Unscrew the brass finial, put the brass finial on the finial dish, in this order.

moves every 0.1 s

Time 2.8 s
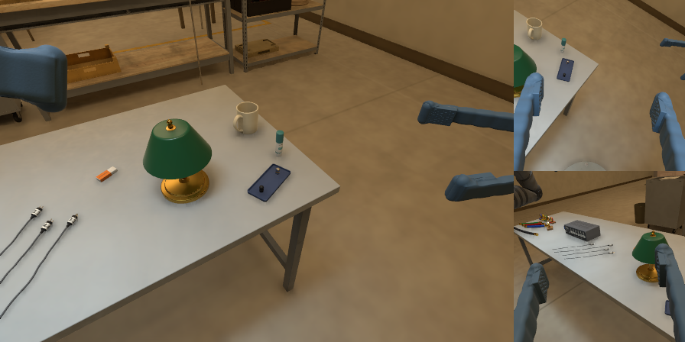C544 R555553318402510518517495598124e630606249 L459522299557550566581482443124e362547265

L500500500500500500496
L499503506502499504500
L498507515504497509488
L496514529507495517500
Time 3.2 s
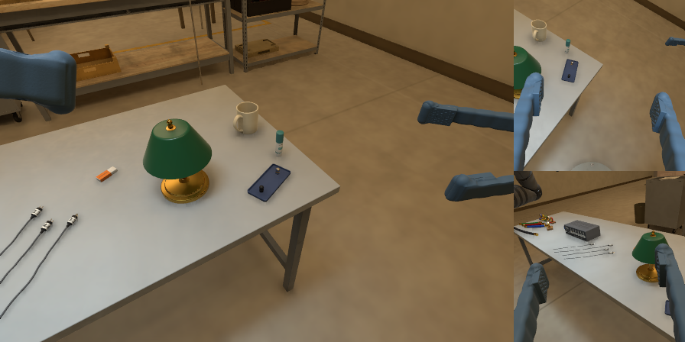C544 R555553318402510518517495598124e630606249 L459523301553551567582488444119e362546265

L493521542509493524477
L491529555512493531500
L489535565513495536490
L489539571512498538500
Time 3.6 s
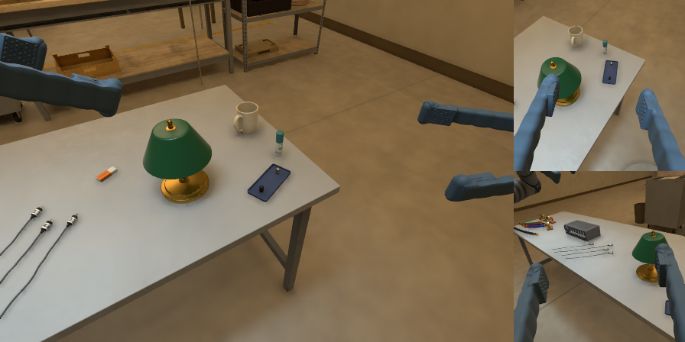C544 R555553318402510518517495598124e630605249 L456532318532557576584521450091e363538266

L488541575510501538490
L489541576508504537500
L489542577506507536489
L490542577503510534500
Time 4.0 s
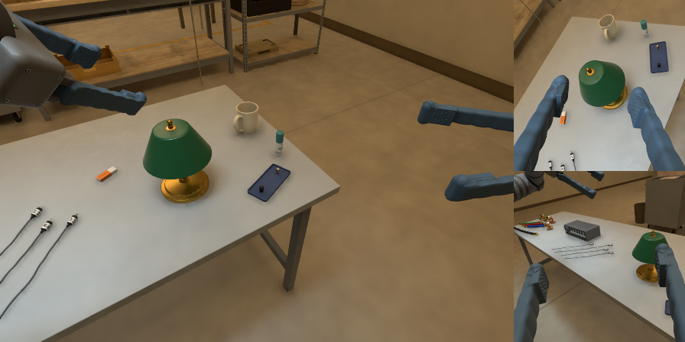C544 R555553318402510518517495598124e630605249 L453543338514559579570551450071e367535272

L490542577501513533488
L490542577498516532500
L490543577494519532488
L491543576489522531500
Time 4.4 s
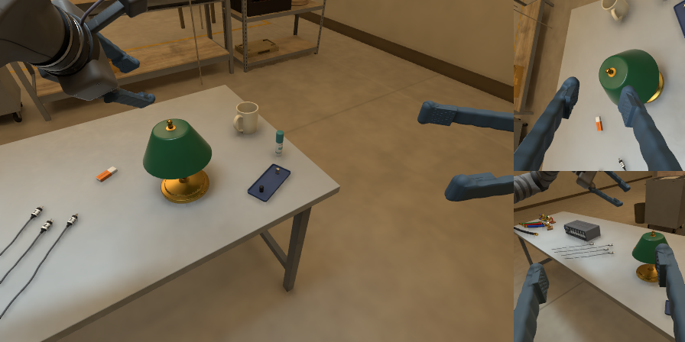C544 R555553318402510518517495598124e630605249 L450557364504565576536570438047e373535280

L491543574484525530500e534498533
L492539568479526527500e541493536
L493536560475527524500
L495530549471526519500
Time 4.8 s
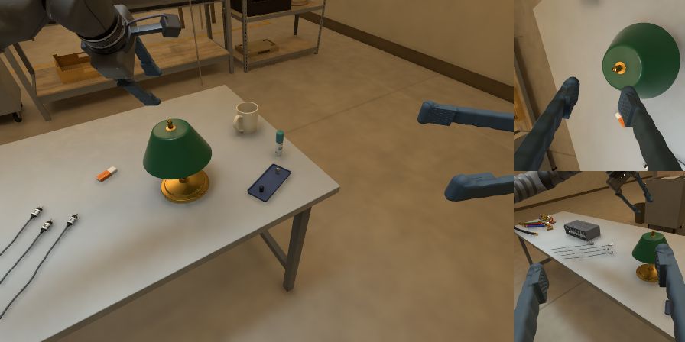C544 R555553318402510518517495598124e630605249 L447568383501580561502561420047e384534290

L496524539469525515500
L497518530470522511500
L498513522472520508500
L500510516475517505500
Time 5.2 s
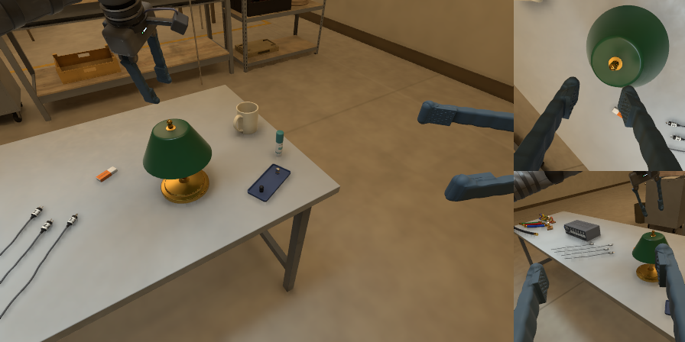C544 R555553318402510518517495598124e630605249 L445576395500596527471526408047e405527302

L500506512479513504500
L501504507485510502500
L501501504491506501500
hold
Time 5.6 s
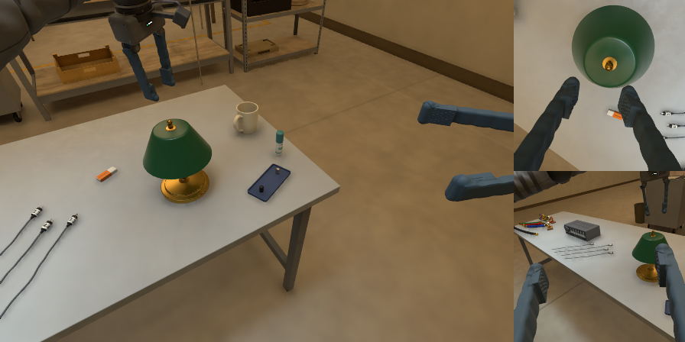C544 R555553318402510518517495598124e630605249 L445577397501599511461510409047e428526309

hold
hold
hold
hold
L501509499500504501497
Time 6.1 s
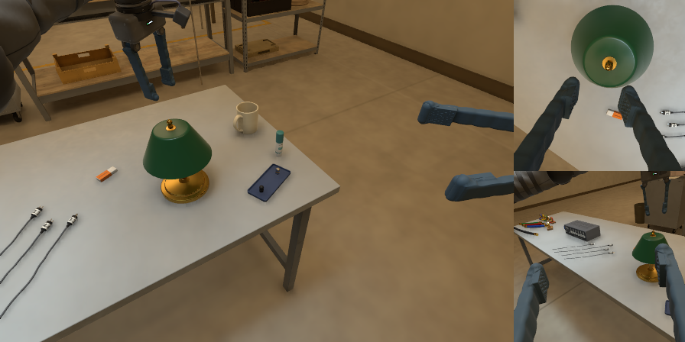C544 R555553318402510518517495598124e630606249 L445577397501599510460510409047e432527309

L501518497499509501492
L502529496498515502500
L502535495497520502493
L502539495496525502500
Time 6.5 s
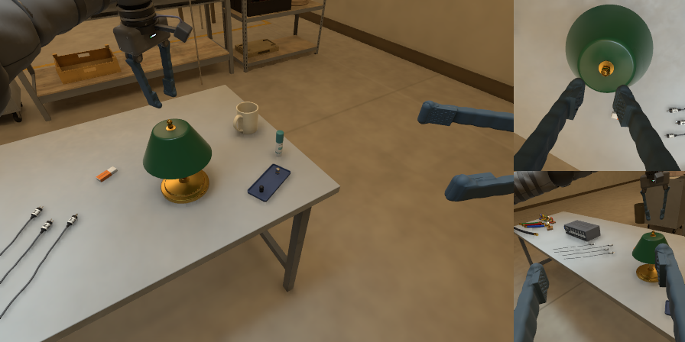C544 R555553318402510518517495598124e630606249 L446584396500600509449507414033e429529309

L501540495496530502495
L501537497496532502500
L501531498496530502497
L501523499497525501500
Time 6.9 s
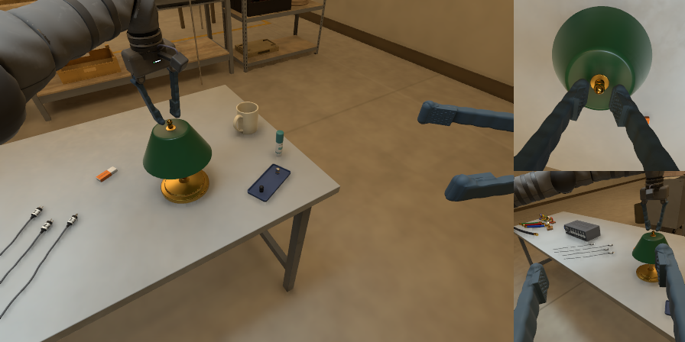C544 R555553318402510518517495598124e630606249 L446596395500600504425503434025e430535310

L500517499497519500500
L500510499498512500500
hold
hold
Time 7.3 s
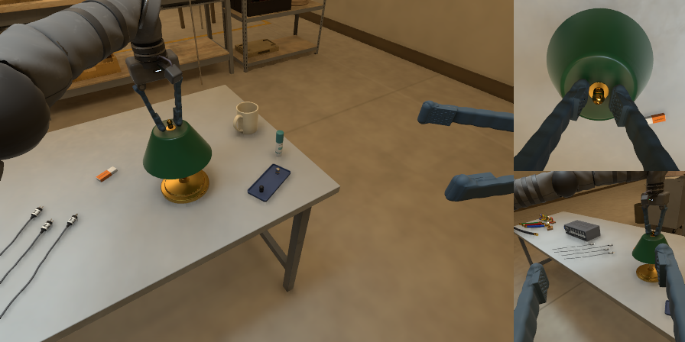C544 R555553318402510518517495598124e630606249 L446600395500600502415501448025e434538311

hold
hold
hold
L500500500500500500475
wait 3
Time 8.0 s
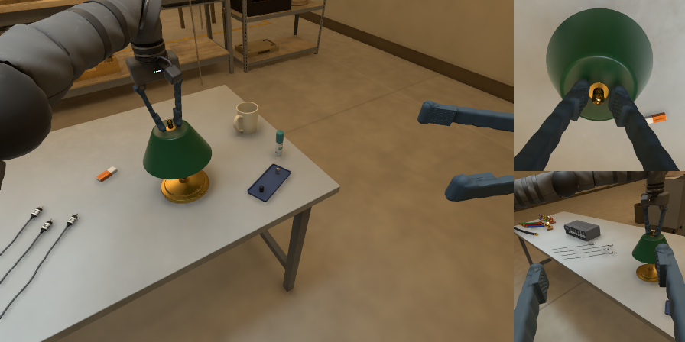C544 R555553318402510518517495598124e630606249 L446600395500600501414501448016e434538311

hold
L499500500
L499499500
hold
L499499500500487500500
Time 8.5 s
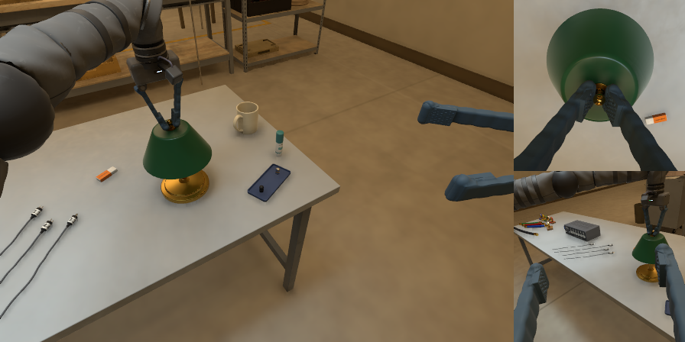C544 R555553319402510518517495598124e630606249 L446600395500600501414501448010e434538311

L499499500500464500500
L499499500500442499500
L499499500500427499500
L499499500500421499500
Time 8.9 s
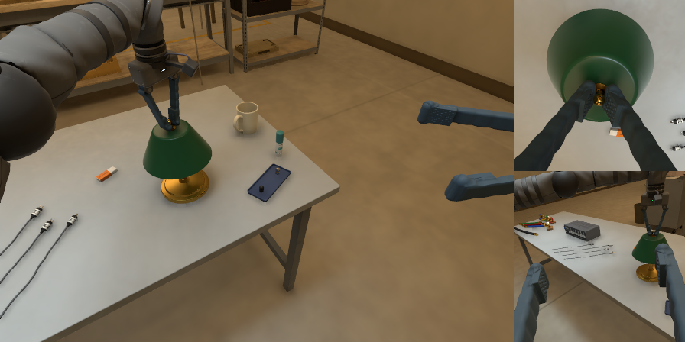C544 R555553319402510518517495598124e630606249 L447600395500600501455501410010e435539311

L499499500500419499500
L499499500500419499500
L499499500501419498500
L499499500501418498500
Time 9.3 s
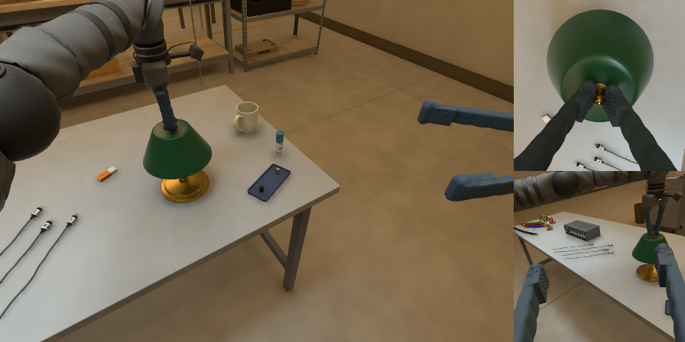C544 R555553319402510518517495598124e630606249 L447600395500600501538501408010e436539311

L499499500501418498500
L499499499500418498500
L499499499500419499500
L499499499500419499500
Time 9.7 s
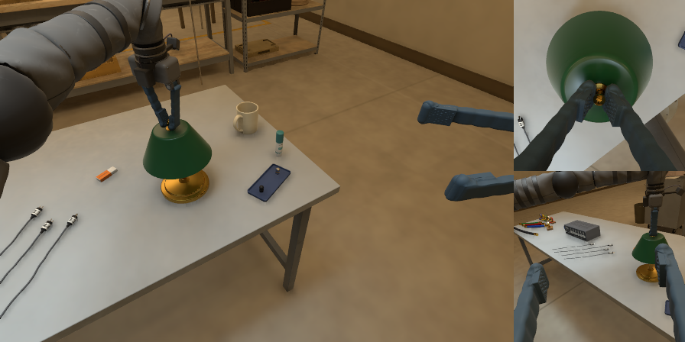C544 R555553319402510518517495598124e630606249 L446600395500600502591501459010e434539311

L499499499500419499500
L499499499500418498500e499505500
L499499499500418498500
L499499499500418498500
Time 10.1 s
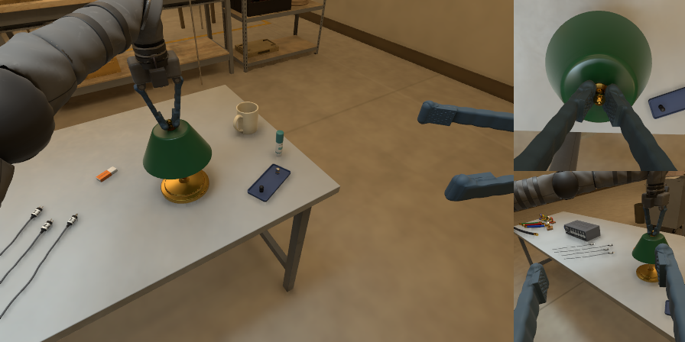C544 R555553319402510518517495598124e630606249 L446600395500600502586499551010e434540311

L499499499500418498500
L500499499500418498500
L500499499500418498500
L500499499500419498500
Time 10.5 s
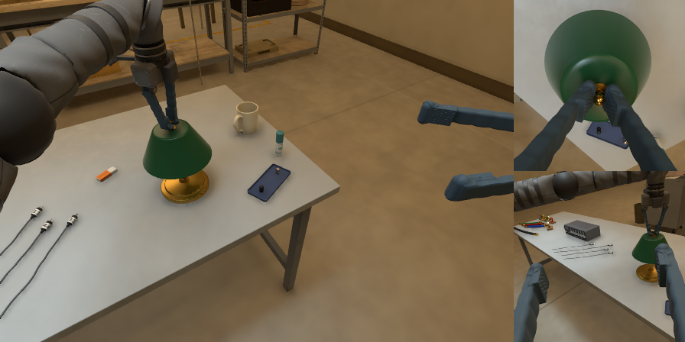C544 R555553319402510518517495598124e630606249 L446600395500600502517498599010e434541311

L500499499500419498500
L500499500500419498500
L500499500500418498500
L500499500500418498500
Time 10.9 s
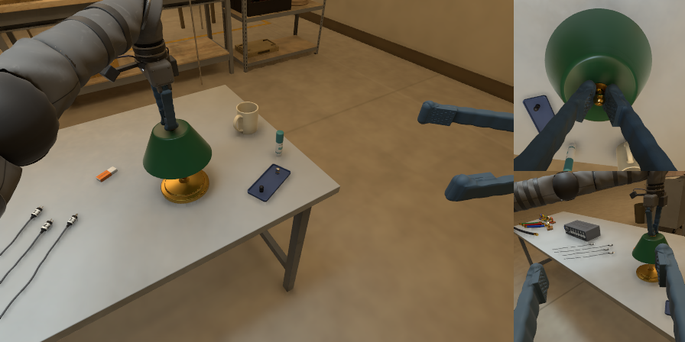C544 R555553318402510518517495598124e630606249 L446600395500600502436499577010e434541311

L500499500500419499500
L499499500500419499500
L499499500500419499500
L499499500500432499500
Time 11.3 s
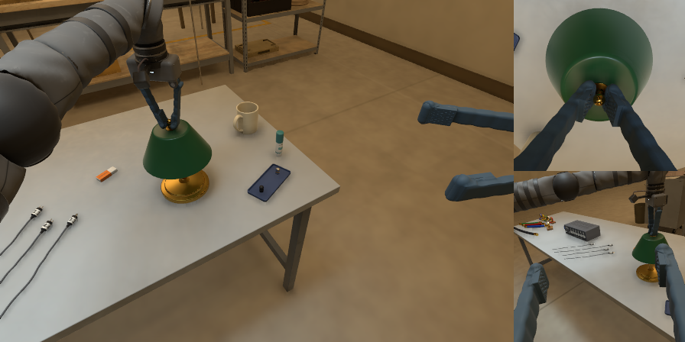C544 R555553318402510518517495598124e630606249 L446600395500600501400500502010e435542311

L499499500500455499500
hold
hold
hold
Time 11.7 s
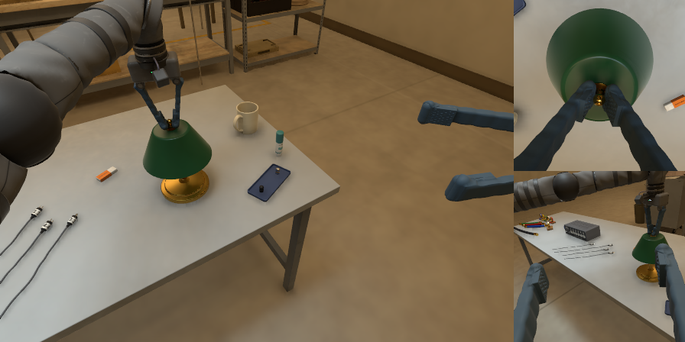C544 R555553318402510518517495598124e630606249 L446600395500600501404500474010e435542311

hold
hold
L499499500501500500515
hold
hold
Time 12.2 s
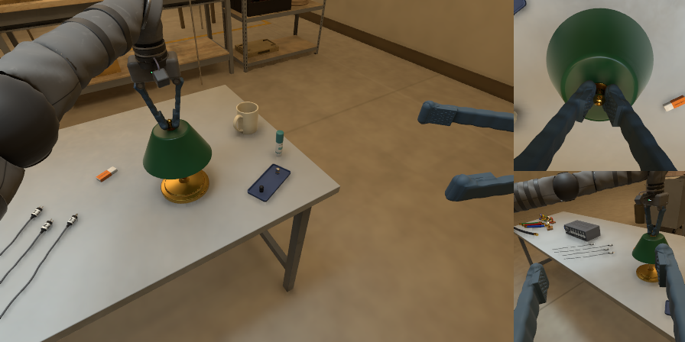C544 R555553319402510518517495598124e630606249 L446600395500600502404501473010e433542311

hold
hold
hold
hold
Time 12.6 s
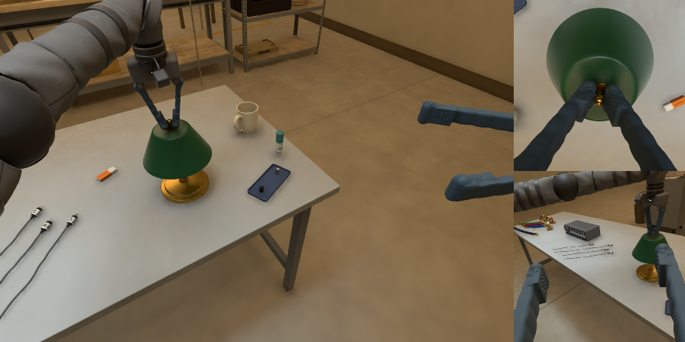C544 R555553319402510518517495598124e630606249 L446600395500600502404501473015e433542311

hold
hold
hold
L500500500500513500500
L500500500500536501500
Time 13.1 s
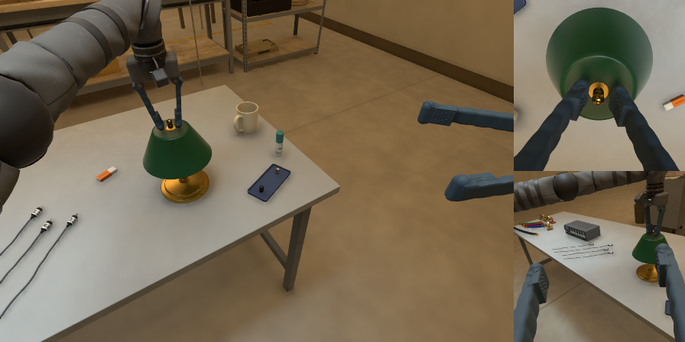C544 R555553318402510518517495598124e630606249 L446600395500600502403501475025e432542311

L500500500500558501500
L500500500500572502500
L500500500500577502500
L500500500500579502500
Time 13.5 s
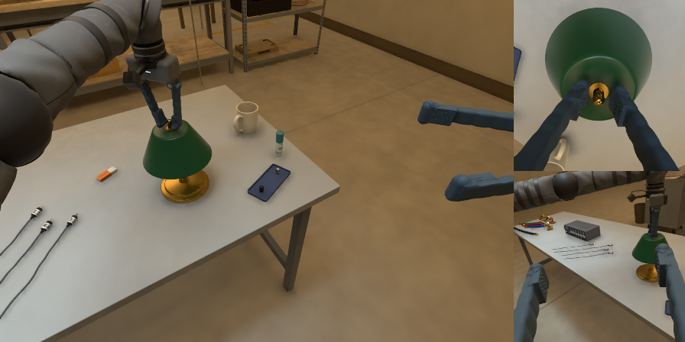C544 R555553318402510518517495598124e630606249 L446600395500600502408499540025e432541311

L500500500500580502500
L500500500500581502500
L501500500500581501500
L500500500499581501500
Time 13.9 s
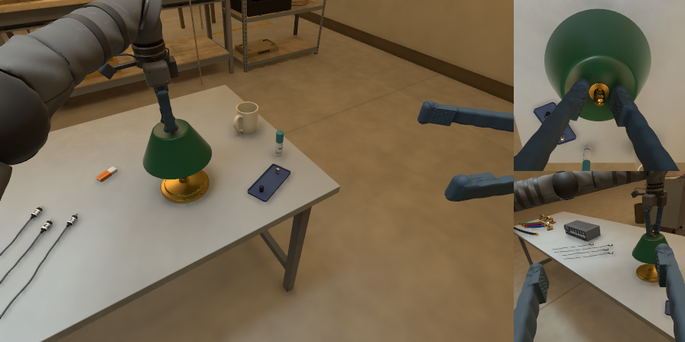C544 R555553318402510518517495598124e630606249 L446600395500600502470498595025e432540311

L500500500500580501500
L500500500500580502500
L500500500500580502500
L500500501500581502500
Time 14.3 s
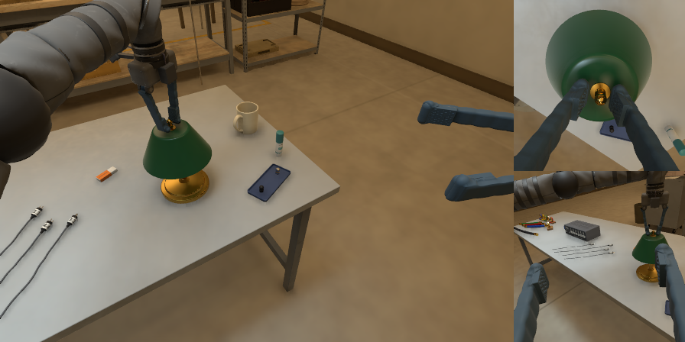C544 R555553318402510518517495598124e630606249 L446600395500600502552499585025e433540311

L501499501500581501500
L501499500500581501500
L500500500500580501500
L500500500500580501500
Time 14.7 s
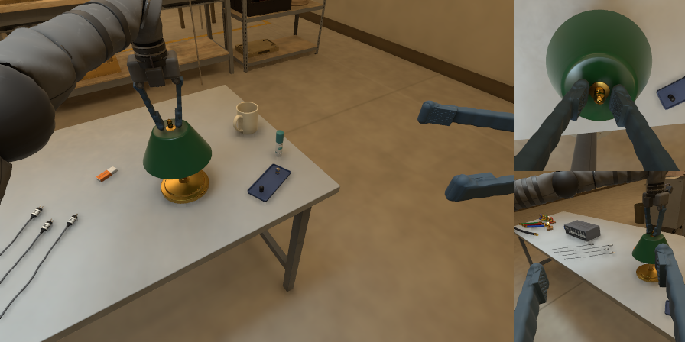C544 R555553318402510518517495598124e630606249 L446600395500600502599500516025e434539311

L500500500500581501500
L500500500500581501500
L500500500500581501500
L500500500500580501500
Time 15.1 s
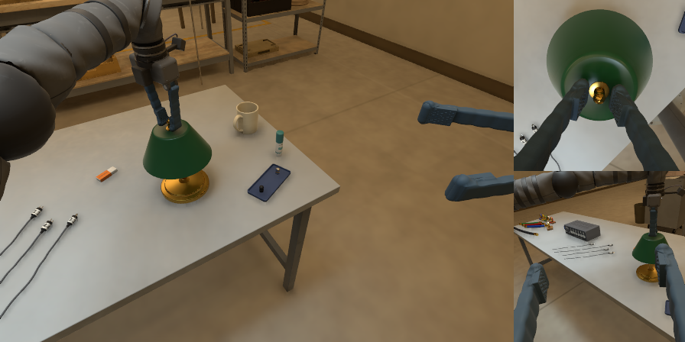C544 R555553318402510518517495598124e630606249 L446600395500600501577501436025e435538311

L500500500500580501500
L500500500500580501500
L500500500500581501500
L500500500500581501500
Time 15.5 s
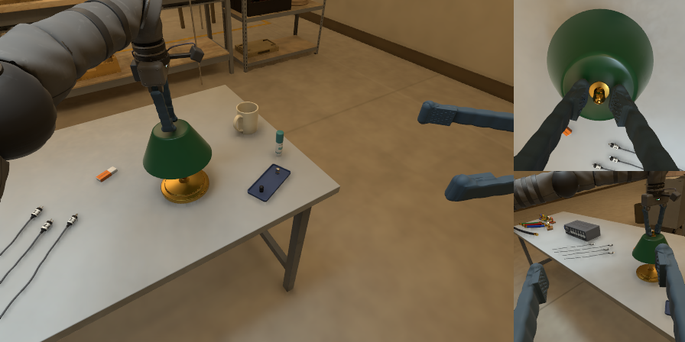C544 R555553318402510518517495598124e630606249 L446600395500600501513501401025e435538311

L500500500500581501500
L500500500500581501500
L500500500500568501475
L500500500501545501500
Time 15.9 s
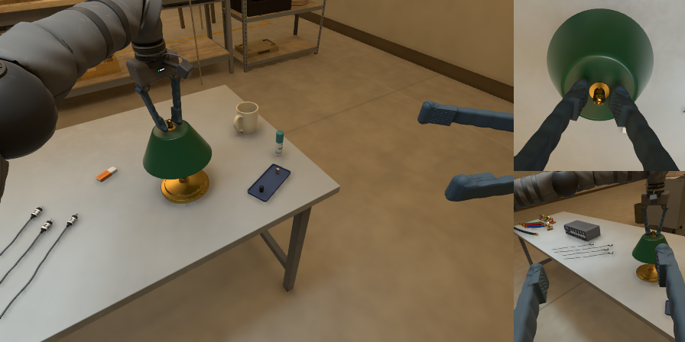C544 R555553318402510518517495598124e630606249 L446600395500600501434501425025e436538311

hold
hold
hold
hold
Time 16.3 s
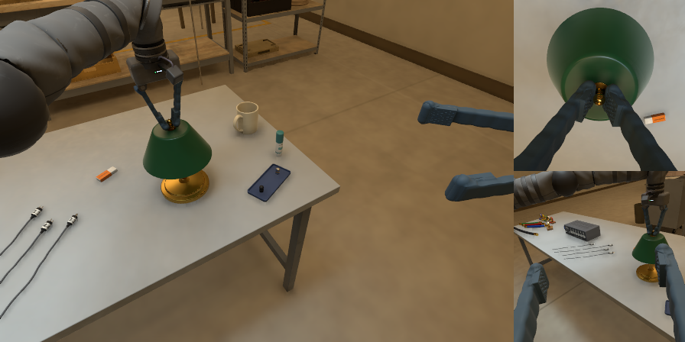C544 R555553318402510518517495598124e630606249 L446600395500600502415501447010e433537311

L500499500500487500500e503505501
L500499500500465499500
L500499500500442499500
L500499500500428498500
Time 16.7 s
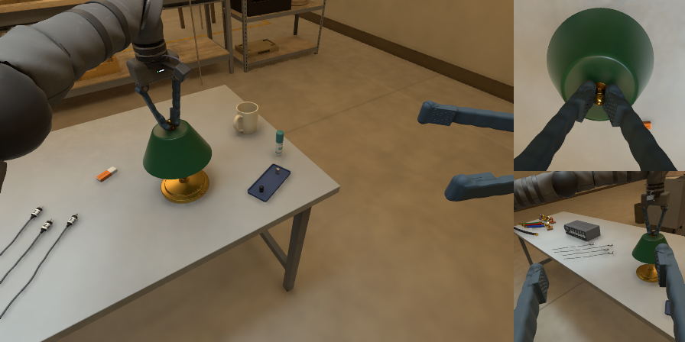C544 R555553319402510518517495598124e630606249 L446600395500600502432501426010e434539311

L500499500500422498500
L500499500500420498500
L500499500500420498500
L500499500500420498500
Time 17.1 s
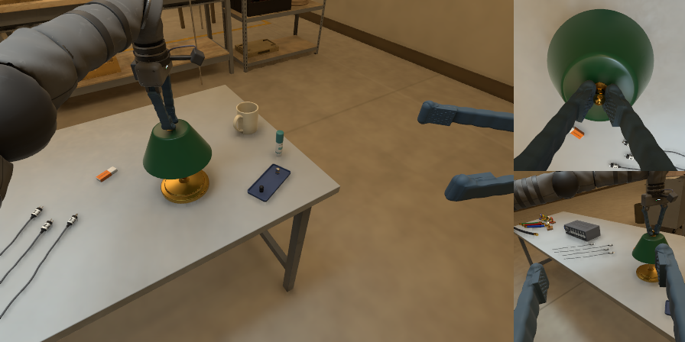C544 R555553319402510518517495598124e630606249 L446600395500600501509501400010e435539311

L499499500500419499500
L499499500500419499500
L500499500500419499500
L500499500500419499500
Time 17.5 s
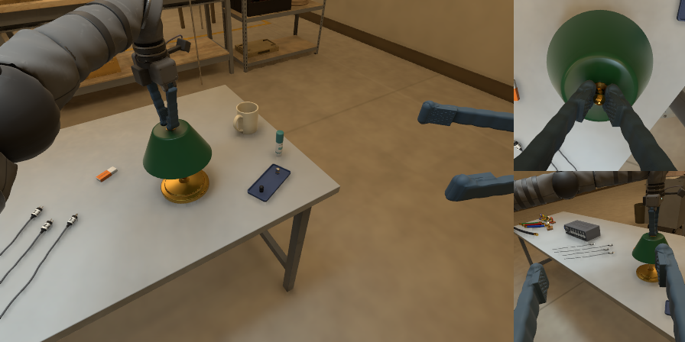C544 R555553319402510518517495598124e630606249 L446600395500600501581501442010e435539311

L500499500500419499500
L500499499500419499500
L500499499500420499500
L500499499500420499500
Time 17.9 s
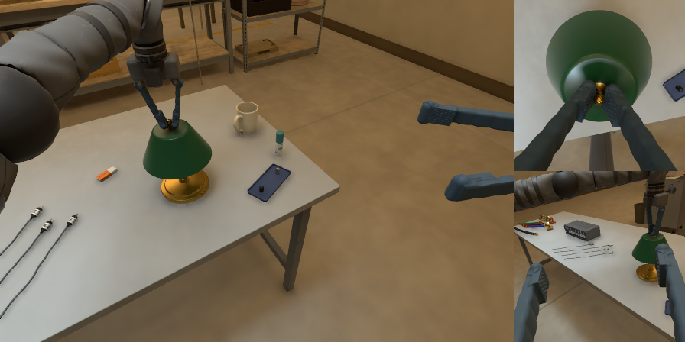C544 R555553319402510518517495598124e630606249 L446600395500600501597500523010e435540311

L500499499500419499500
L500499500500419498500
L500499500500419498500
L500499500500419498500
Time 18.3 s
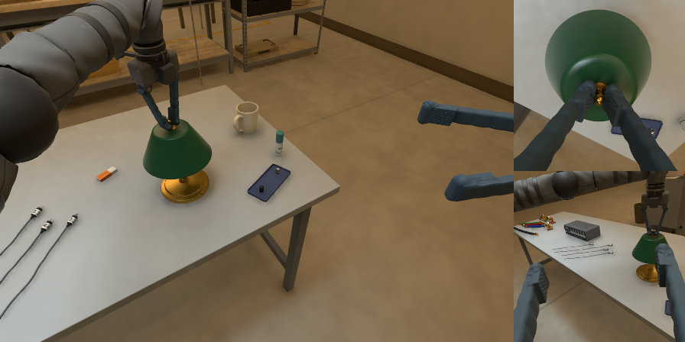C544 R555553319402510518517495598124e630606249 L446600395500600501546499589010e435540311

L500499500500419499500
L500499500500419499500
L500499500500419499500
L500499500501420499500e494505500
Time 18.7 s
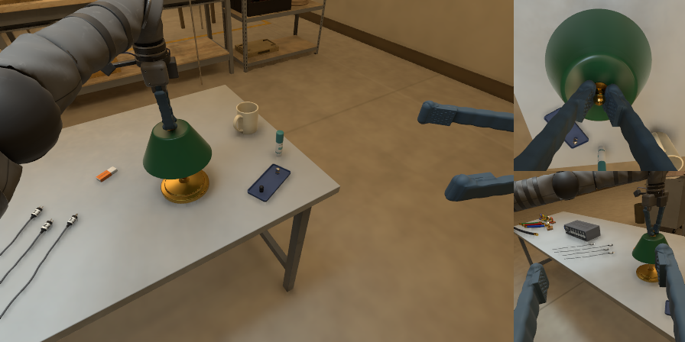C544 R555553318402510518517495598124e630606249 L446600395500600501473499596010e436540311

L500499500501420498500
L500499500501419498500
L500499500501419498500
L500499500500419498500
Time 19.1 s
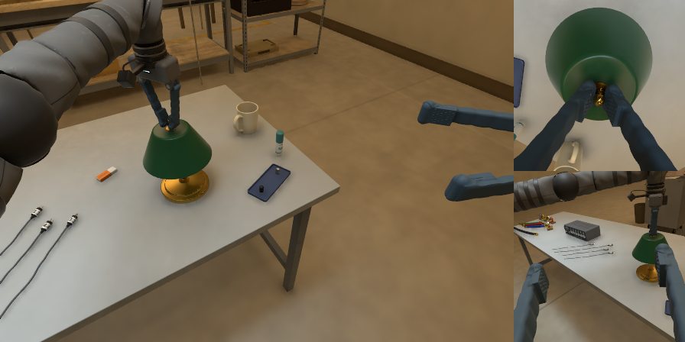C544 R555553318402510518517495598124e630606249 L446600395500600502405499532010e434542311

L500499500500432499500
L500499500500455499500
hold
hold
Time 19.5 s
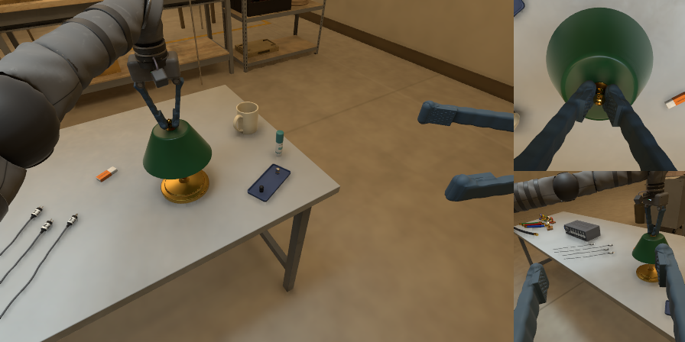C544 R555553318402510518517495598124e630606249 L446600395500600502403500475010e434542311

hold
L500499500500499500500
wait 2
L500499500500500500515
hold
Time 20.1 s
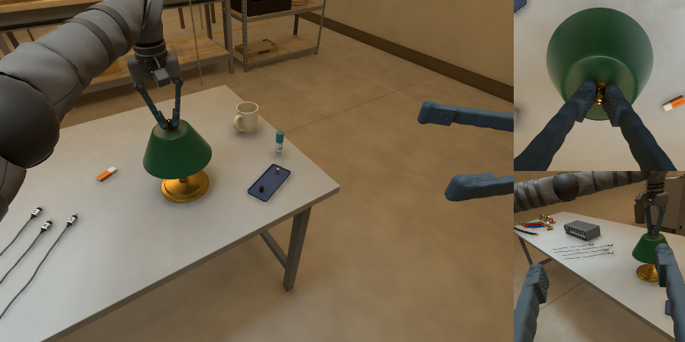C544 R555553318402510518517495598124e630606249 L446600395500600502404500472010e434542311

hold
hold
hold
hold
L500500500500513500500
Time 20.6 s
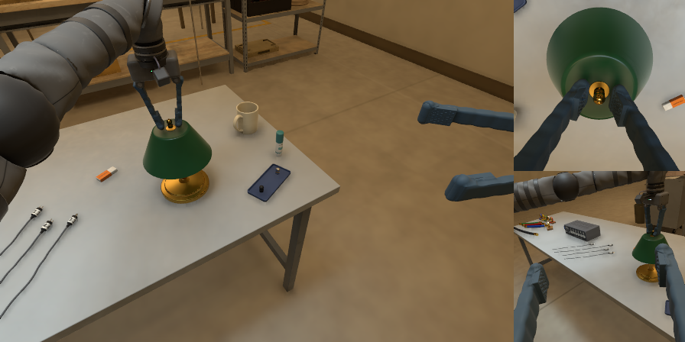C544 R555553318402510518517495598124e630606249 L446600395500600502404500472025e434542311

L500500500500536500500
L500500500500558501500
L500500500500572501500
L500500500500578502500
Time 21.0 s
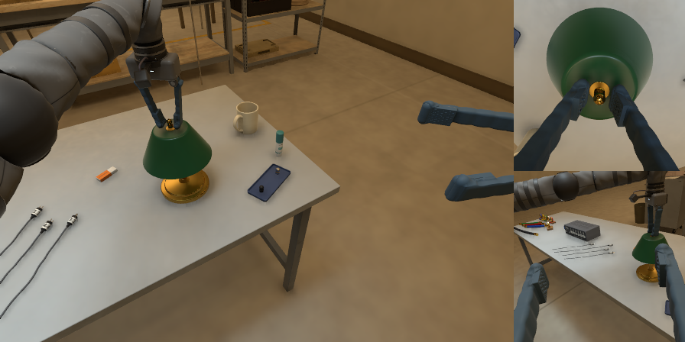C544 R555553318402510518517495598124e630606249 L446600395500600502402500519025e434542311

L500500500500580502500
L500500500500581502500
L500500500500581501500
L500500500500581501500
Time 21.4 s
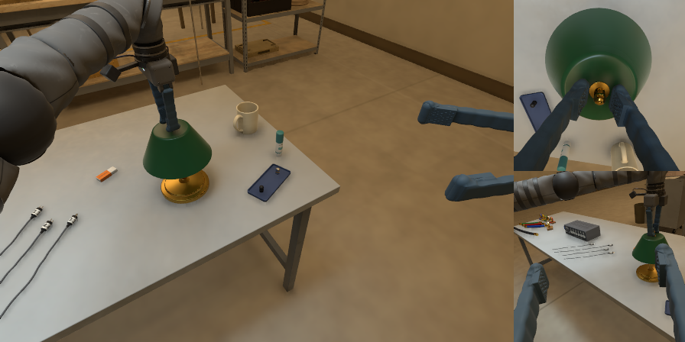C544 R555553318402510518517495598124e630606249 L446600395500600502450498587025e434541311

L500500500500581501500
L500500500500581502500
L500500500500581502500
L500500500500581502500
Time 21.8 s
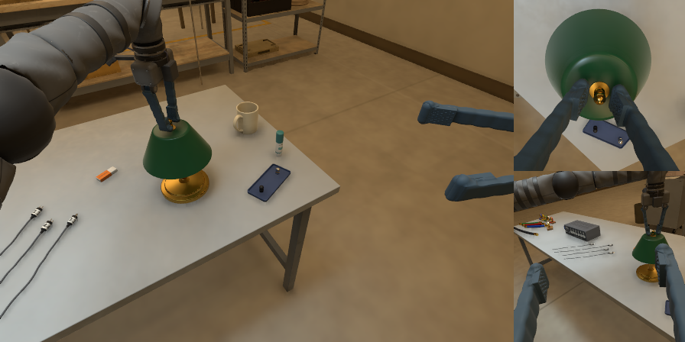C544 R555553318402510518517495598124e630606249 L446600395500600502533498594025e434540311

L500500500500581501500
L500500500500581501500
L500500500500581501500
L499500500500581501500
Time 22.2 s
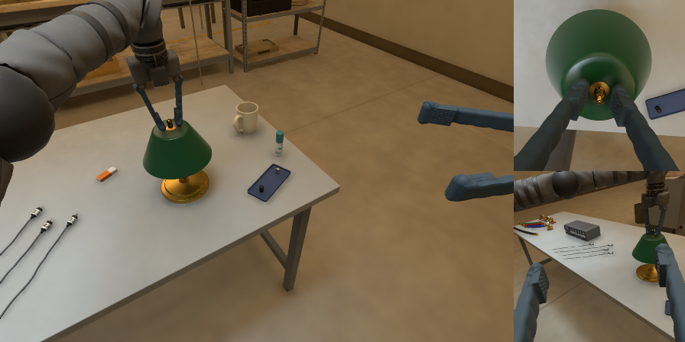C544 R555553318402510518517495598124e630606249 L446600395500600502593499536025e434539311

L500500500500580501500
L500500500500580501500
L500500500500581501500
L500500500500581502500
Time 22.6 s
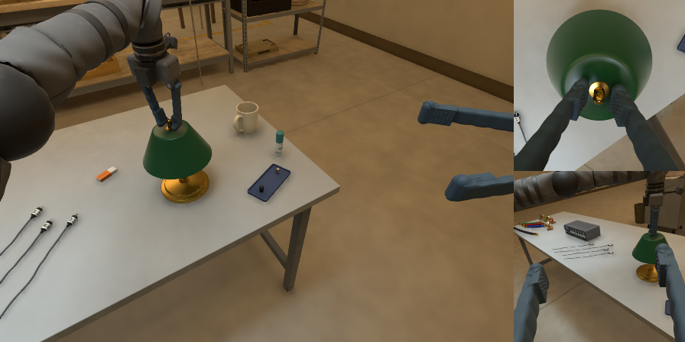C544 R555553318402510518517495598124e630606249 L446600395500600501589500454025e434539311

L500500500500581501500
L500500500500581501500
L500500500500581501500
L499500501500581501500
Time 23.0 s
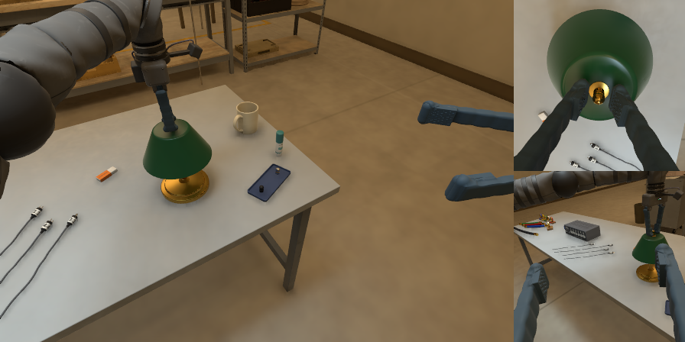C544 R555553318402510518517495598124e630606249 L446600395500600501522501403025e435538311

L500500500500581501500
L500500500500581501500
L500500500500581501500
L499500500500568501475
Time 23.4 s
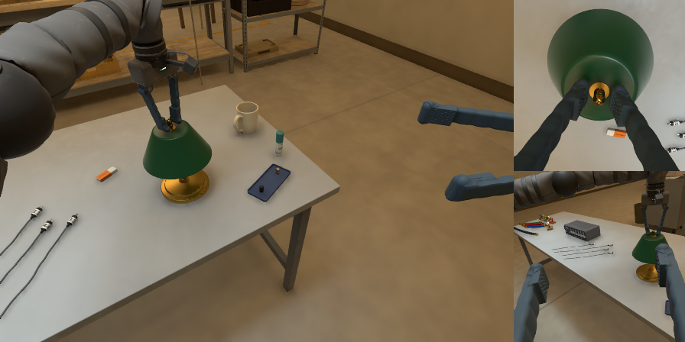C544 R555553318402510518517495598124e630606249 L446600395500600502441501420025e435538311

L500500500500545501500
hold
hold
hold
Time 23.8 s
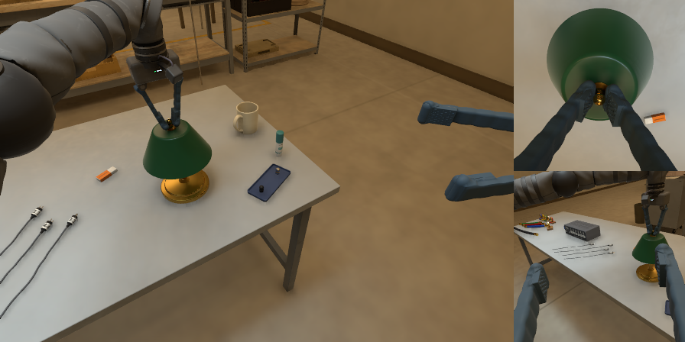C544 R555553318402510518517495598124e630606249 L446600395500600501414501448010e435538311

L499499500500501500500
L500499500500488500500
L500499500500465499500
L500499500500442499500
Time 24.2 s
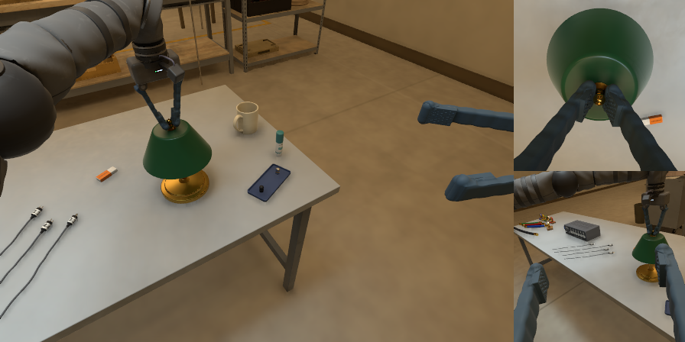C544 R555553318402510518517495598124e630606249 L446600395500600501420501440010e435538311

L500499500500428499500
L499499500500422499500e496503500
L499499500500420499500
L499499500501419498500
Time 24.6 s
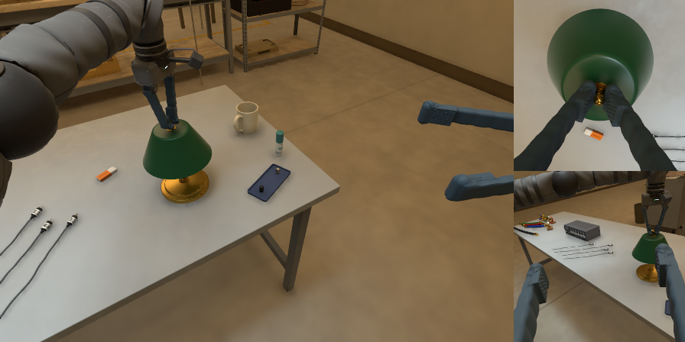C544 R555553319402510518517495598124e630606249 L446600395500600501486501401010e436538311

L499499500501419498500
L499499500501419498500
L499499500500419498500
L500499500500419499500
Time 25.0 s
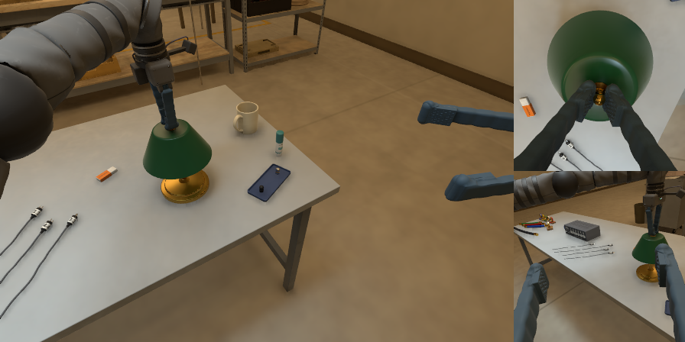C544 R555553319402510518517495598124e630606249 L446600395500600502566501425010e434539311

L500499499500419499500
L500499499500419499500
L500499499500419499500
L500499499500419498500
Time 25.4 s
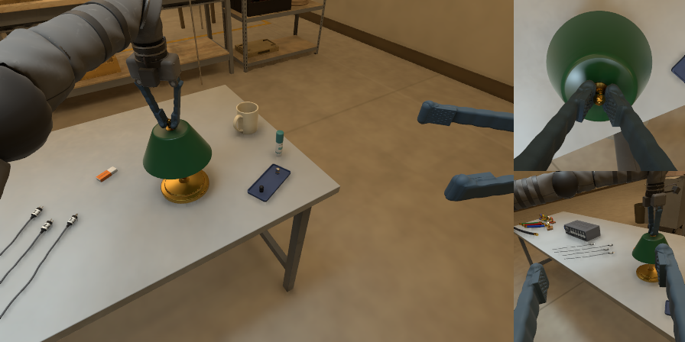C544 R555553319402510518517495598124e630606249 L446600395500600502600500501010e434539311

L500499499500419498500
L500499499500420498500
L500499499500420498500
L500499499500419498500
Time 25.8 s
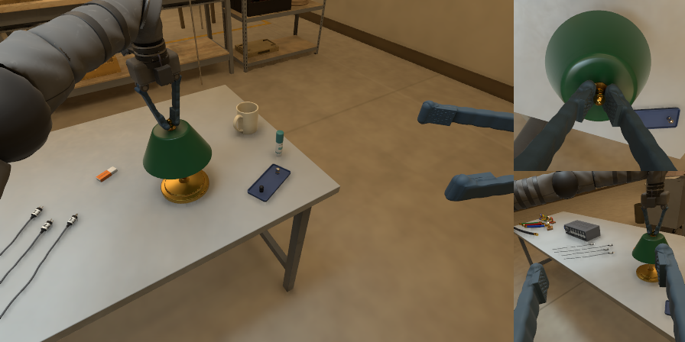C544 R555553319402510518517495598124e630606249 L446600395500600502565499576010e433539311

L500499499500419498500
L500499500500419498500
L500499500500419498500
L500499500500419498500
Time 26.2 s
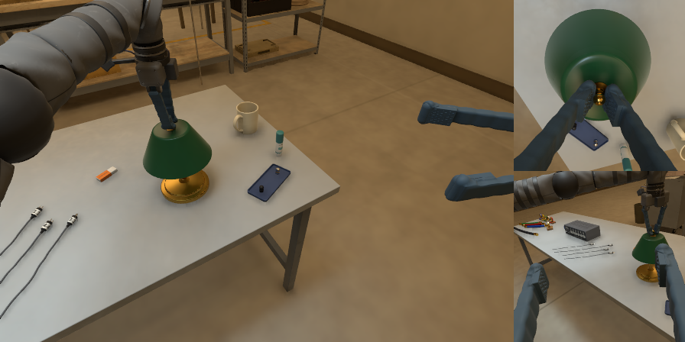C544 R555553319402510518517495598124e630606249 L446600395500600502485498599010e434540311

L500499500500419498500e501505500
L500499500500419498500
L500499500500419498500
L500499500500419499500
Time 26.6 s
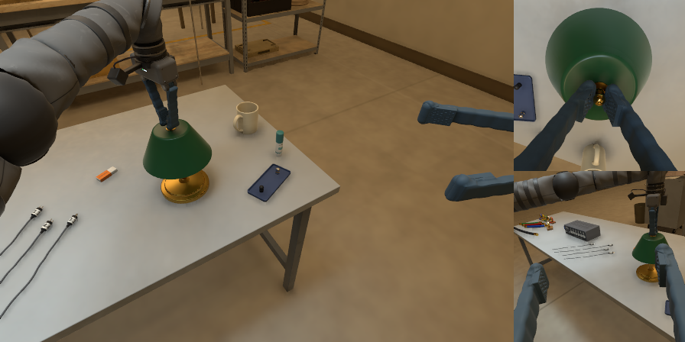C544 R555553318402510518517495598124e630606249 L446600395500600502415499553010e434541311

L500499500500419499500
L500499500500432499500
L500499500500455499500
hold
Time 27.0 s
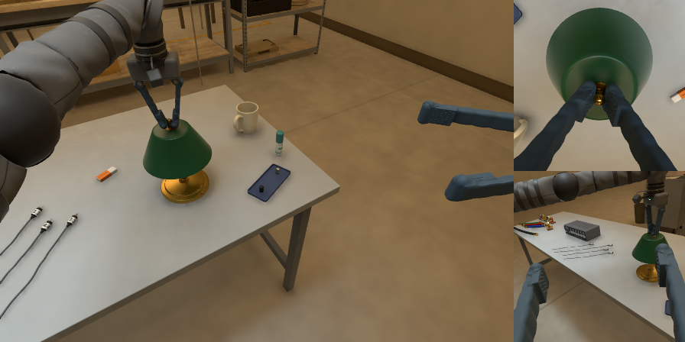C544 R555553318402510518517495598124e630606249 L446600395500600502402500481010e434542311

hold
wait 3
L500499500500500500515
hold
hold
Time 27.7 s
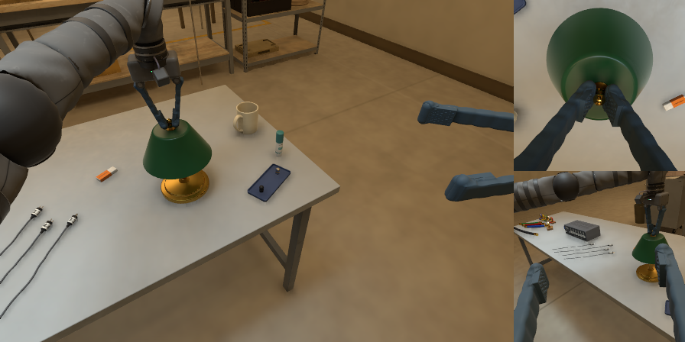C544 R555553318402510518517495598124e630606249 L446600395500600501404500473010e435542311

hold
hold
hold
L500500500500513500500
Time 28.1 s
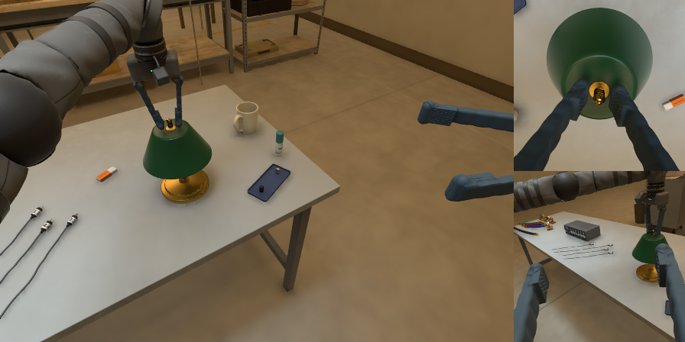C544 R555553318402510518517495598124e630606249 L446599395500600502404500473025e435542311

L500500500500536500500
L500500500500558501500
L500500500500572501500
L500500500500577501500
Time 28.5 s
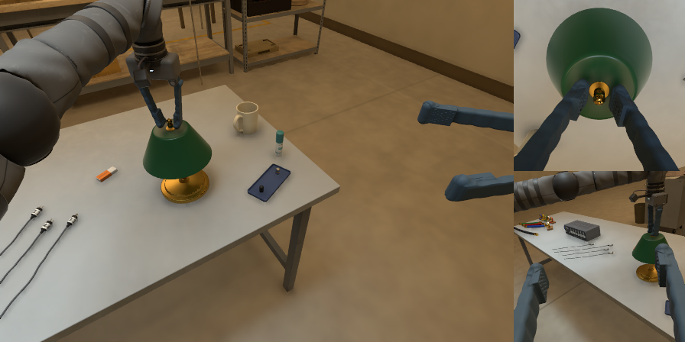C544 R555553318402510518517495598124e630606249 L446600395500600502402500520025e434541311

L500500500500579501500
L500500500500580501500
L500500500500581502500
L500500500500581502500
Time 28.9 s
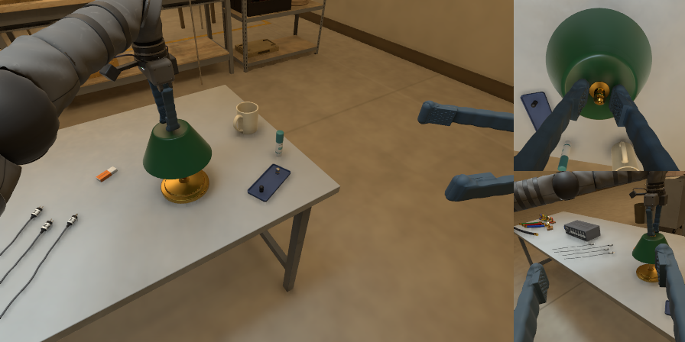C544 R555553318402510518517495598124e630606249 L446600395500600502450499587025e434540311

L500500500500581501500
L500500500500580501500
L500500500500580501500
L500500500500580501500
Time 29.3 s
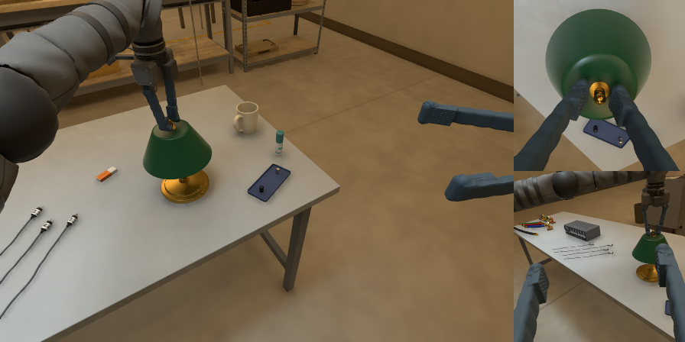C544 R555553318402510518517495598124e630606249 L446600395500600501533499594025e435540311

L500500500500581501500
L500500500500581501500
L500500500501581501500
L500500500501581501500
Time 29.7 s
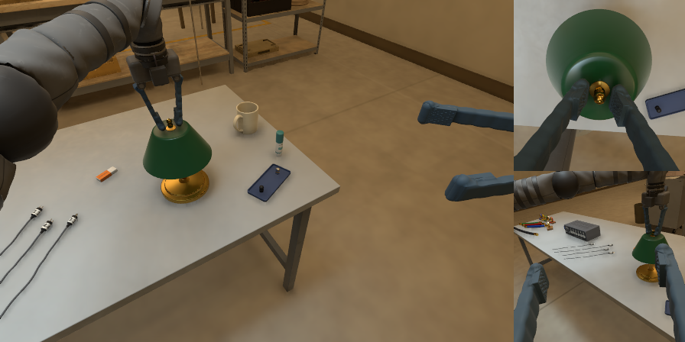C544 R555553318402510518517495598124e630606249 L446600395500600501593499537025e435539311

L499500501501580501500
L500500500500580502500
L500500500500580502500
L500500500500581502500
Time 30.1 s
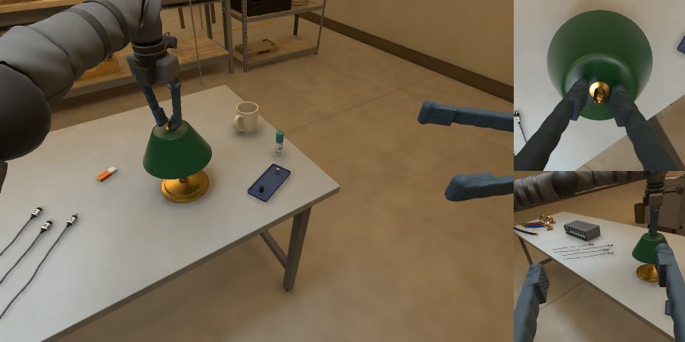C544 R555553318402510518517495598124e630606249 L446600395500600502589501454025e434538311

L500500500500581501500
L500500500500581501500
L500500500500581501500
L500500500500581501500
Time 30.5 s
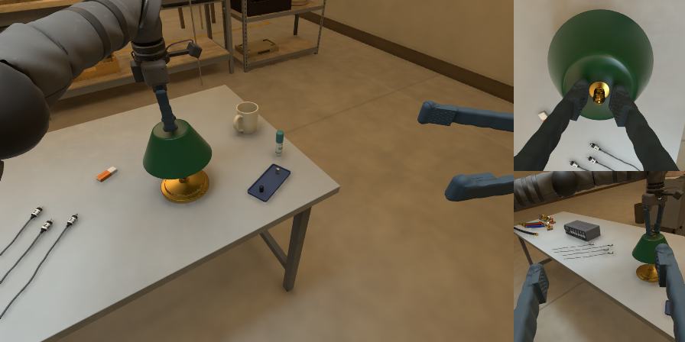C544 R555553318402510518517495598124e630606249 L446600395500600502533502406025e433538311

L500500500500580502500
L500500500500580502500
L500500500500580502500
L499500500500568501475
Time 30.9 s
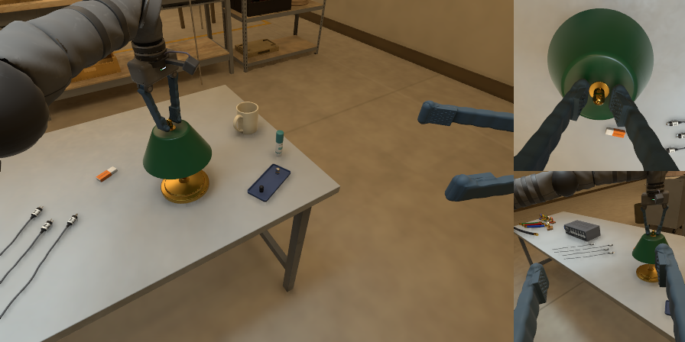C544 R555553318402510518517495598124e630606249 L446600395500600502451502413025e433537311

L500500500500545501500
hold
hold
hold
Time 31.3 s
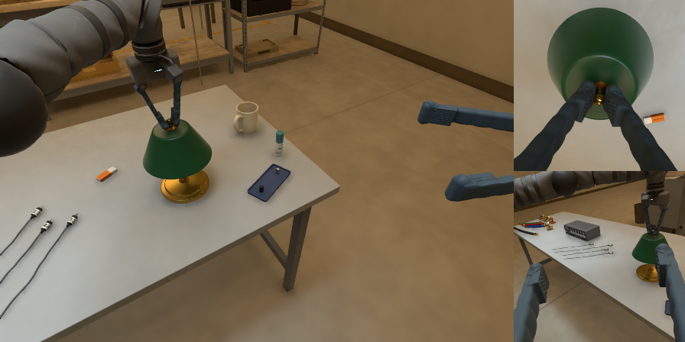C544 R555553318402510518517495598124e630606249 L446600395500600502415501447010e433537311

L500499500499501500500
L500499500499488499500
L500499500500465499500
L500499500500442499500
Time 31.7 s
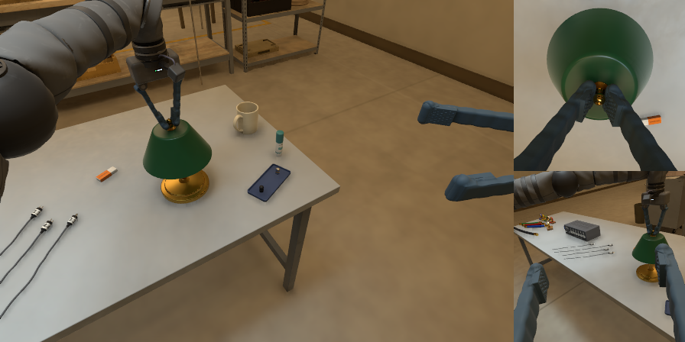C544 R555553319402510518517495598124e630606249 L446600395500600501421501439010e436538311

L500499500500428499500e495503500
L500499500500422498500
L500499500501420498500
L500499500501419498500
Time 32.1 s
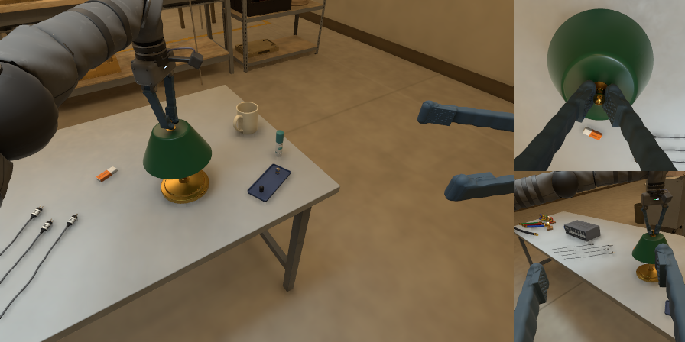C544 R555553319402510518517495598124e630606249 L446600395500600501476501403010e435539311

L500499500500419499500
L500499500500419498500
L500499500500419499500
L500499500500419499500
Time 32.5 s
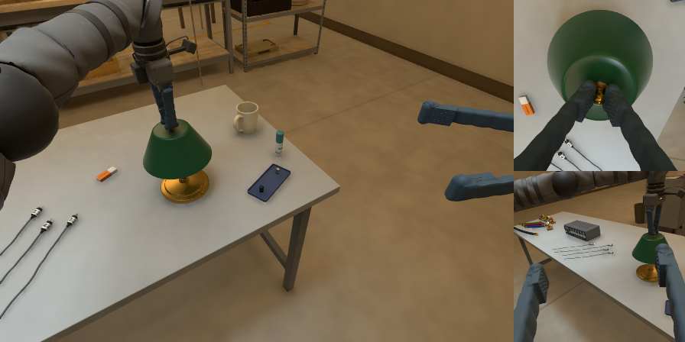C544 R555553319402510518517495598124e630606249 L446600395500600501567501425010e435539311

L500499500500419499500
L500499500500419499500
L500499500501419499500
L500499500500419499500
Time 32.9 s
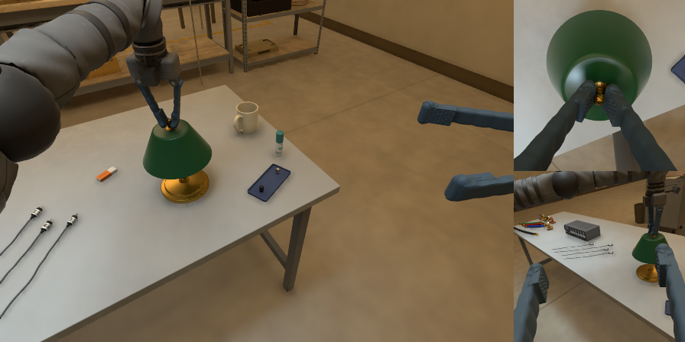C544 R555553318402510518517495598124e630606249 L446600395500600501600500491010e436539311

L500499500500420499500
L500499500500419498500
L500499500500420498500
L500499500501419498500
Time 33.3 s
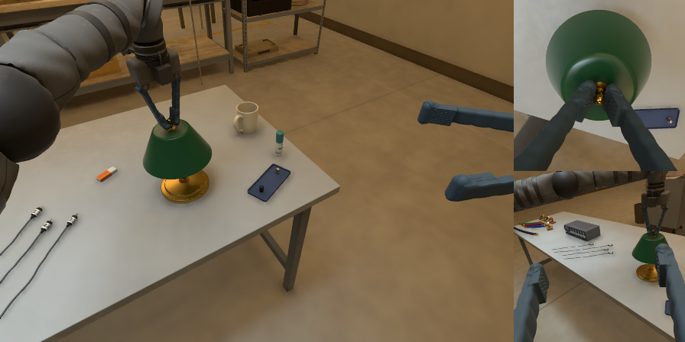C544 R555553318402510518517495598124e630606249 L446600395500600501564499577010e435539311

L500499500500419498500
L500499500500419499500
L500499500500419498500
L500499500500419499500
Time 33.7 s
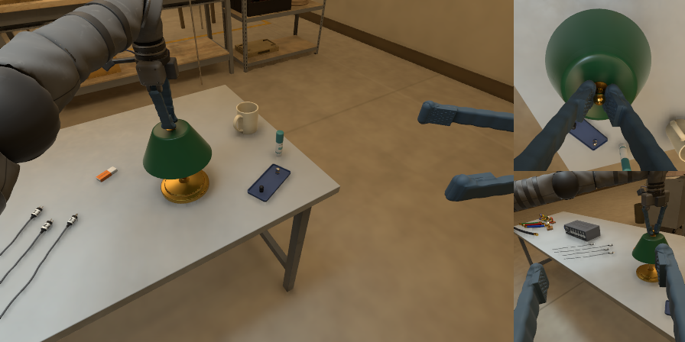C544 R555553318402510518517495598124e630606249 L446600395500600501484499599010e435540311

L500499500500419498500e495505500
L500499500500419499500
L500499500500420499500
L500499500500420499500
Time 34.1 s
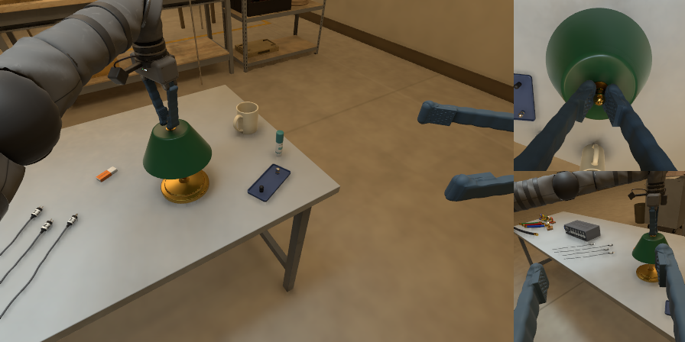C544 R555553319402510518517495598124e630606249 L446600395500600501415499552010e435541311

L500499500500419499500
L500499500501432499500
L500499500501455499500
L500499500500477499500
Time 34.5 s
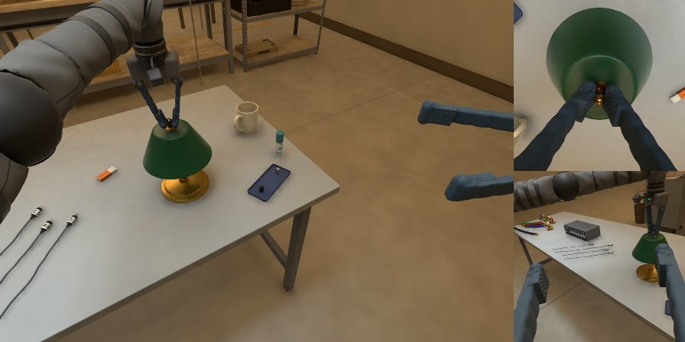C544 R555553319402510518517495598124e630606249 L446600395500600502402500480010e435542311

hold
L500499500500497500500
hold
hold
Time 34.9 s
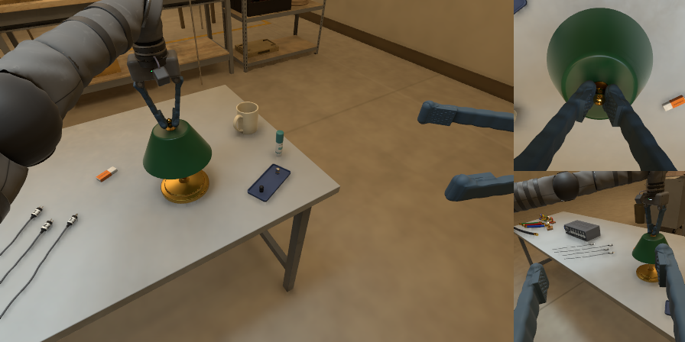C544 R555553318402510518517495598124e630606249 L446600395500600502404500473010e435542311

hold
hold
L500499500500500500515
hold
hold
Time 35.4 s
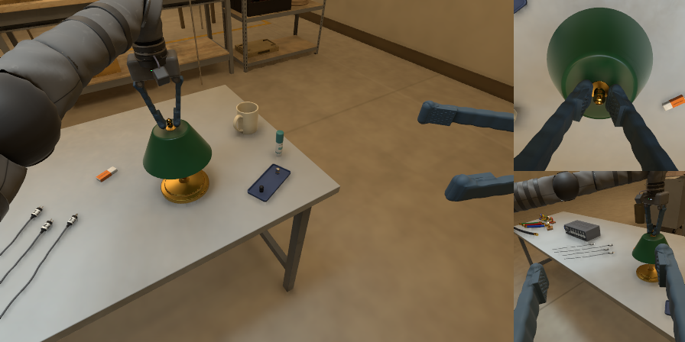C544 R555553318402510518517495598124e630606249 L446599395500600502404500472024e435541311

hold
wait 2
L500500500500513500500
L500500500500536501500
L500500500500558501500
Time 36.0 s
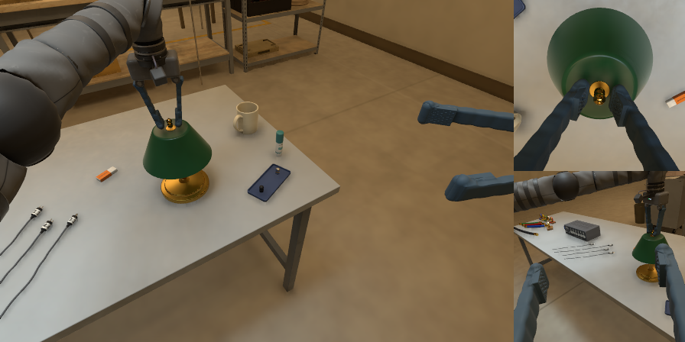C544 R555553318402510518517495598124e630606249 L446599395500600502401500483025e435541311

L500500500500572501500
L500500500500578501500
L499500500500580501500
L500500500500580501500
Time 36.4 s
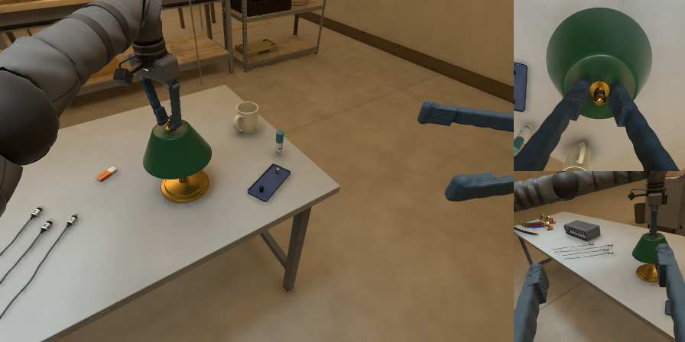C544 R555553318402510518517495598124e630606249 L446599395500600502418499558025e434541311

L500500500500580502500
L500500500500581502500
L500500500500581502500
L500500500500581501500
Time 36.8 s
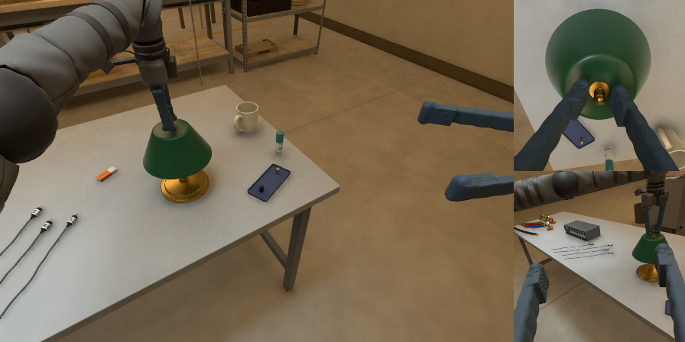C544 R555553318402510518517495598124e630606249 L446599395500600502490498600025e435540311

L500500500500581501500
L500500500500581501500
L500500500500581501500
L500500500500581501500
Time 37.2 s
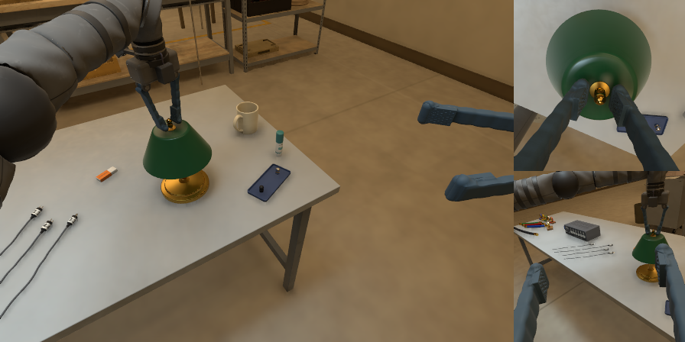C544 R555553318402510518517495598124e630606249 L446599395500600501569499572025e435539311

L500499500500581501500
L500500500501581501500
L500500500501580501500
L500500500500580501500
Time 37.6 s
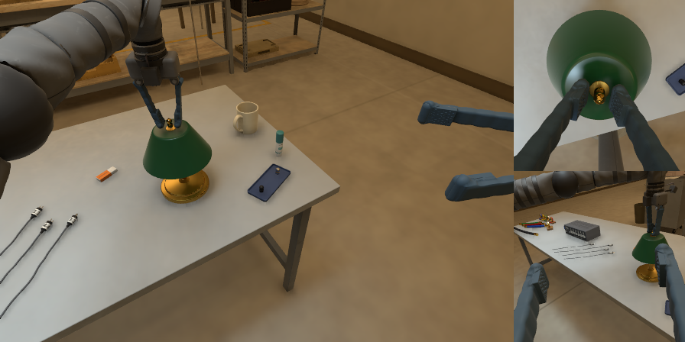C544 R555553318402510518517495598124e630606249 L446599395500600502600500495025e434539311

L500500500500580502500
L500500500500581502500
L500500500500581501500
L500500500500581501500
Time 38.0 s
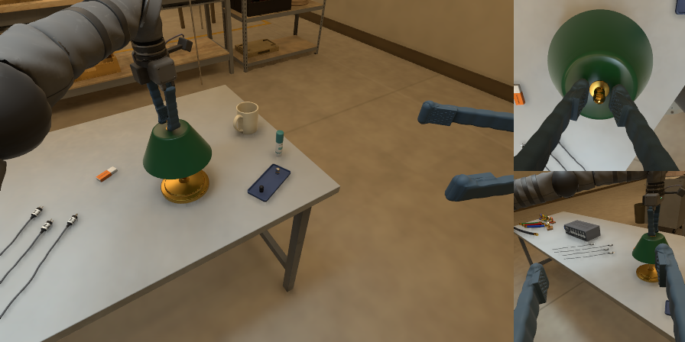C544 R555553318402510518517495598124e630606249 L446599395500600502562501421025e434538311

L501500500500581501500
L500500500500581501500
L499500500500581502500
L500500500500581502500
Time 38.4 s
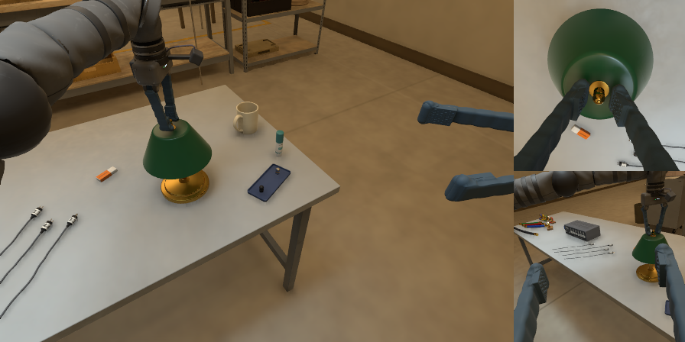C544 R555553318402510518517495598124e630606249 L446599395500600502480502402025e434538311

L500500500500581502500
L500500500500568501475
L500500500500545500500
hold
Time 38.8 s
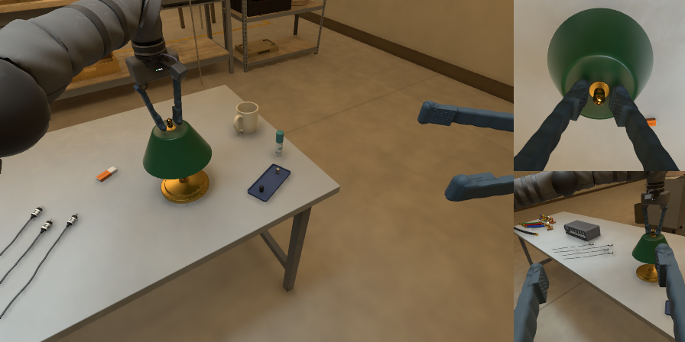C544 R555553318402510518517495598124e630606249 L446599395500600502419501442025e434537311

hold
hold
hold
hold
hold
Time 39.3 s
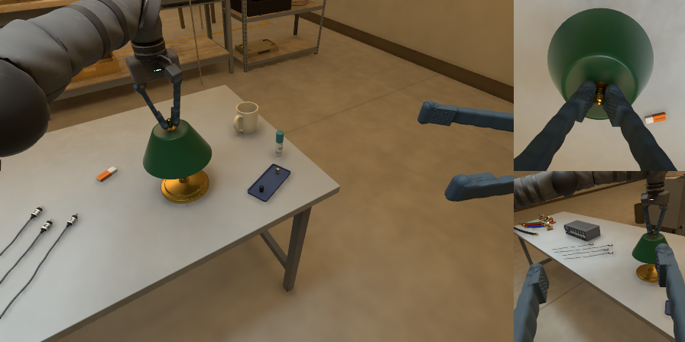C544 R555553319402510518517495598124e630606249 L446600395500600502415501448010e434537311

L500499500500487500500
L500499500500464500500
L500499500500442499500
L500499500500428499500
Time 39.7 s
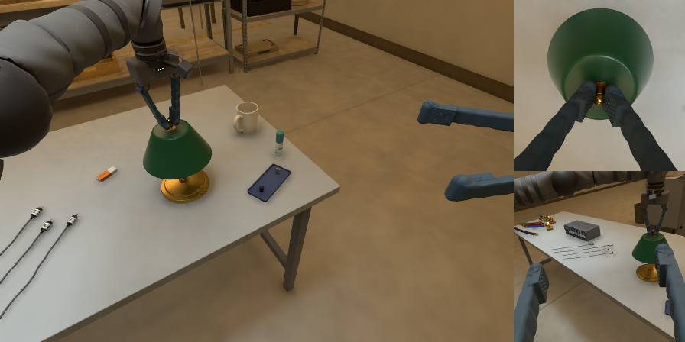C544 R555553319402510518517495598124e630606249 L446600395500600502439501421010e434537311

L500499500500422498500e500505500
L500499500500420498500
L500499500500419498500
L499499500500419498500
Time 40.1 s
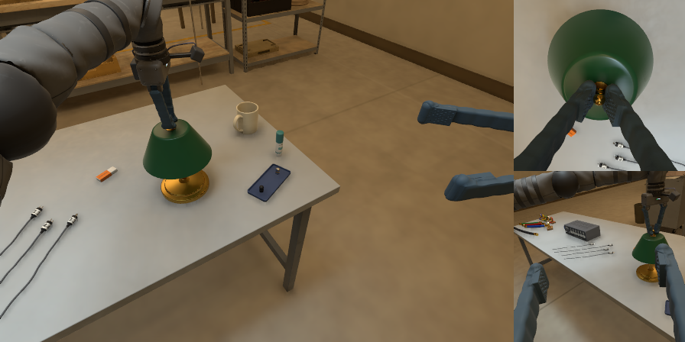C544 R555553319402510518517495598124e630606249 L446600395500600501519501402010e435539311

L499499500500419499500
L500499500500419499500
L500499500500419499500
L500499500500419499500
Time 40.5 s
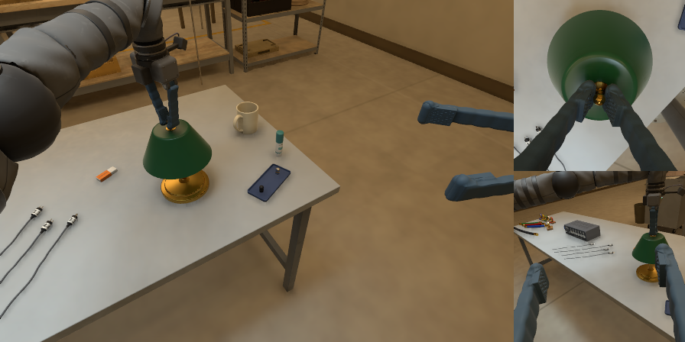C544 R555553319402510518517495598124e630606249 L446599395500600501587501450010e436539311

L500499500501420499500
L500499499500420499500
L500499499501420498500
L500499499500419498500
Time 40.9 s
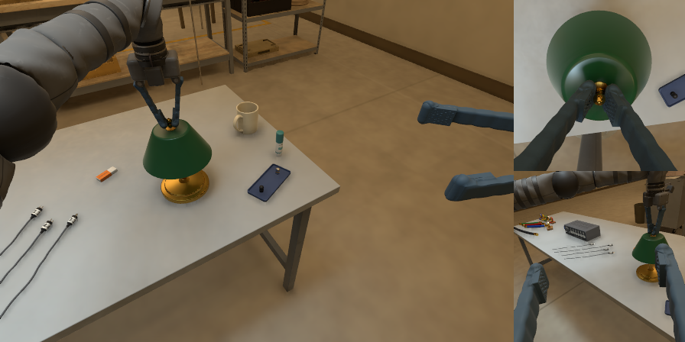C544 R555553319402510518517495598124e630606249 L446599395500600502595500533010e435539311

L500499500500419498500
L500499500500419498500
L500499500500419498500
L500499500500419498500
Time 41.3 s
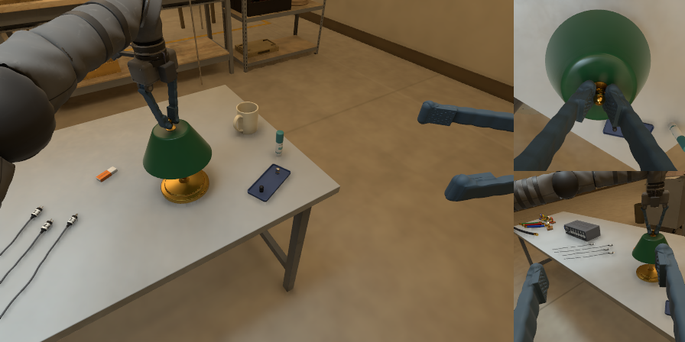C544 R555553319402510518517495598124e630606249 L446599395500600502547498588010e434539311

L500499500500419499500
L500499500500419499500
L500499500500419499500
L500499500500419498500
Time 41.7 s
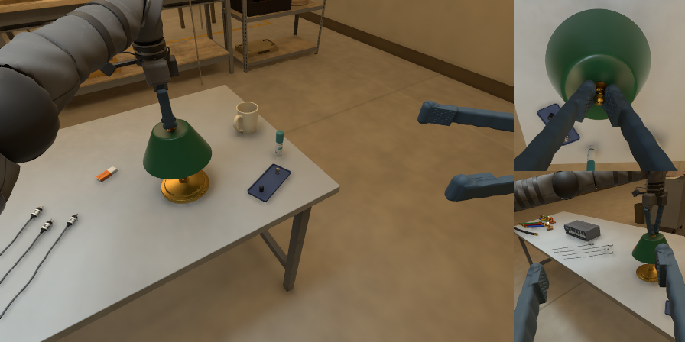C544 R555553319402510518517495598124e630606249 L446599395500600501454499589010e435540311

L500499500500419498500
L500499500500419498500
L500499500500419499500e497505500
L500499500500419499500
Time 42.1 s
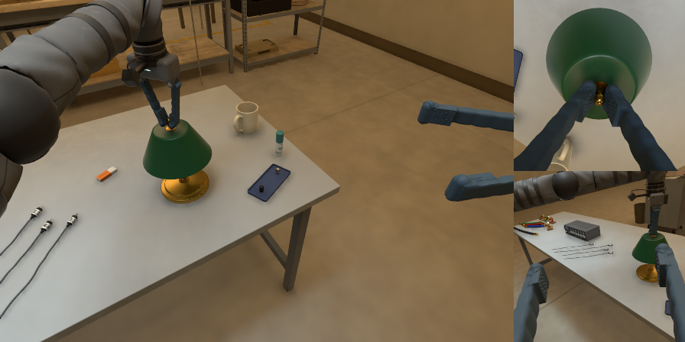C544 R555553318402510518517495598124e630606249 L446599395500600501403499523010e435540311

L500499500500432499500
L500499500500455499500
hold
hold
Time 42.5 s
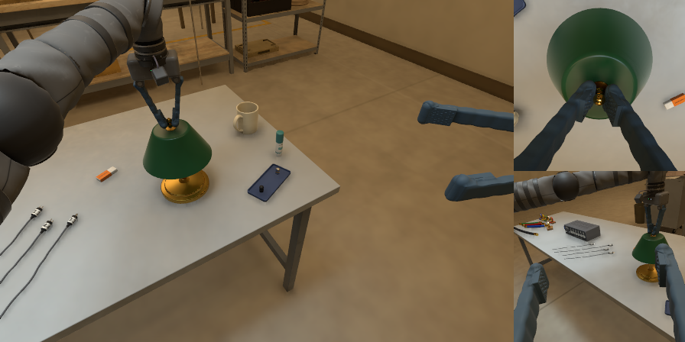C544 R555553318402510518517495598124e630606249 L446599395500600501403500474010e435541311

hold
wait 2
L500499500500500500515
hold
hold
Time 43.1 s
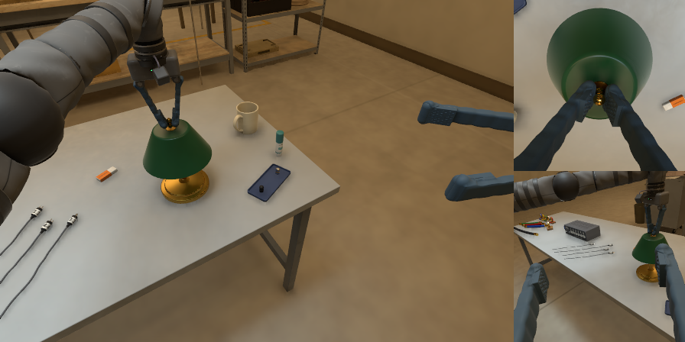C544 R555553318402510518517495598124e630606249 L446599395500600501404500473010e436541311

hold
hold
hold
L500500500500513500500
L500500500500535500500
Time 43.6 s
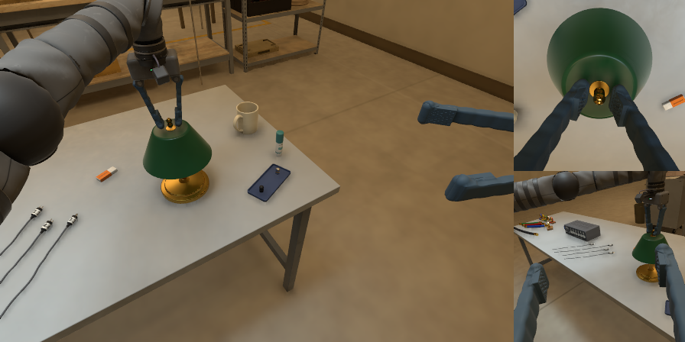C544 R555553318402510518517495598124e630606249 L446599395500600501404500473025e436541311

L500500500500557501500
L500500500500571501500
L500500500500578501500
L500500500500580501500
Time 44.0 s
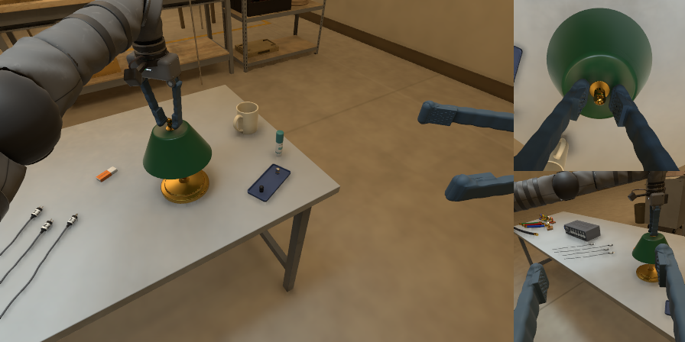C544 R555553318402510518517495598124e630606249 L446599395500600501408499539025e435541311

L500500500500580501500
L500500500501580501500
L500500500500580501500
L500500500500581501500
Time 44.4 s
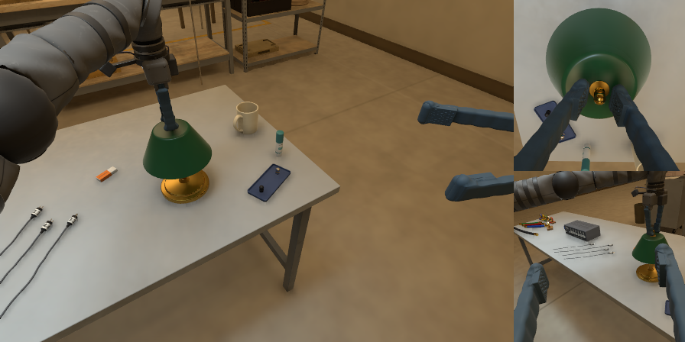C544 R555553318402510518517495598124e630606249 L446599395500600502469499595025e434540311

L500500500500581502500
L500500500501581502500
L499500500501580501500
L499500500500580501500
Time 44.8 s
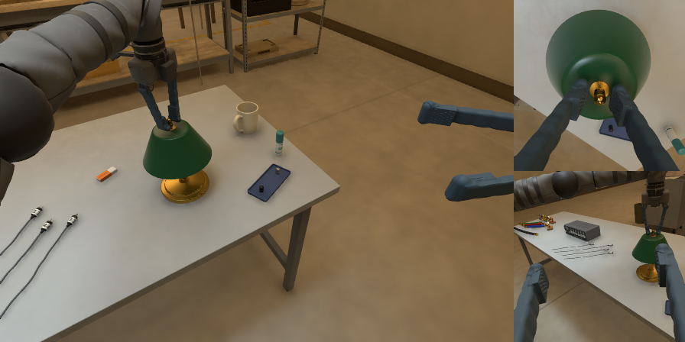C544 R555553318402510518517495598124e630606249 L446599395500600502551498586025e433539311

L501500500500580501500
L500500500500581502500
L500500500500581502500
L500500500500581501500
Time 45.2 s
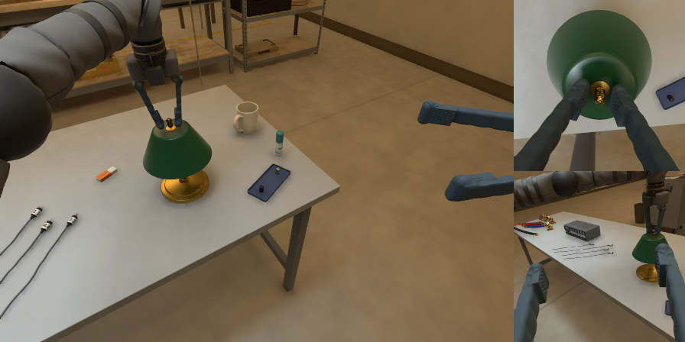C544 R555553318402510518517495598124e630606249 L446599395500600502596500528025e434539311

L500500500500580501500
L500500500500580501500
L500500500500580501500
L500500500500581501500
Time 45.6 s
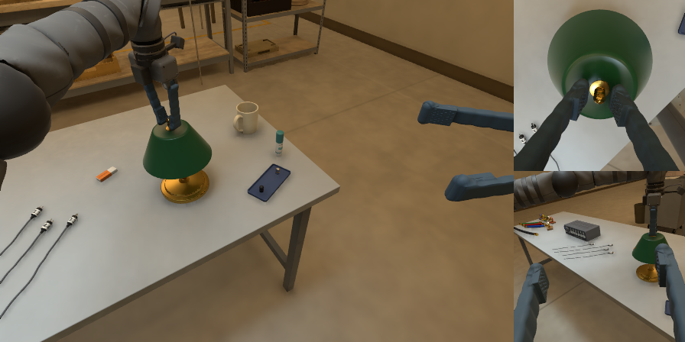C544 R555553318402510518517495598124e630606249 L446599395500600502578501437025e434538311

L500500501500581501500
L500500500500581502500
L500500500500580502500
L500500500500580502500
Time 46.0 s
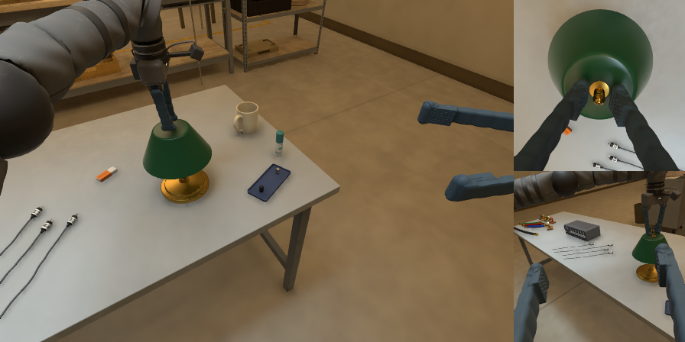C544 R555553318402510518517495598124e630606249 L446599395500600502503502400025e435538311

L500500500500580501500
L500500500500580501500
L500500500500568501475
L500499500500545501500
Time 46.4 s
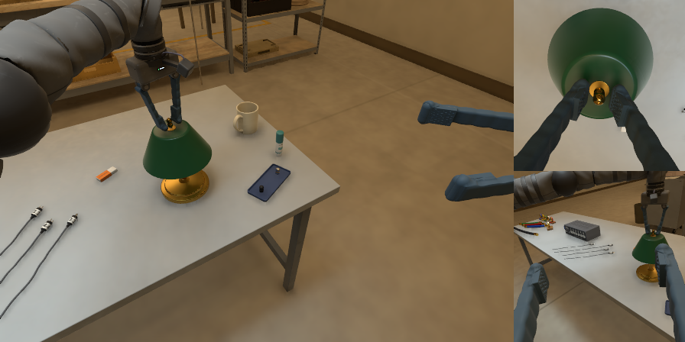C544 R555553318402510518517495598124e630606249 L446599395500600502428501430025e434537311

hold
L500500500
hold
hold
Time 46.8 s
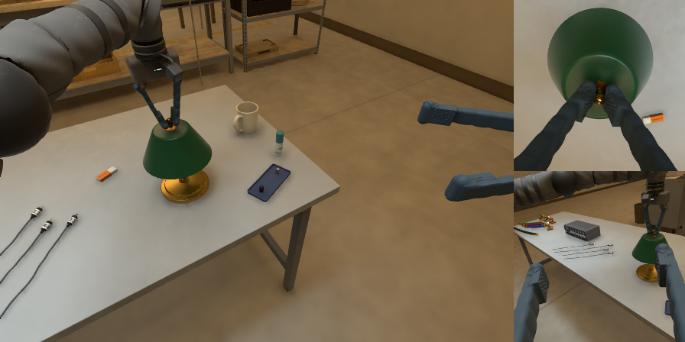C544 R555553318402510518517495598124e630606249 L446599395500600502416501446010e434537311

L500499500500488500500
L500499500500465499500
L500499500500442499500
L500499500500428498500
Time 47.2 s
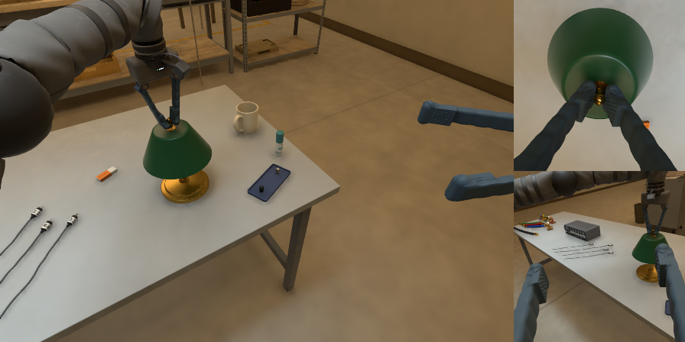C544 R555553319402510518517495598124e630606249 L446599395500600502427501432010e435537311

L500499500500422498500
L500499500500420498500
L500499500500419498500e496504500
L500499500500419499500
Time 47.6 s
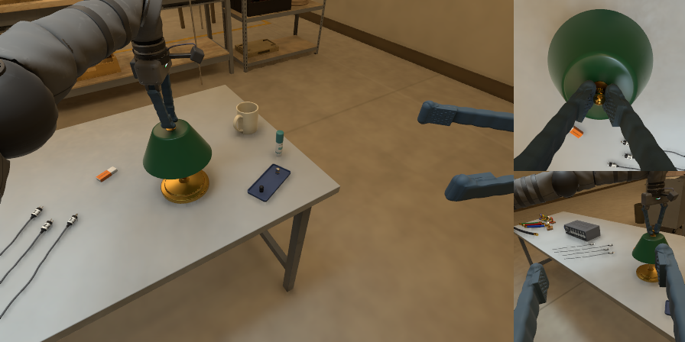C544 R555553319402510518517495598124e630606249 L446599395500600501510501401010e436538311

L500499500500419499500
L500499500500419499500
L500499500501419499500
L500499500501420499500
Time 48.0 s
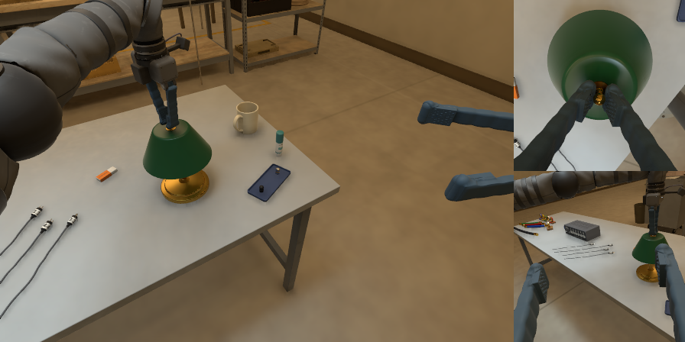C544 R555553319402510518517495598124e630606249 L446599395500600501582501443010e436539311

L500499500501420499500
L500499500500420498500
L500499500500419498500
L500499500500419498500
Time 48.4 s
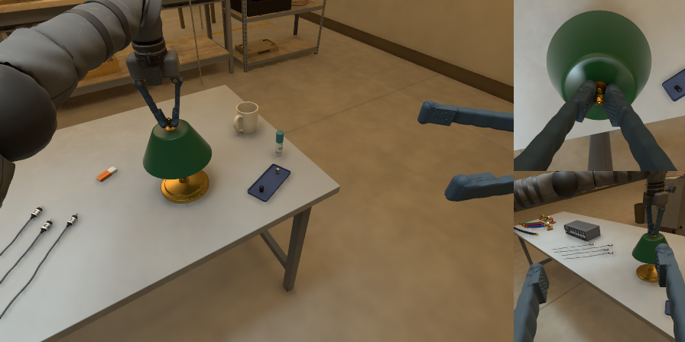C544 R555553319402510518517495598124e630606249 L446599395500600502599500514010e435539311

L500499500500419499500
L500499500500419499500
L500499500500419498500
L500499500500419498500
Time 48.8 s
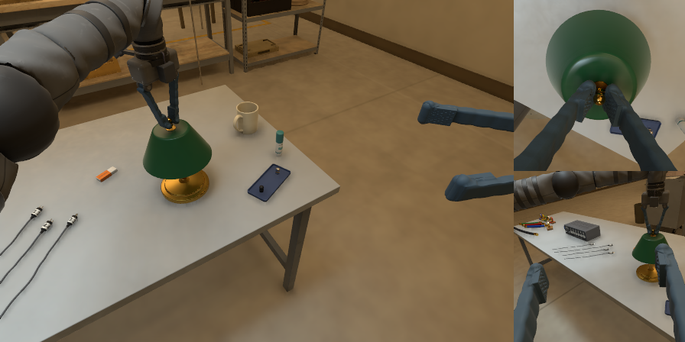C544 R555553318402510518517495598124e630606249 L446599395500600502545499590010e435539311

L500499500500419498500
L500499500500419499500
L500499500500419499500
L500499500500420499500
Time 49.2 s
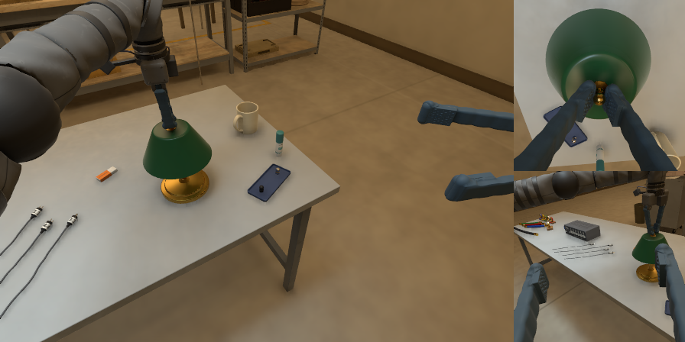C544 R555553318402510518517495598124e630606249 L446599395500600501461499592010e436540311

L500499500501420498500
L500499500501419498500
L500499500501419498500e495505500
L500499500500419498500
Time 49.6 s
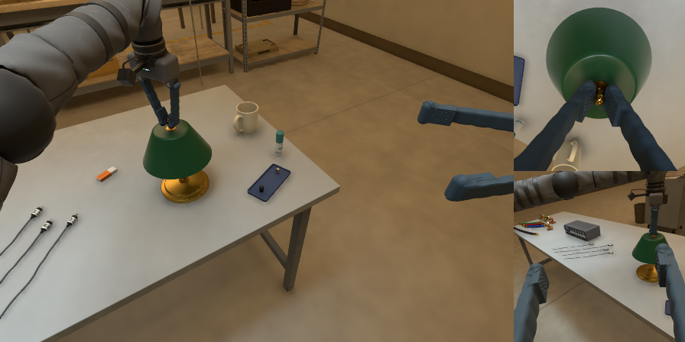C544 R555553318402510518517495598124e630606249 L446599395500600502405499531010e434540311

L500499500500432499500
L500499500500455499500
hold
hold
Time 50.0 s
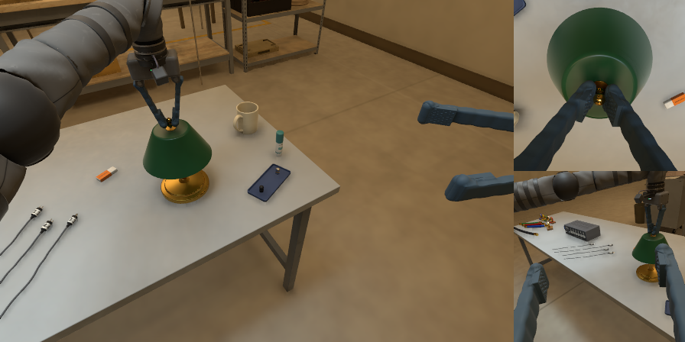C544 R555553318402510518517495598124e630606249 L446599395500600502403500475010e434541311

hold
hold
hold
L500499500500500500519
hold
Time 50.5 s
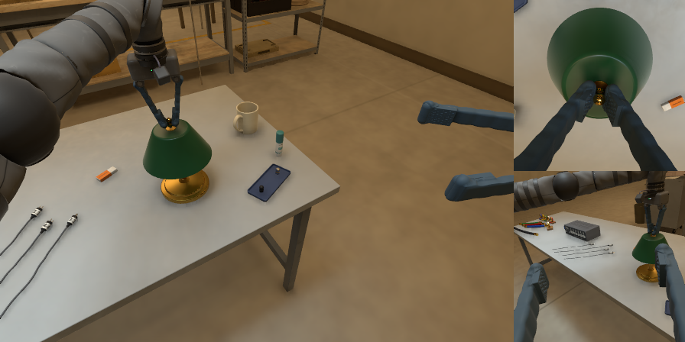C544 R555553318402510518517495598124e630606249 L446599395500600502404500471010e434541311

hold
hold
hold
hold
L500500500500512500500
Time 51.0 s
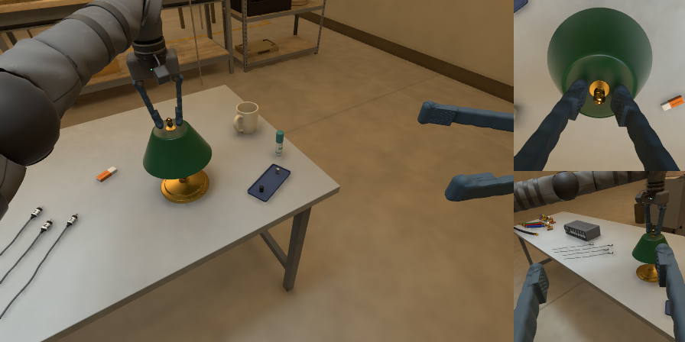C544 R555553318402510518517495598124e630606249 L446599395500600502404500471029e435541311

L500500500501533499500
L500500500502553499500
L500500500503566499500
L500500500505571499500
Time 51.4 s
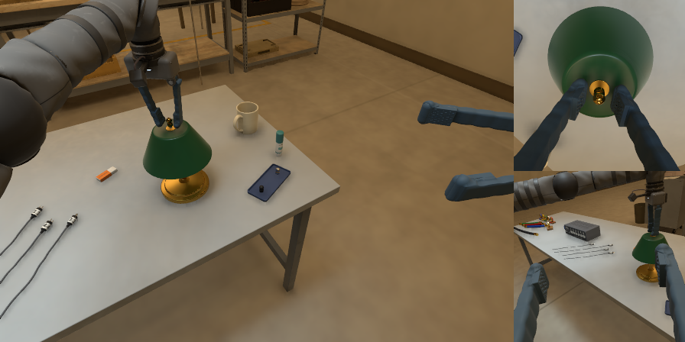C544 R555553318402510518517495598124e630606249 L446599395502600503403501523029e431541311

L500500500507573498500
L499500500508573498500
L500500500510572498500
L500500500512571498500
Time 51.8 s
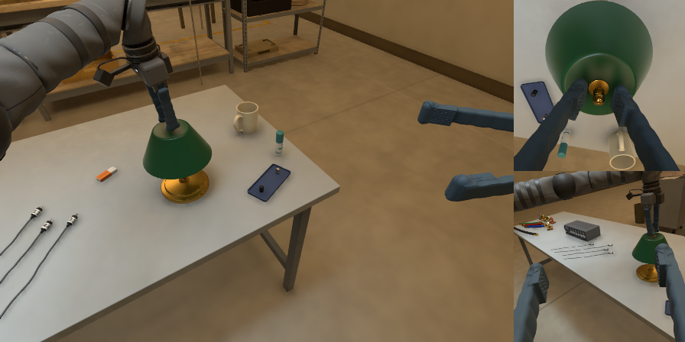C544 R555553318402510518517495598124e630606249 L446599395508599508447497585029e421542309

L500500500514571498500
L500499501516570498500
L500499501518569499500e467512489
L501499502521567500500
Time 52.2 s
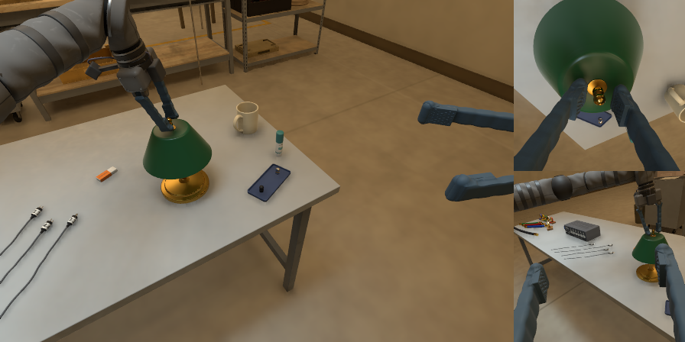C544 R555553318402510518517495598124e630606249 L446599395519597515518482597029e411544306

L500499502523566500500
L500499502526564501500
L501498502528563502500
L501498502530561502500
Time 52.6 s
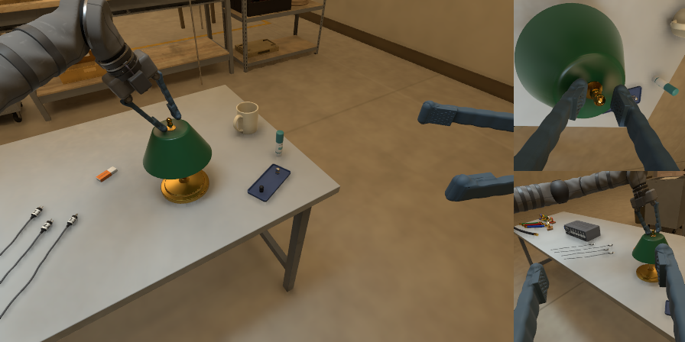C544 R555553318402510518517495598124e630606249 L447598396531592524574461556029e401548302

L502497502532559503500
L502498502535556503500
L502497501537554504500
L502497501539551504500
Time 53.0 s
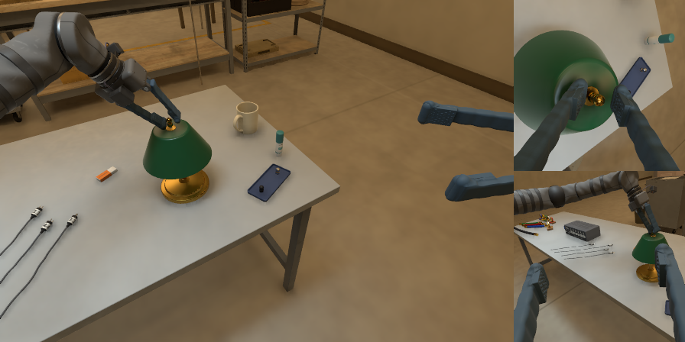C544 R555553318402510518517495598124e630606249 L447598396543585532590456497029e393554297

L502497500541548505500
L502498500542544504500
L501498499542539504500
L501498499539532503500
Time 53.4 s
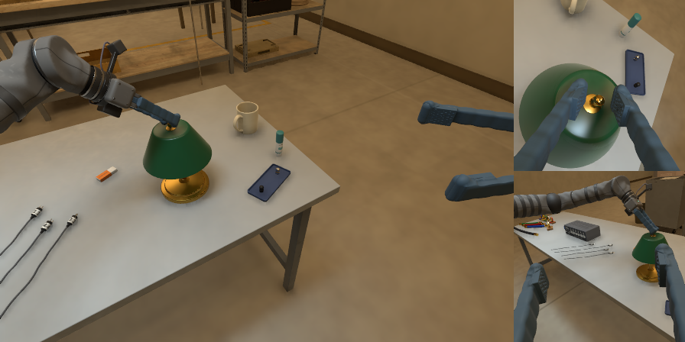C544 R555553318402510518517495598124e630606249 L448597396558569543573479435029e385562291

L501498499534525501500
L500499499525517500500
L500499500515509499500
hold
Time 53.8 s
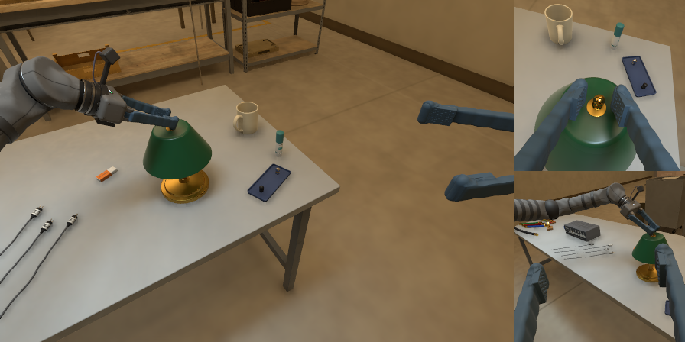C544 R555553318402510518517495598124e630606249 L448596396566558548560499420029e382570285

hold
hold
hold
L500500500500500500479
hold
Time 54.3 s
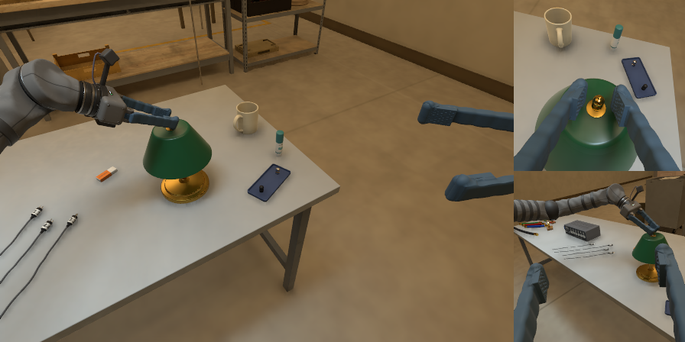C544 R555553318402510518517495598124e630606249 L448596396567557549559500419029e382571285

hold
hold
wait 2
L500500500500499500500
L500500500500494500500
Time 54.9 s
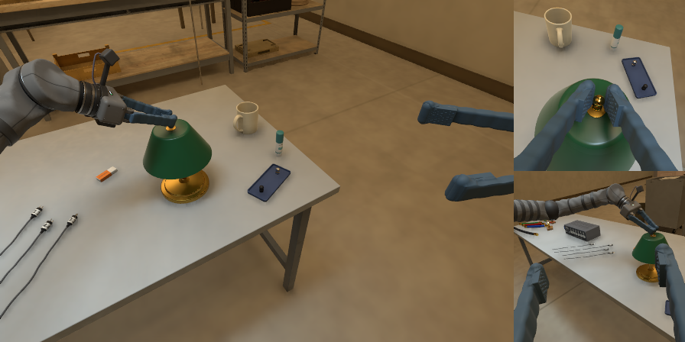C544 R555553318402510518517495598124e630606249 L448596396566557549559500419012e382571285

L499501501500487500500
L499501501500479500500
L498501501500473500500e488504486
L498501501500469500500e491504489
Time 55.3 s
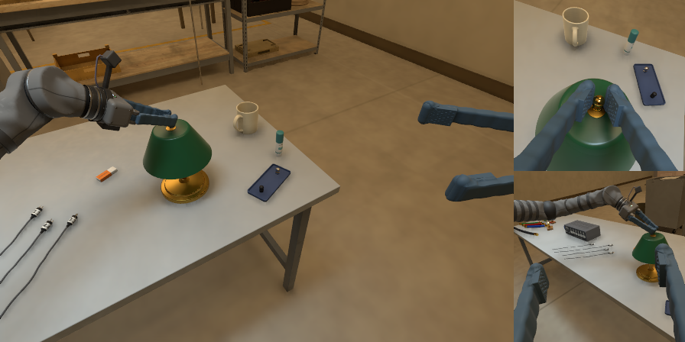C544 R555553318402510518517495598124e630606249 L448596397556557560573501432012e378571282

L498501501500467499500
L498501501500467499500
L498501501500466499500
L498500501500468498500
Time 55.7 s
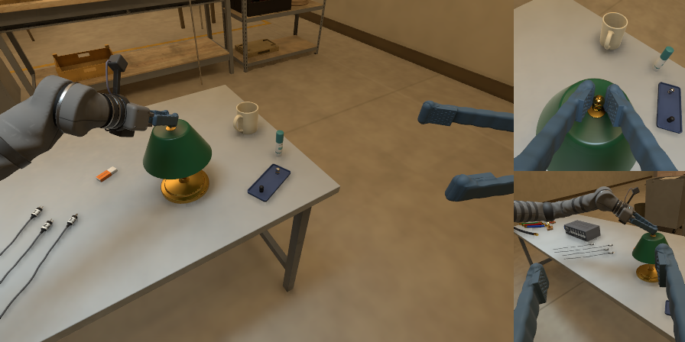C544 R555553318402510518517495598124e630606249 L447596397531557576592501461012e378573281

L499500500500470498500e511483517
L500500500500475498500e506454520
L500500500500479499500e504428523
L500500500500482499500e510415523
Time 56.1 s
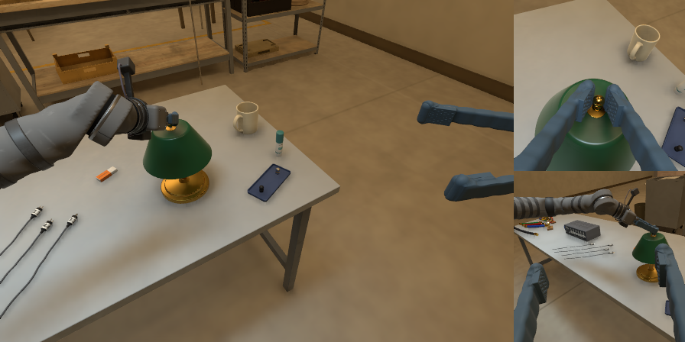C544 R555553318402510518517495598124e630606249 L447596397509556582599500490012e381564286

L499501500499482500500e520414524
L498501499499478500500e534417527
L497501500499473500500e547431529
L497501499499469500500e557446531
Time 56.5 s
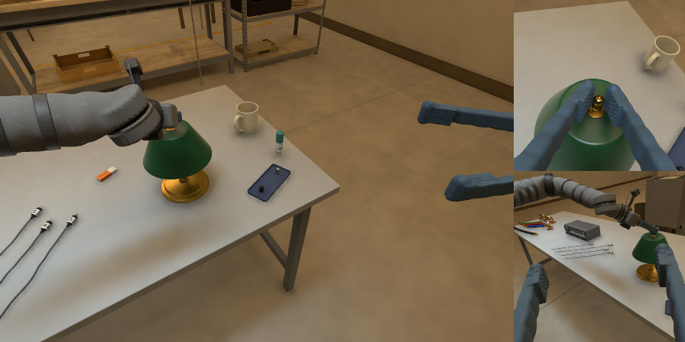C544 R555553318402510518517495598124e630605249 L446596397491556582599500511012e388539294

L497501499499466500500e566457530
L497501499499464500500e573463528
L497500499500464500500e575473525
L497500499500463500500
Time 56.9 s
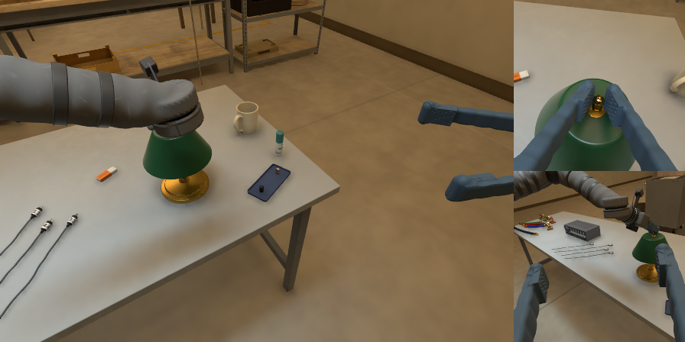C544 R555553318402510518517495598124e630605249 L445596397463557573589500545012e408526303

L497500499500464500500
L497500498500464500500
L498499498501464500500
L498498498501465500500
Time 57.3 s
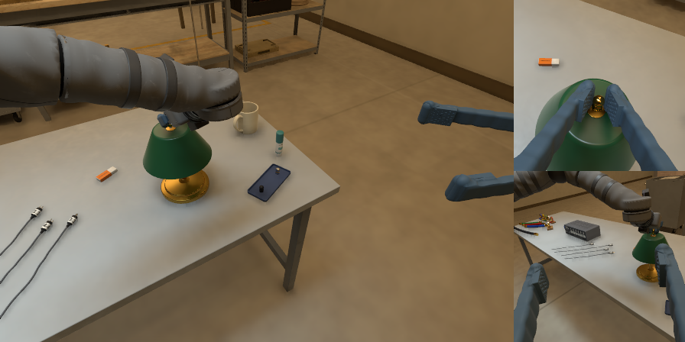C544 R555553318402510518517495598124e630605249 L445596396438557554566500575012e429527309

L498498498501467500500
L499497498500472500500
L499497498500478500500
L500498498500486500500
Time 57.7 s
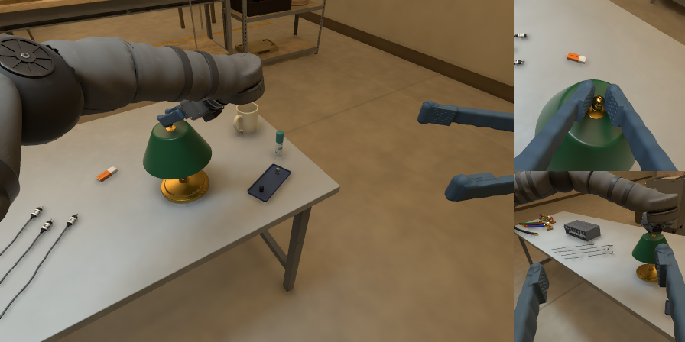C544 R555553318402510518517495598124e630605249 L444596396424557532539500592012e447534311

hold
hold
hold
hold
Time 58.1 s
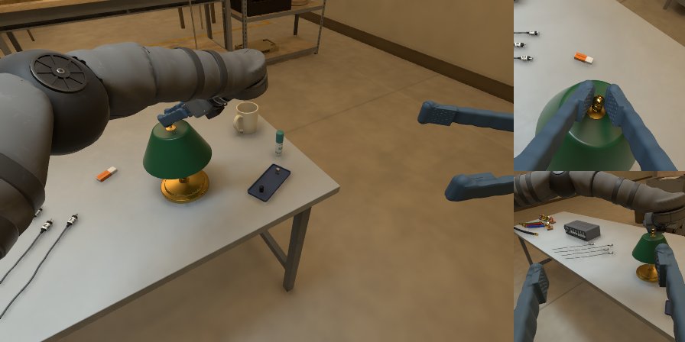C544 R555553318402510518517495598124e630606249 L444596396422557527533500595012e451536311

hold
L502495500
L504490500500502500500
L512484501500505500500
L522481502500510500500
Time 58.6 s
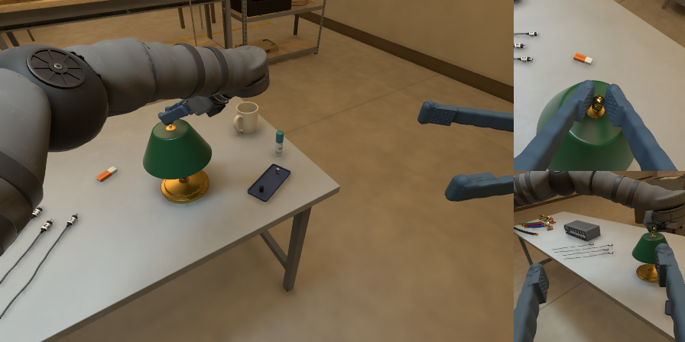C544 R555553318402510518517495598124e630606249 L445593396423557528534500594012e451534311

L535481504500516500500
L546483505500523500500
L556487506500528500500
L561492507500532500500
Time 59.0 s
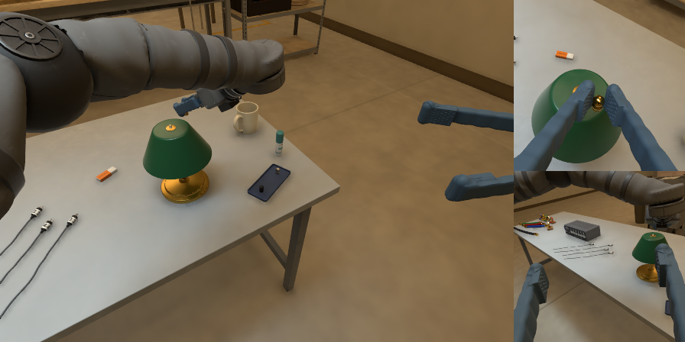C544 R555553318402510518517495598124e630606249 L457588397430556543553500585012e450527309

L563497507500534499500
L562500507500535499500
L560504506500536499500
L559508505500536499500e484495500
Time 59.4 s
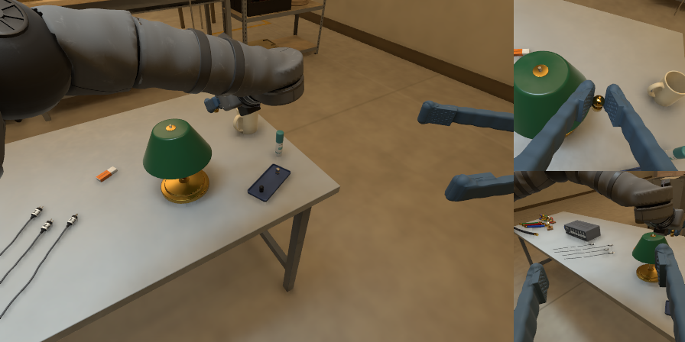C544 R555553318402510518517495598124e630606249 L476588399450557565579500561012e446524309

L557512504500536500500e483499500
L555515503500536500500e481504501
L551518503500536499500e476512503
L548521503500536499500
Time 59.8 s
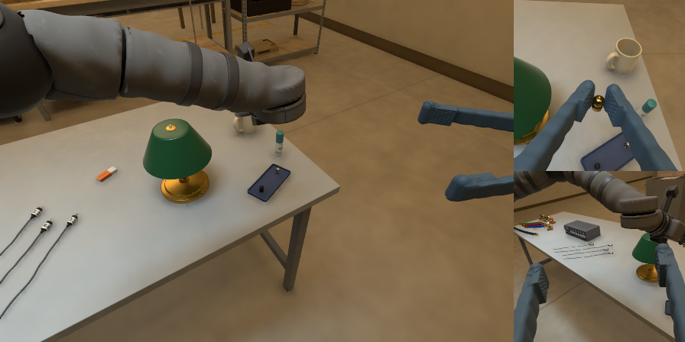C544 R555553318402510518517495598124e630606249 L492591401473557578595501532012e442525309

L545524503500537499500
L543527502500537499500
L539533502500537499500
L535539501500536499500
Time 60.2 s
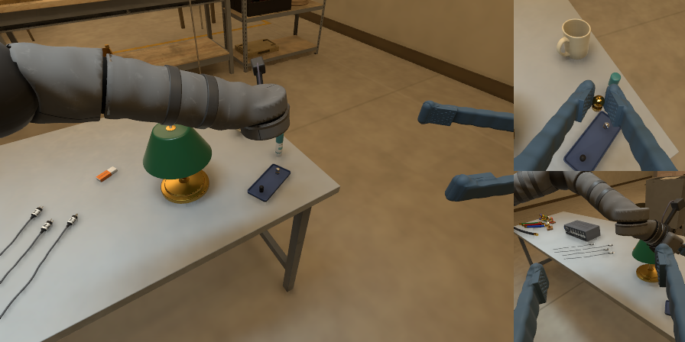C544 R555553318402510518517495598124e630606249 L507599402508557582599500490012e434533310

L530547501500536499500
L524556500501535499500
L514569499501532499500
L504578499501526499500
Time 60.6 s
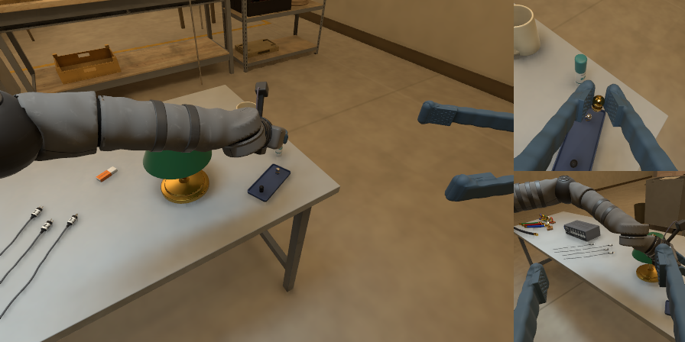C544 R555553318402510518517495598124e630606249 L516615402537557573589500454012e427547311

L494578498500517500500
L487572499500509500500e497552493
L485557499
L487542499
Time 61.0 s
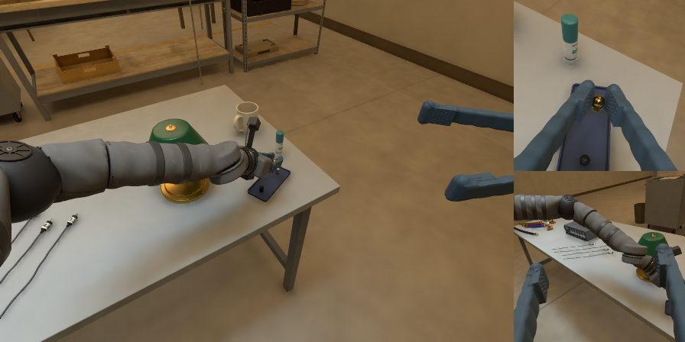C544 R555553318402510518517495598124e630606249 L514637402548557567581500442012e426563309

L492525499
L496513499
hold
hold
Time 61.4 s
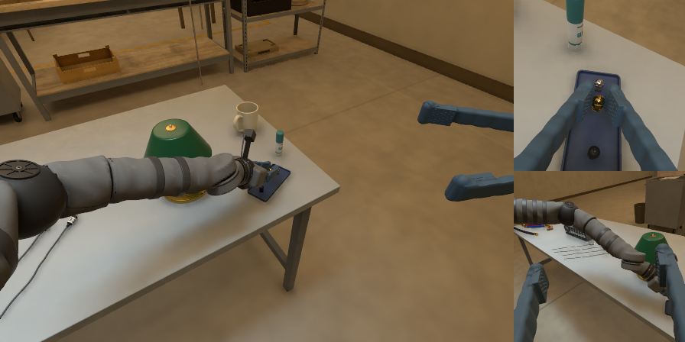C544 R555553318402510518517495598124e630606249 L512643401548557567581500441012e425569308

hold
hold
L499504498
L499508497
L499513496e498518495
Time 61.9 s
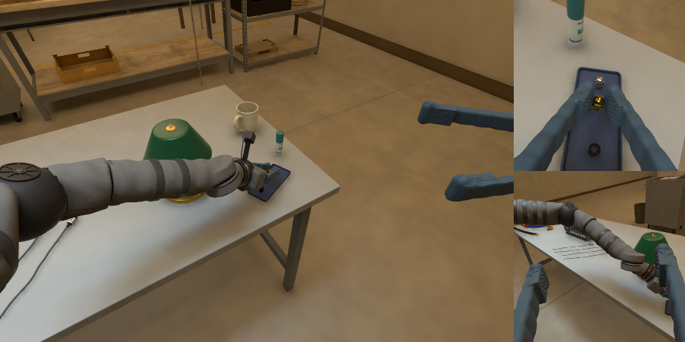C544 R555553318402510518517495598124e630606249 L512644401548557567581500442012e425569307

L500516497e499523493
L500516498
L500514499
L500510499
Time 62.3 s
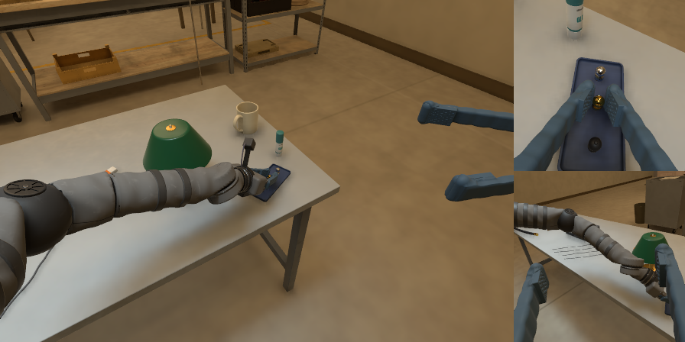C544 R555553318402510518517495598124e630606249 L512649400548557567581500442012e425575305

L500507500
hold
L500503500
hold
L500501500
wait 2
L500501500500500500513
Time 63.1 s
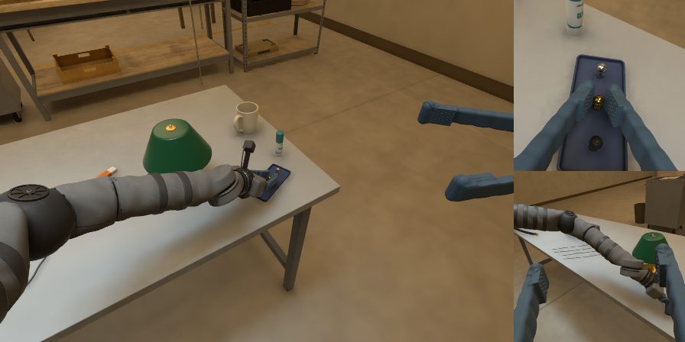C544 R555553318402510518517495598124e630606249 L512650400548557567581500442012e426577305

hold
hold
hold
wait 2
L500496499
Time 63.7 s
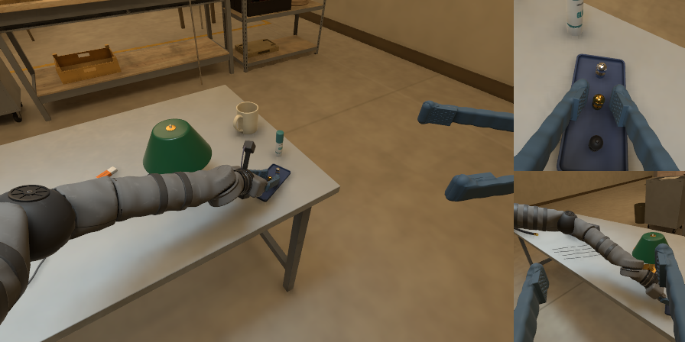C544 R555553318402510518517495598124e630606249 L512651400548557567581500442025e426577305

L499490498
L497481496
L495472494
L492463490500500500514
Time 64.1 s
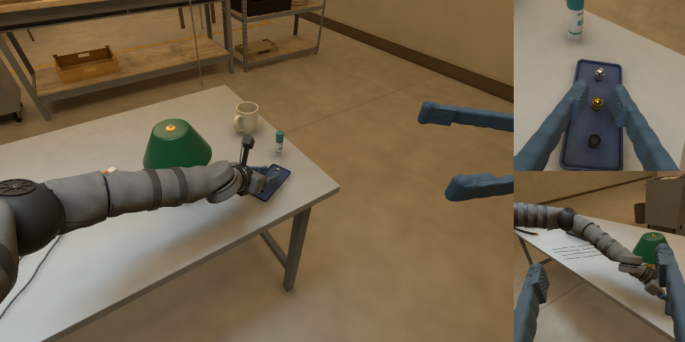C544 R555553318402510518517495598124e630606249 L511645399548557567581500442025e423575305

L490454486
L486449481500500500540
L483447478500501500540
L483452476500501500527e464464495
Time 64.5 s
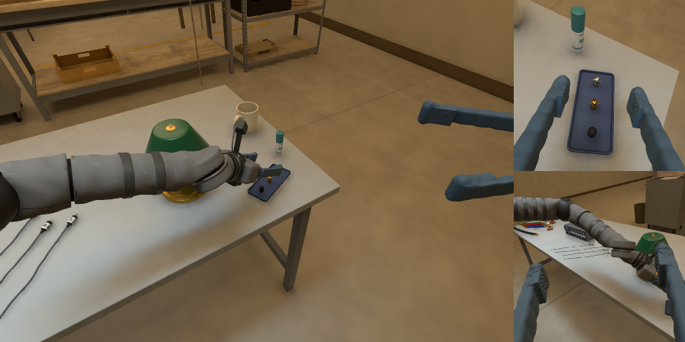C544 R555553318402510518517495598124e630606249 L507630393548556567581500442074e412566305

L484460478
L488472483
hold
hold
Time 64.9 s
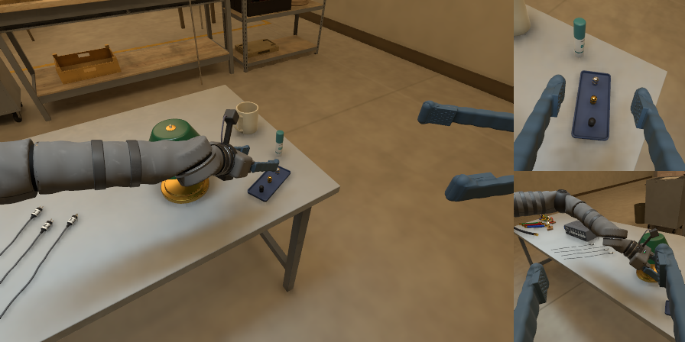C544 R555553318402510518517495598124e630606249 L503621388548556567581500441079e404558303

L499498498
hold
hold
hold
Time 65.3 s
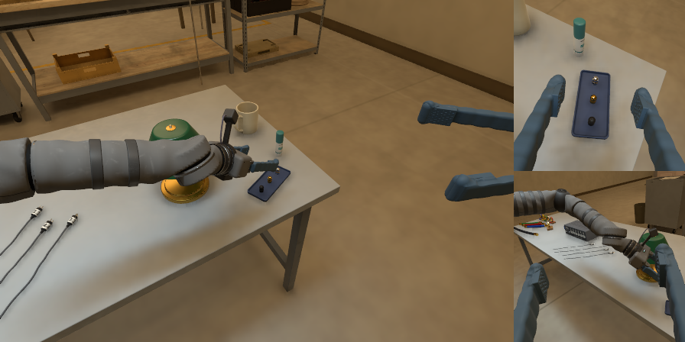C544 R555553318402510518517495598124e630606249 L503621388548556567581500441079e404558303

hold
hold
hold
hold
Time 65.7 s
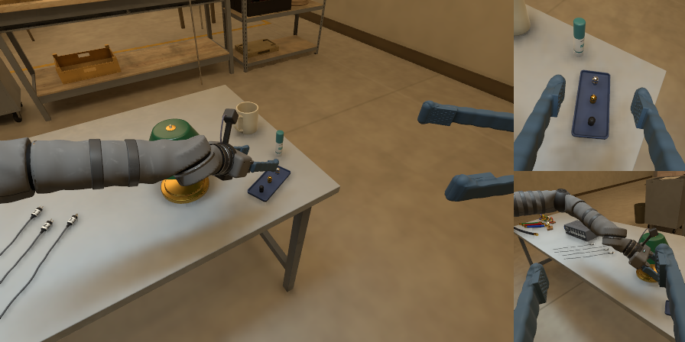C544 R555553318402510518517495598124e630606249 L503621388549556567581500441079e404558303

done
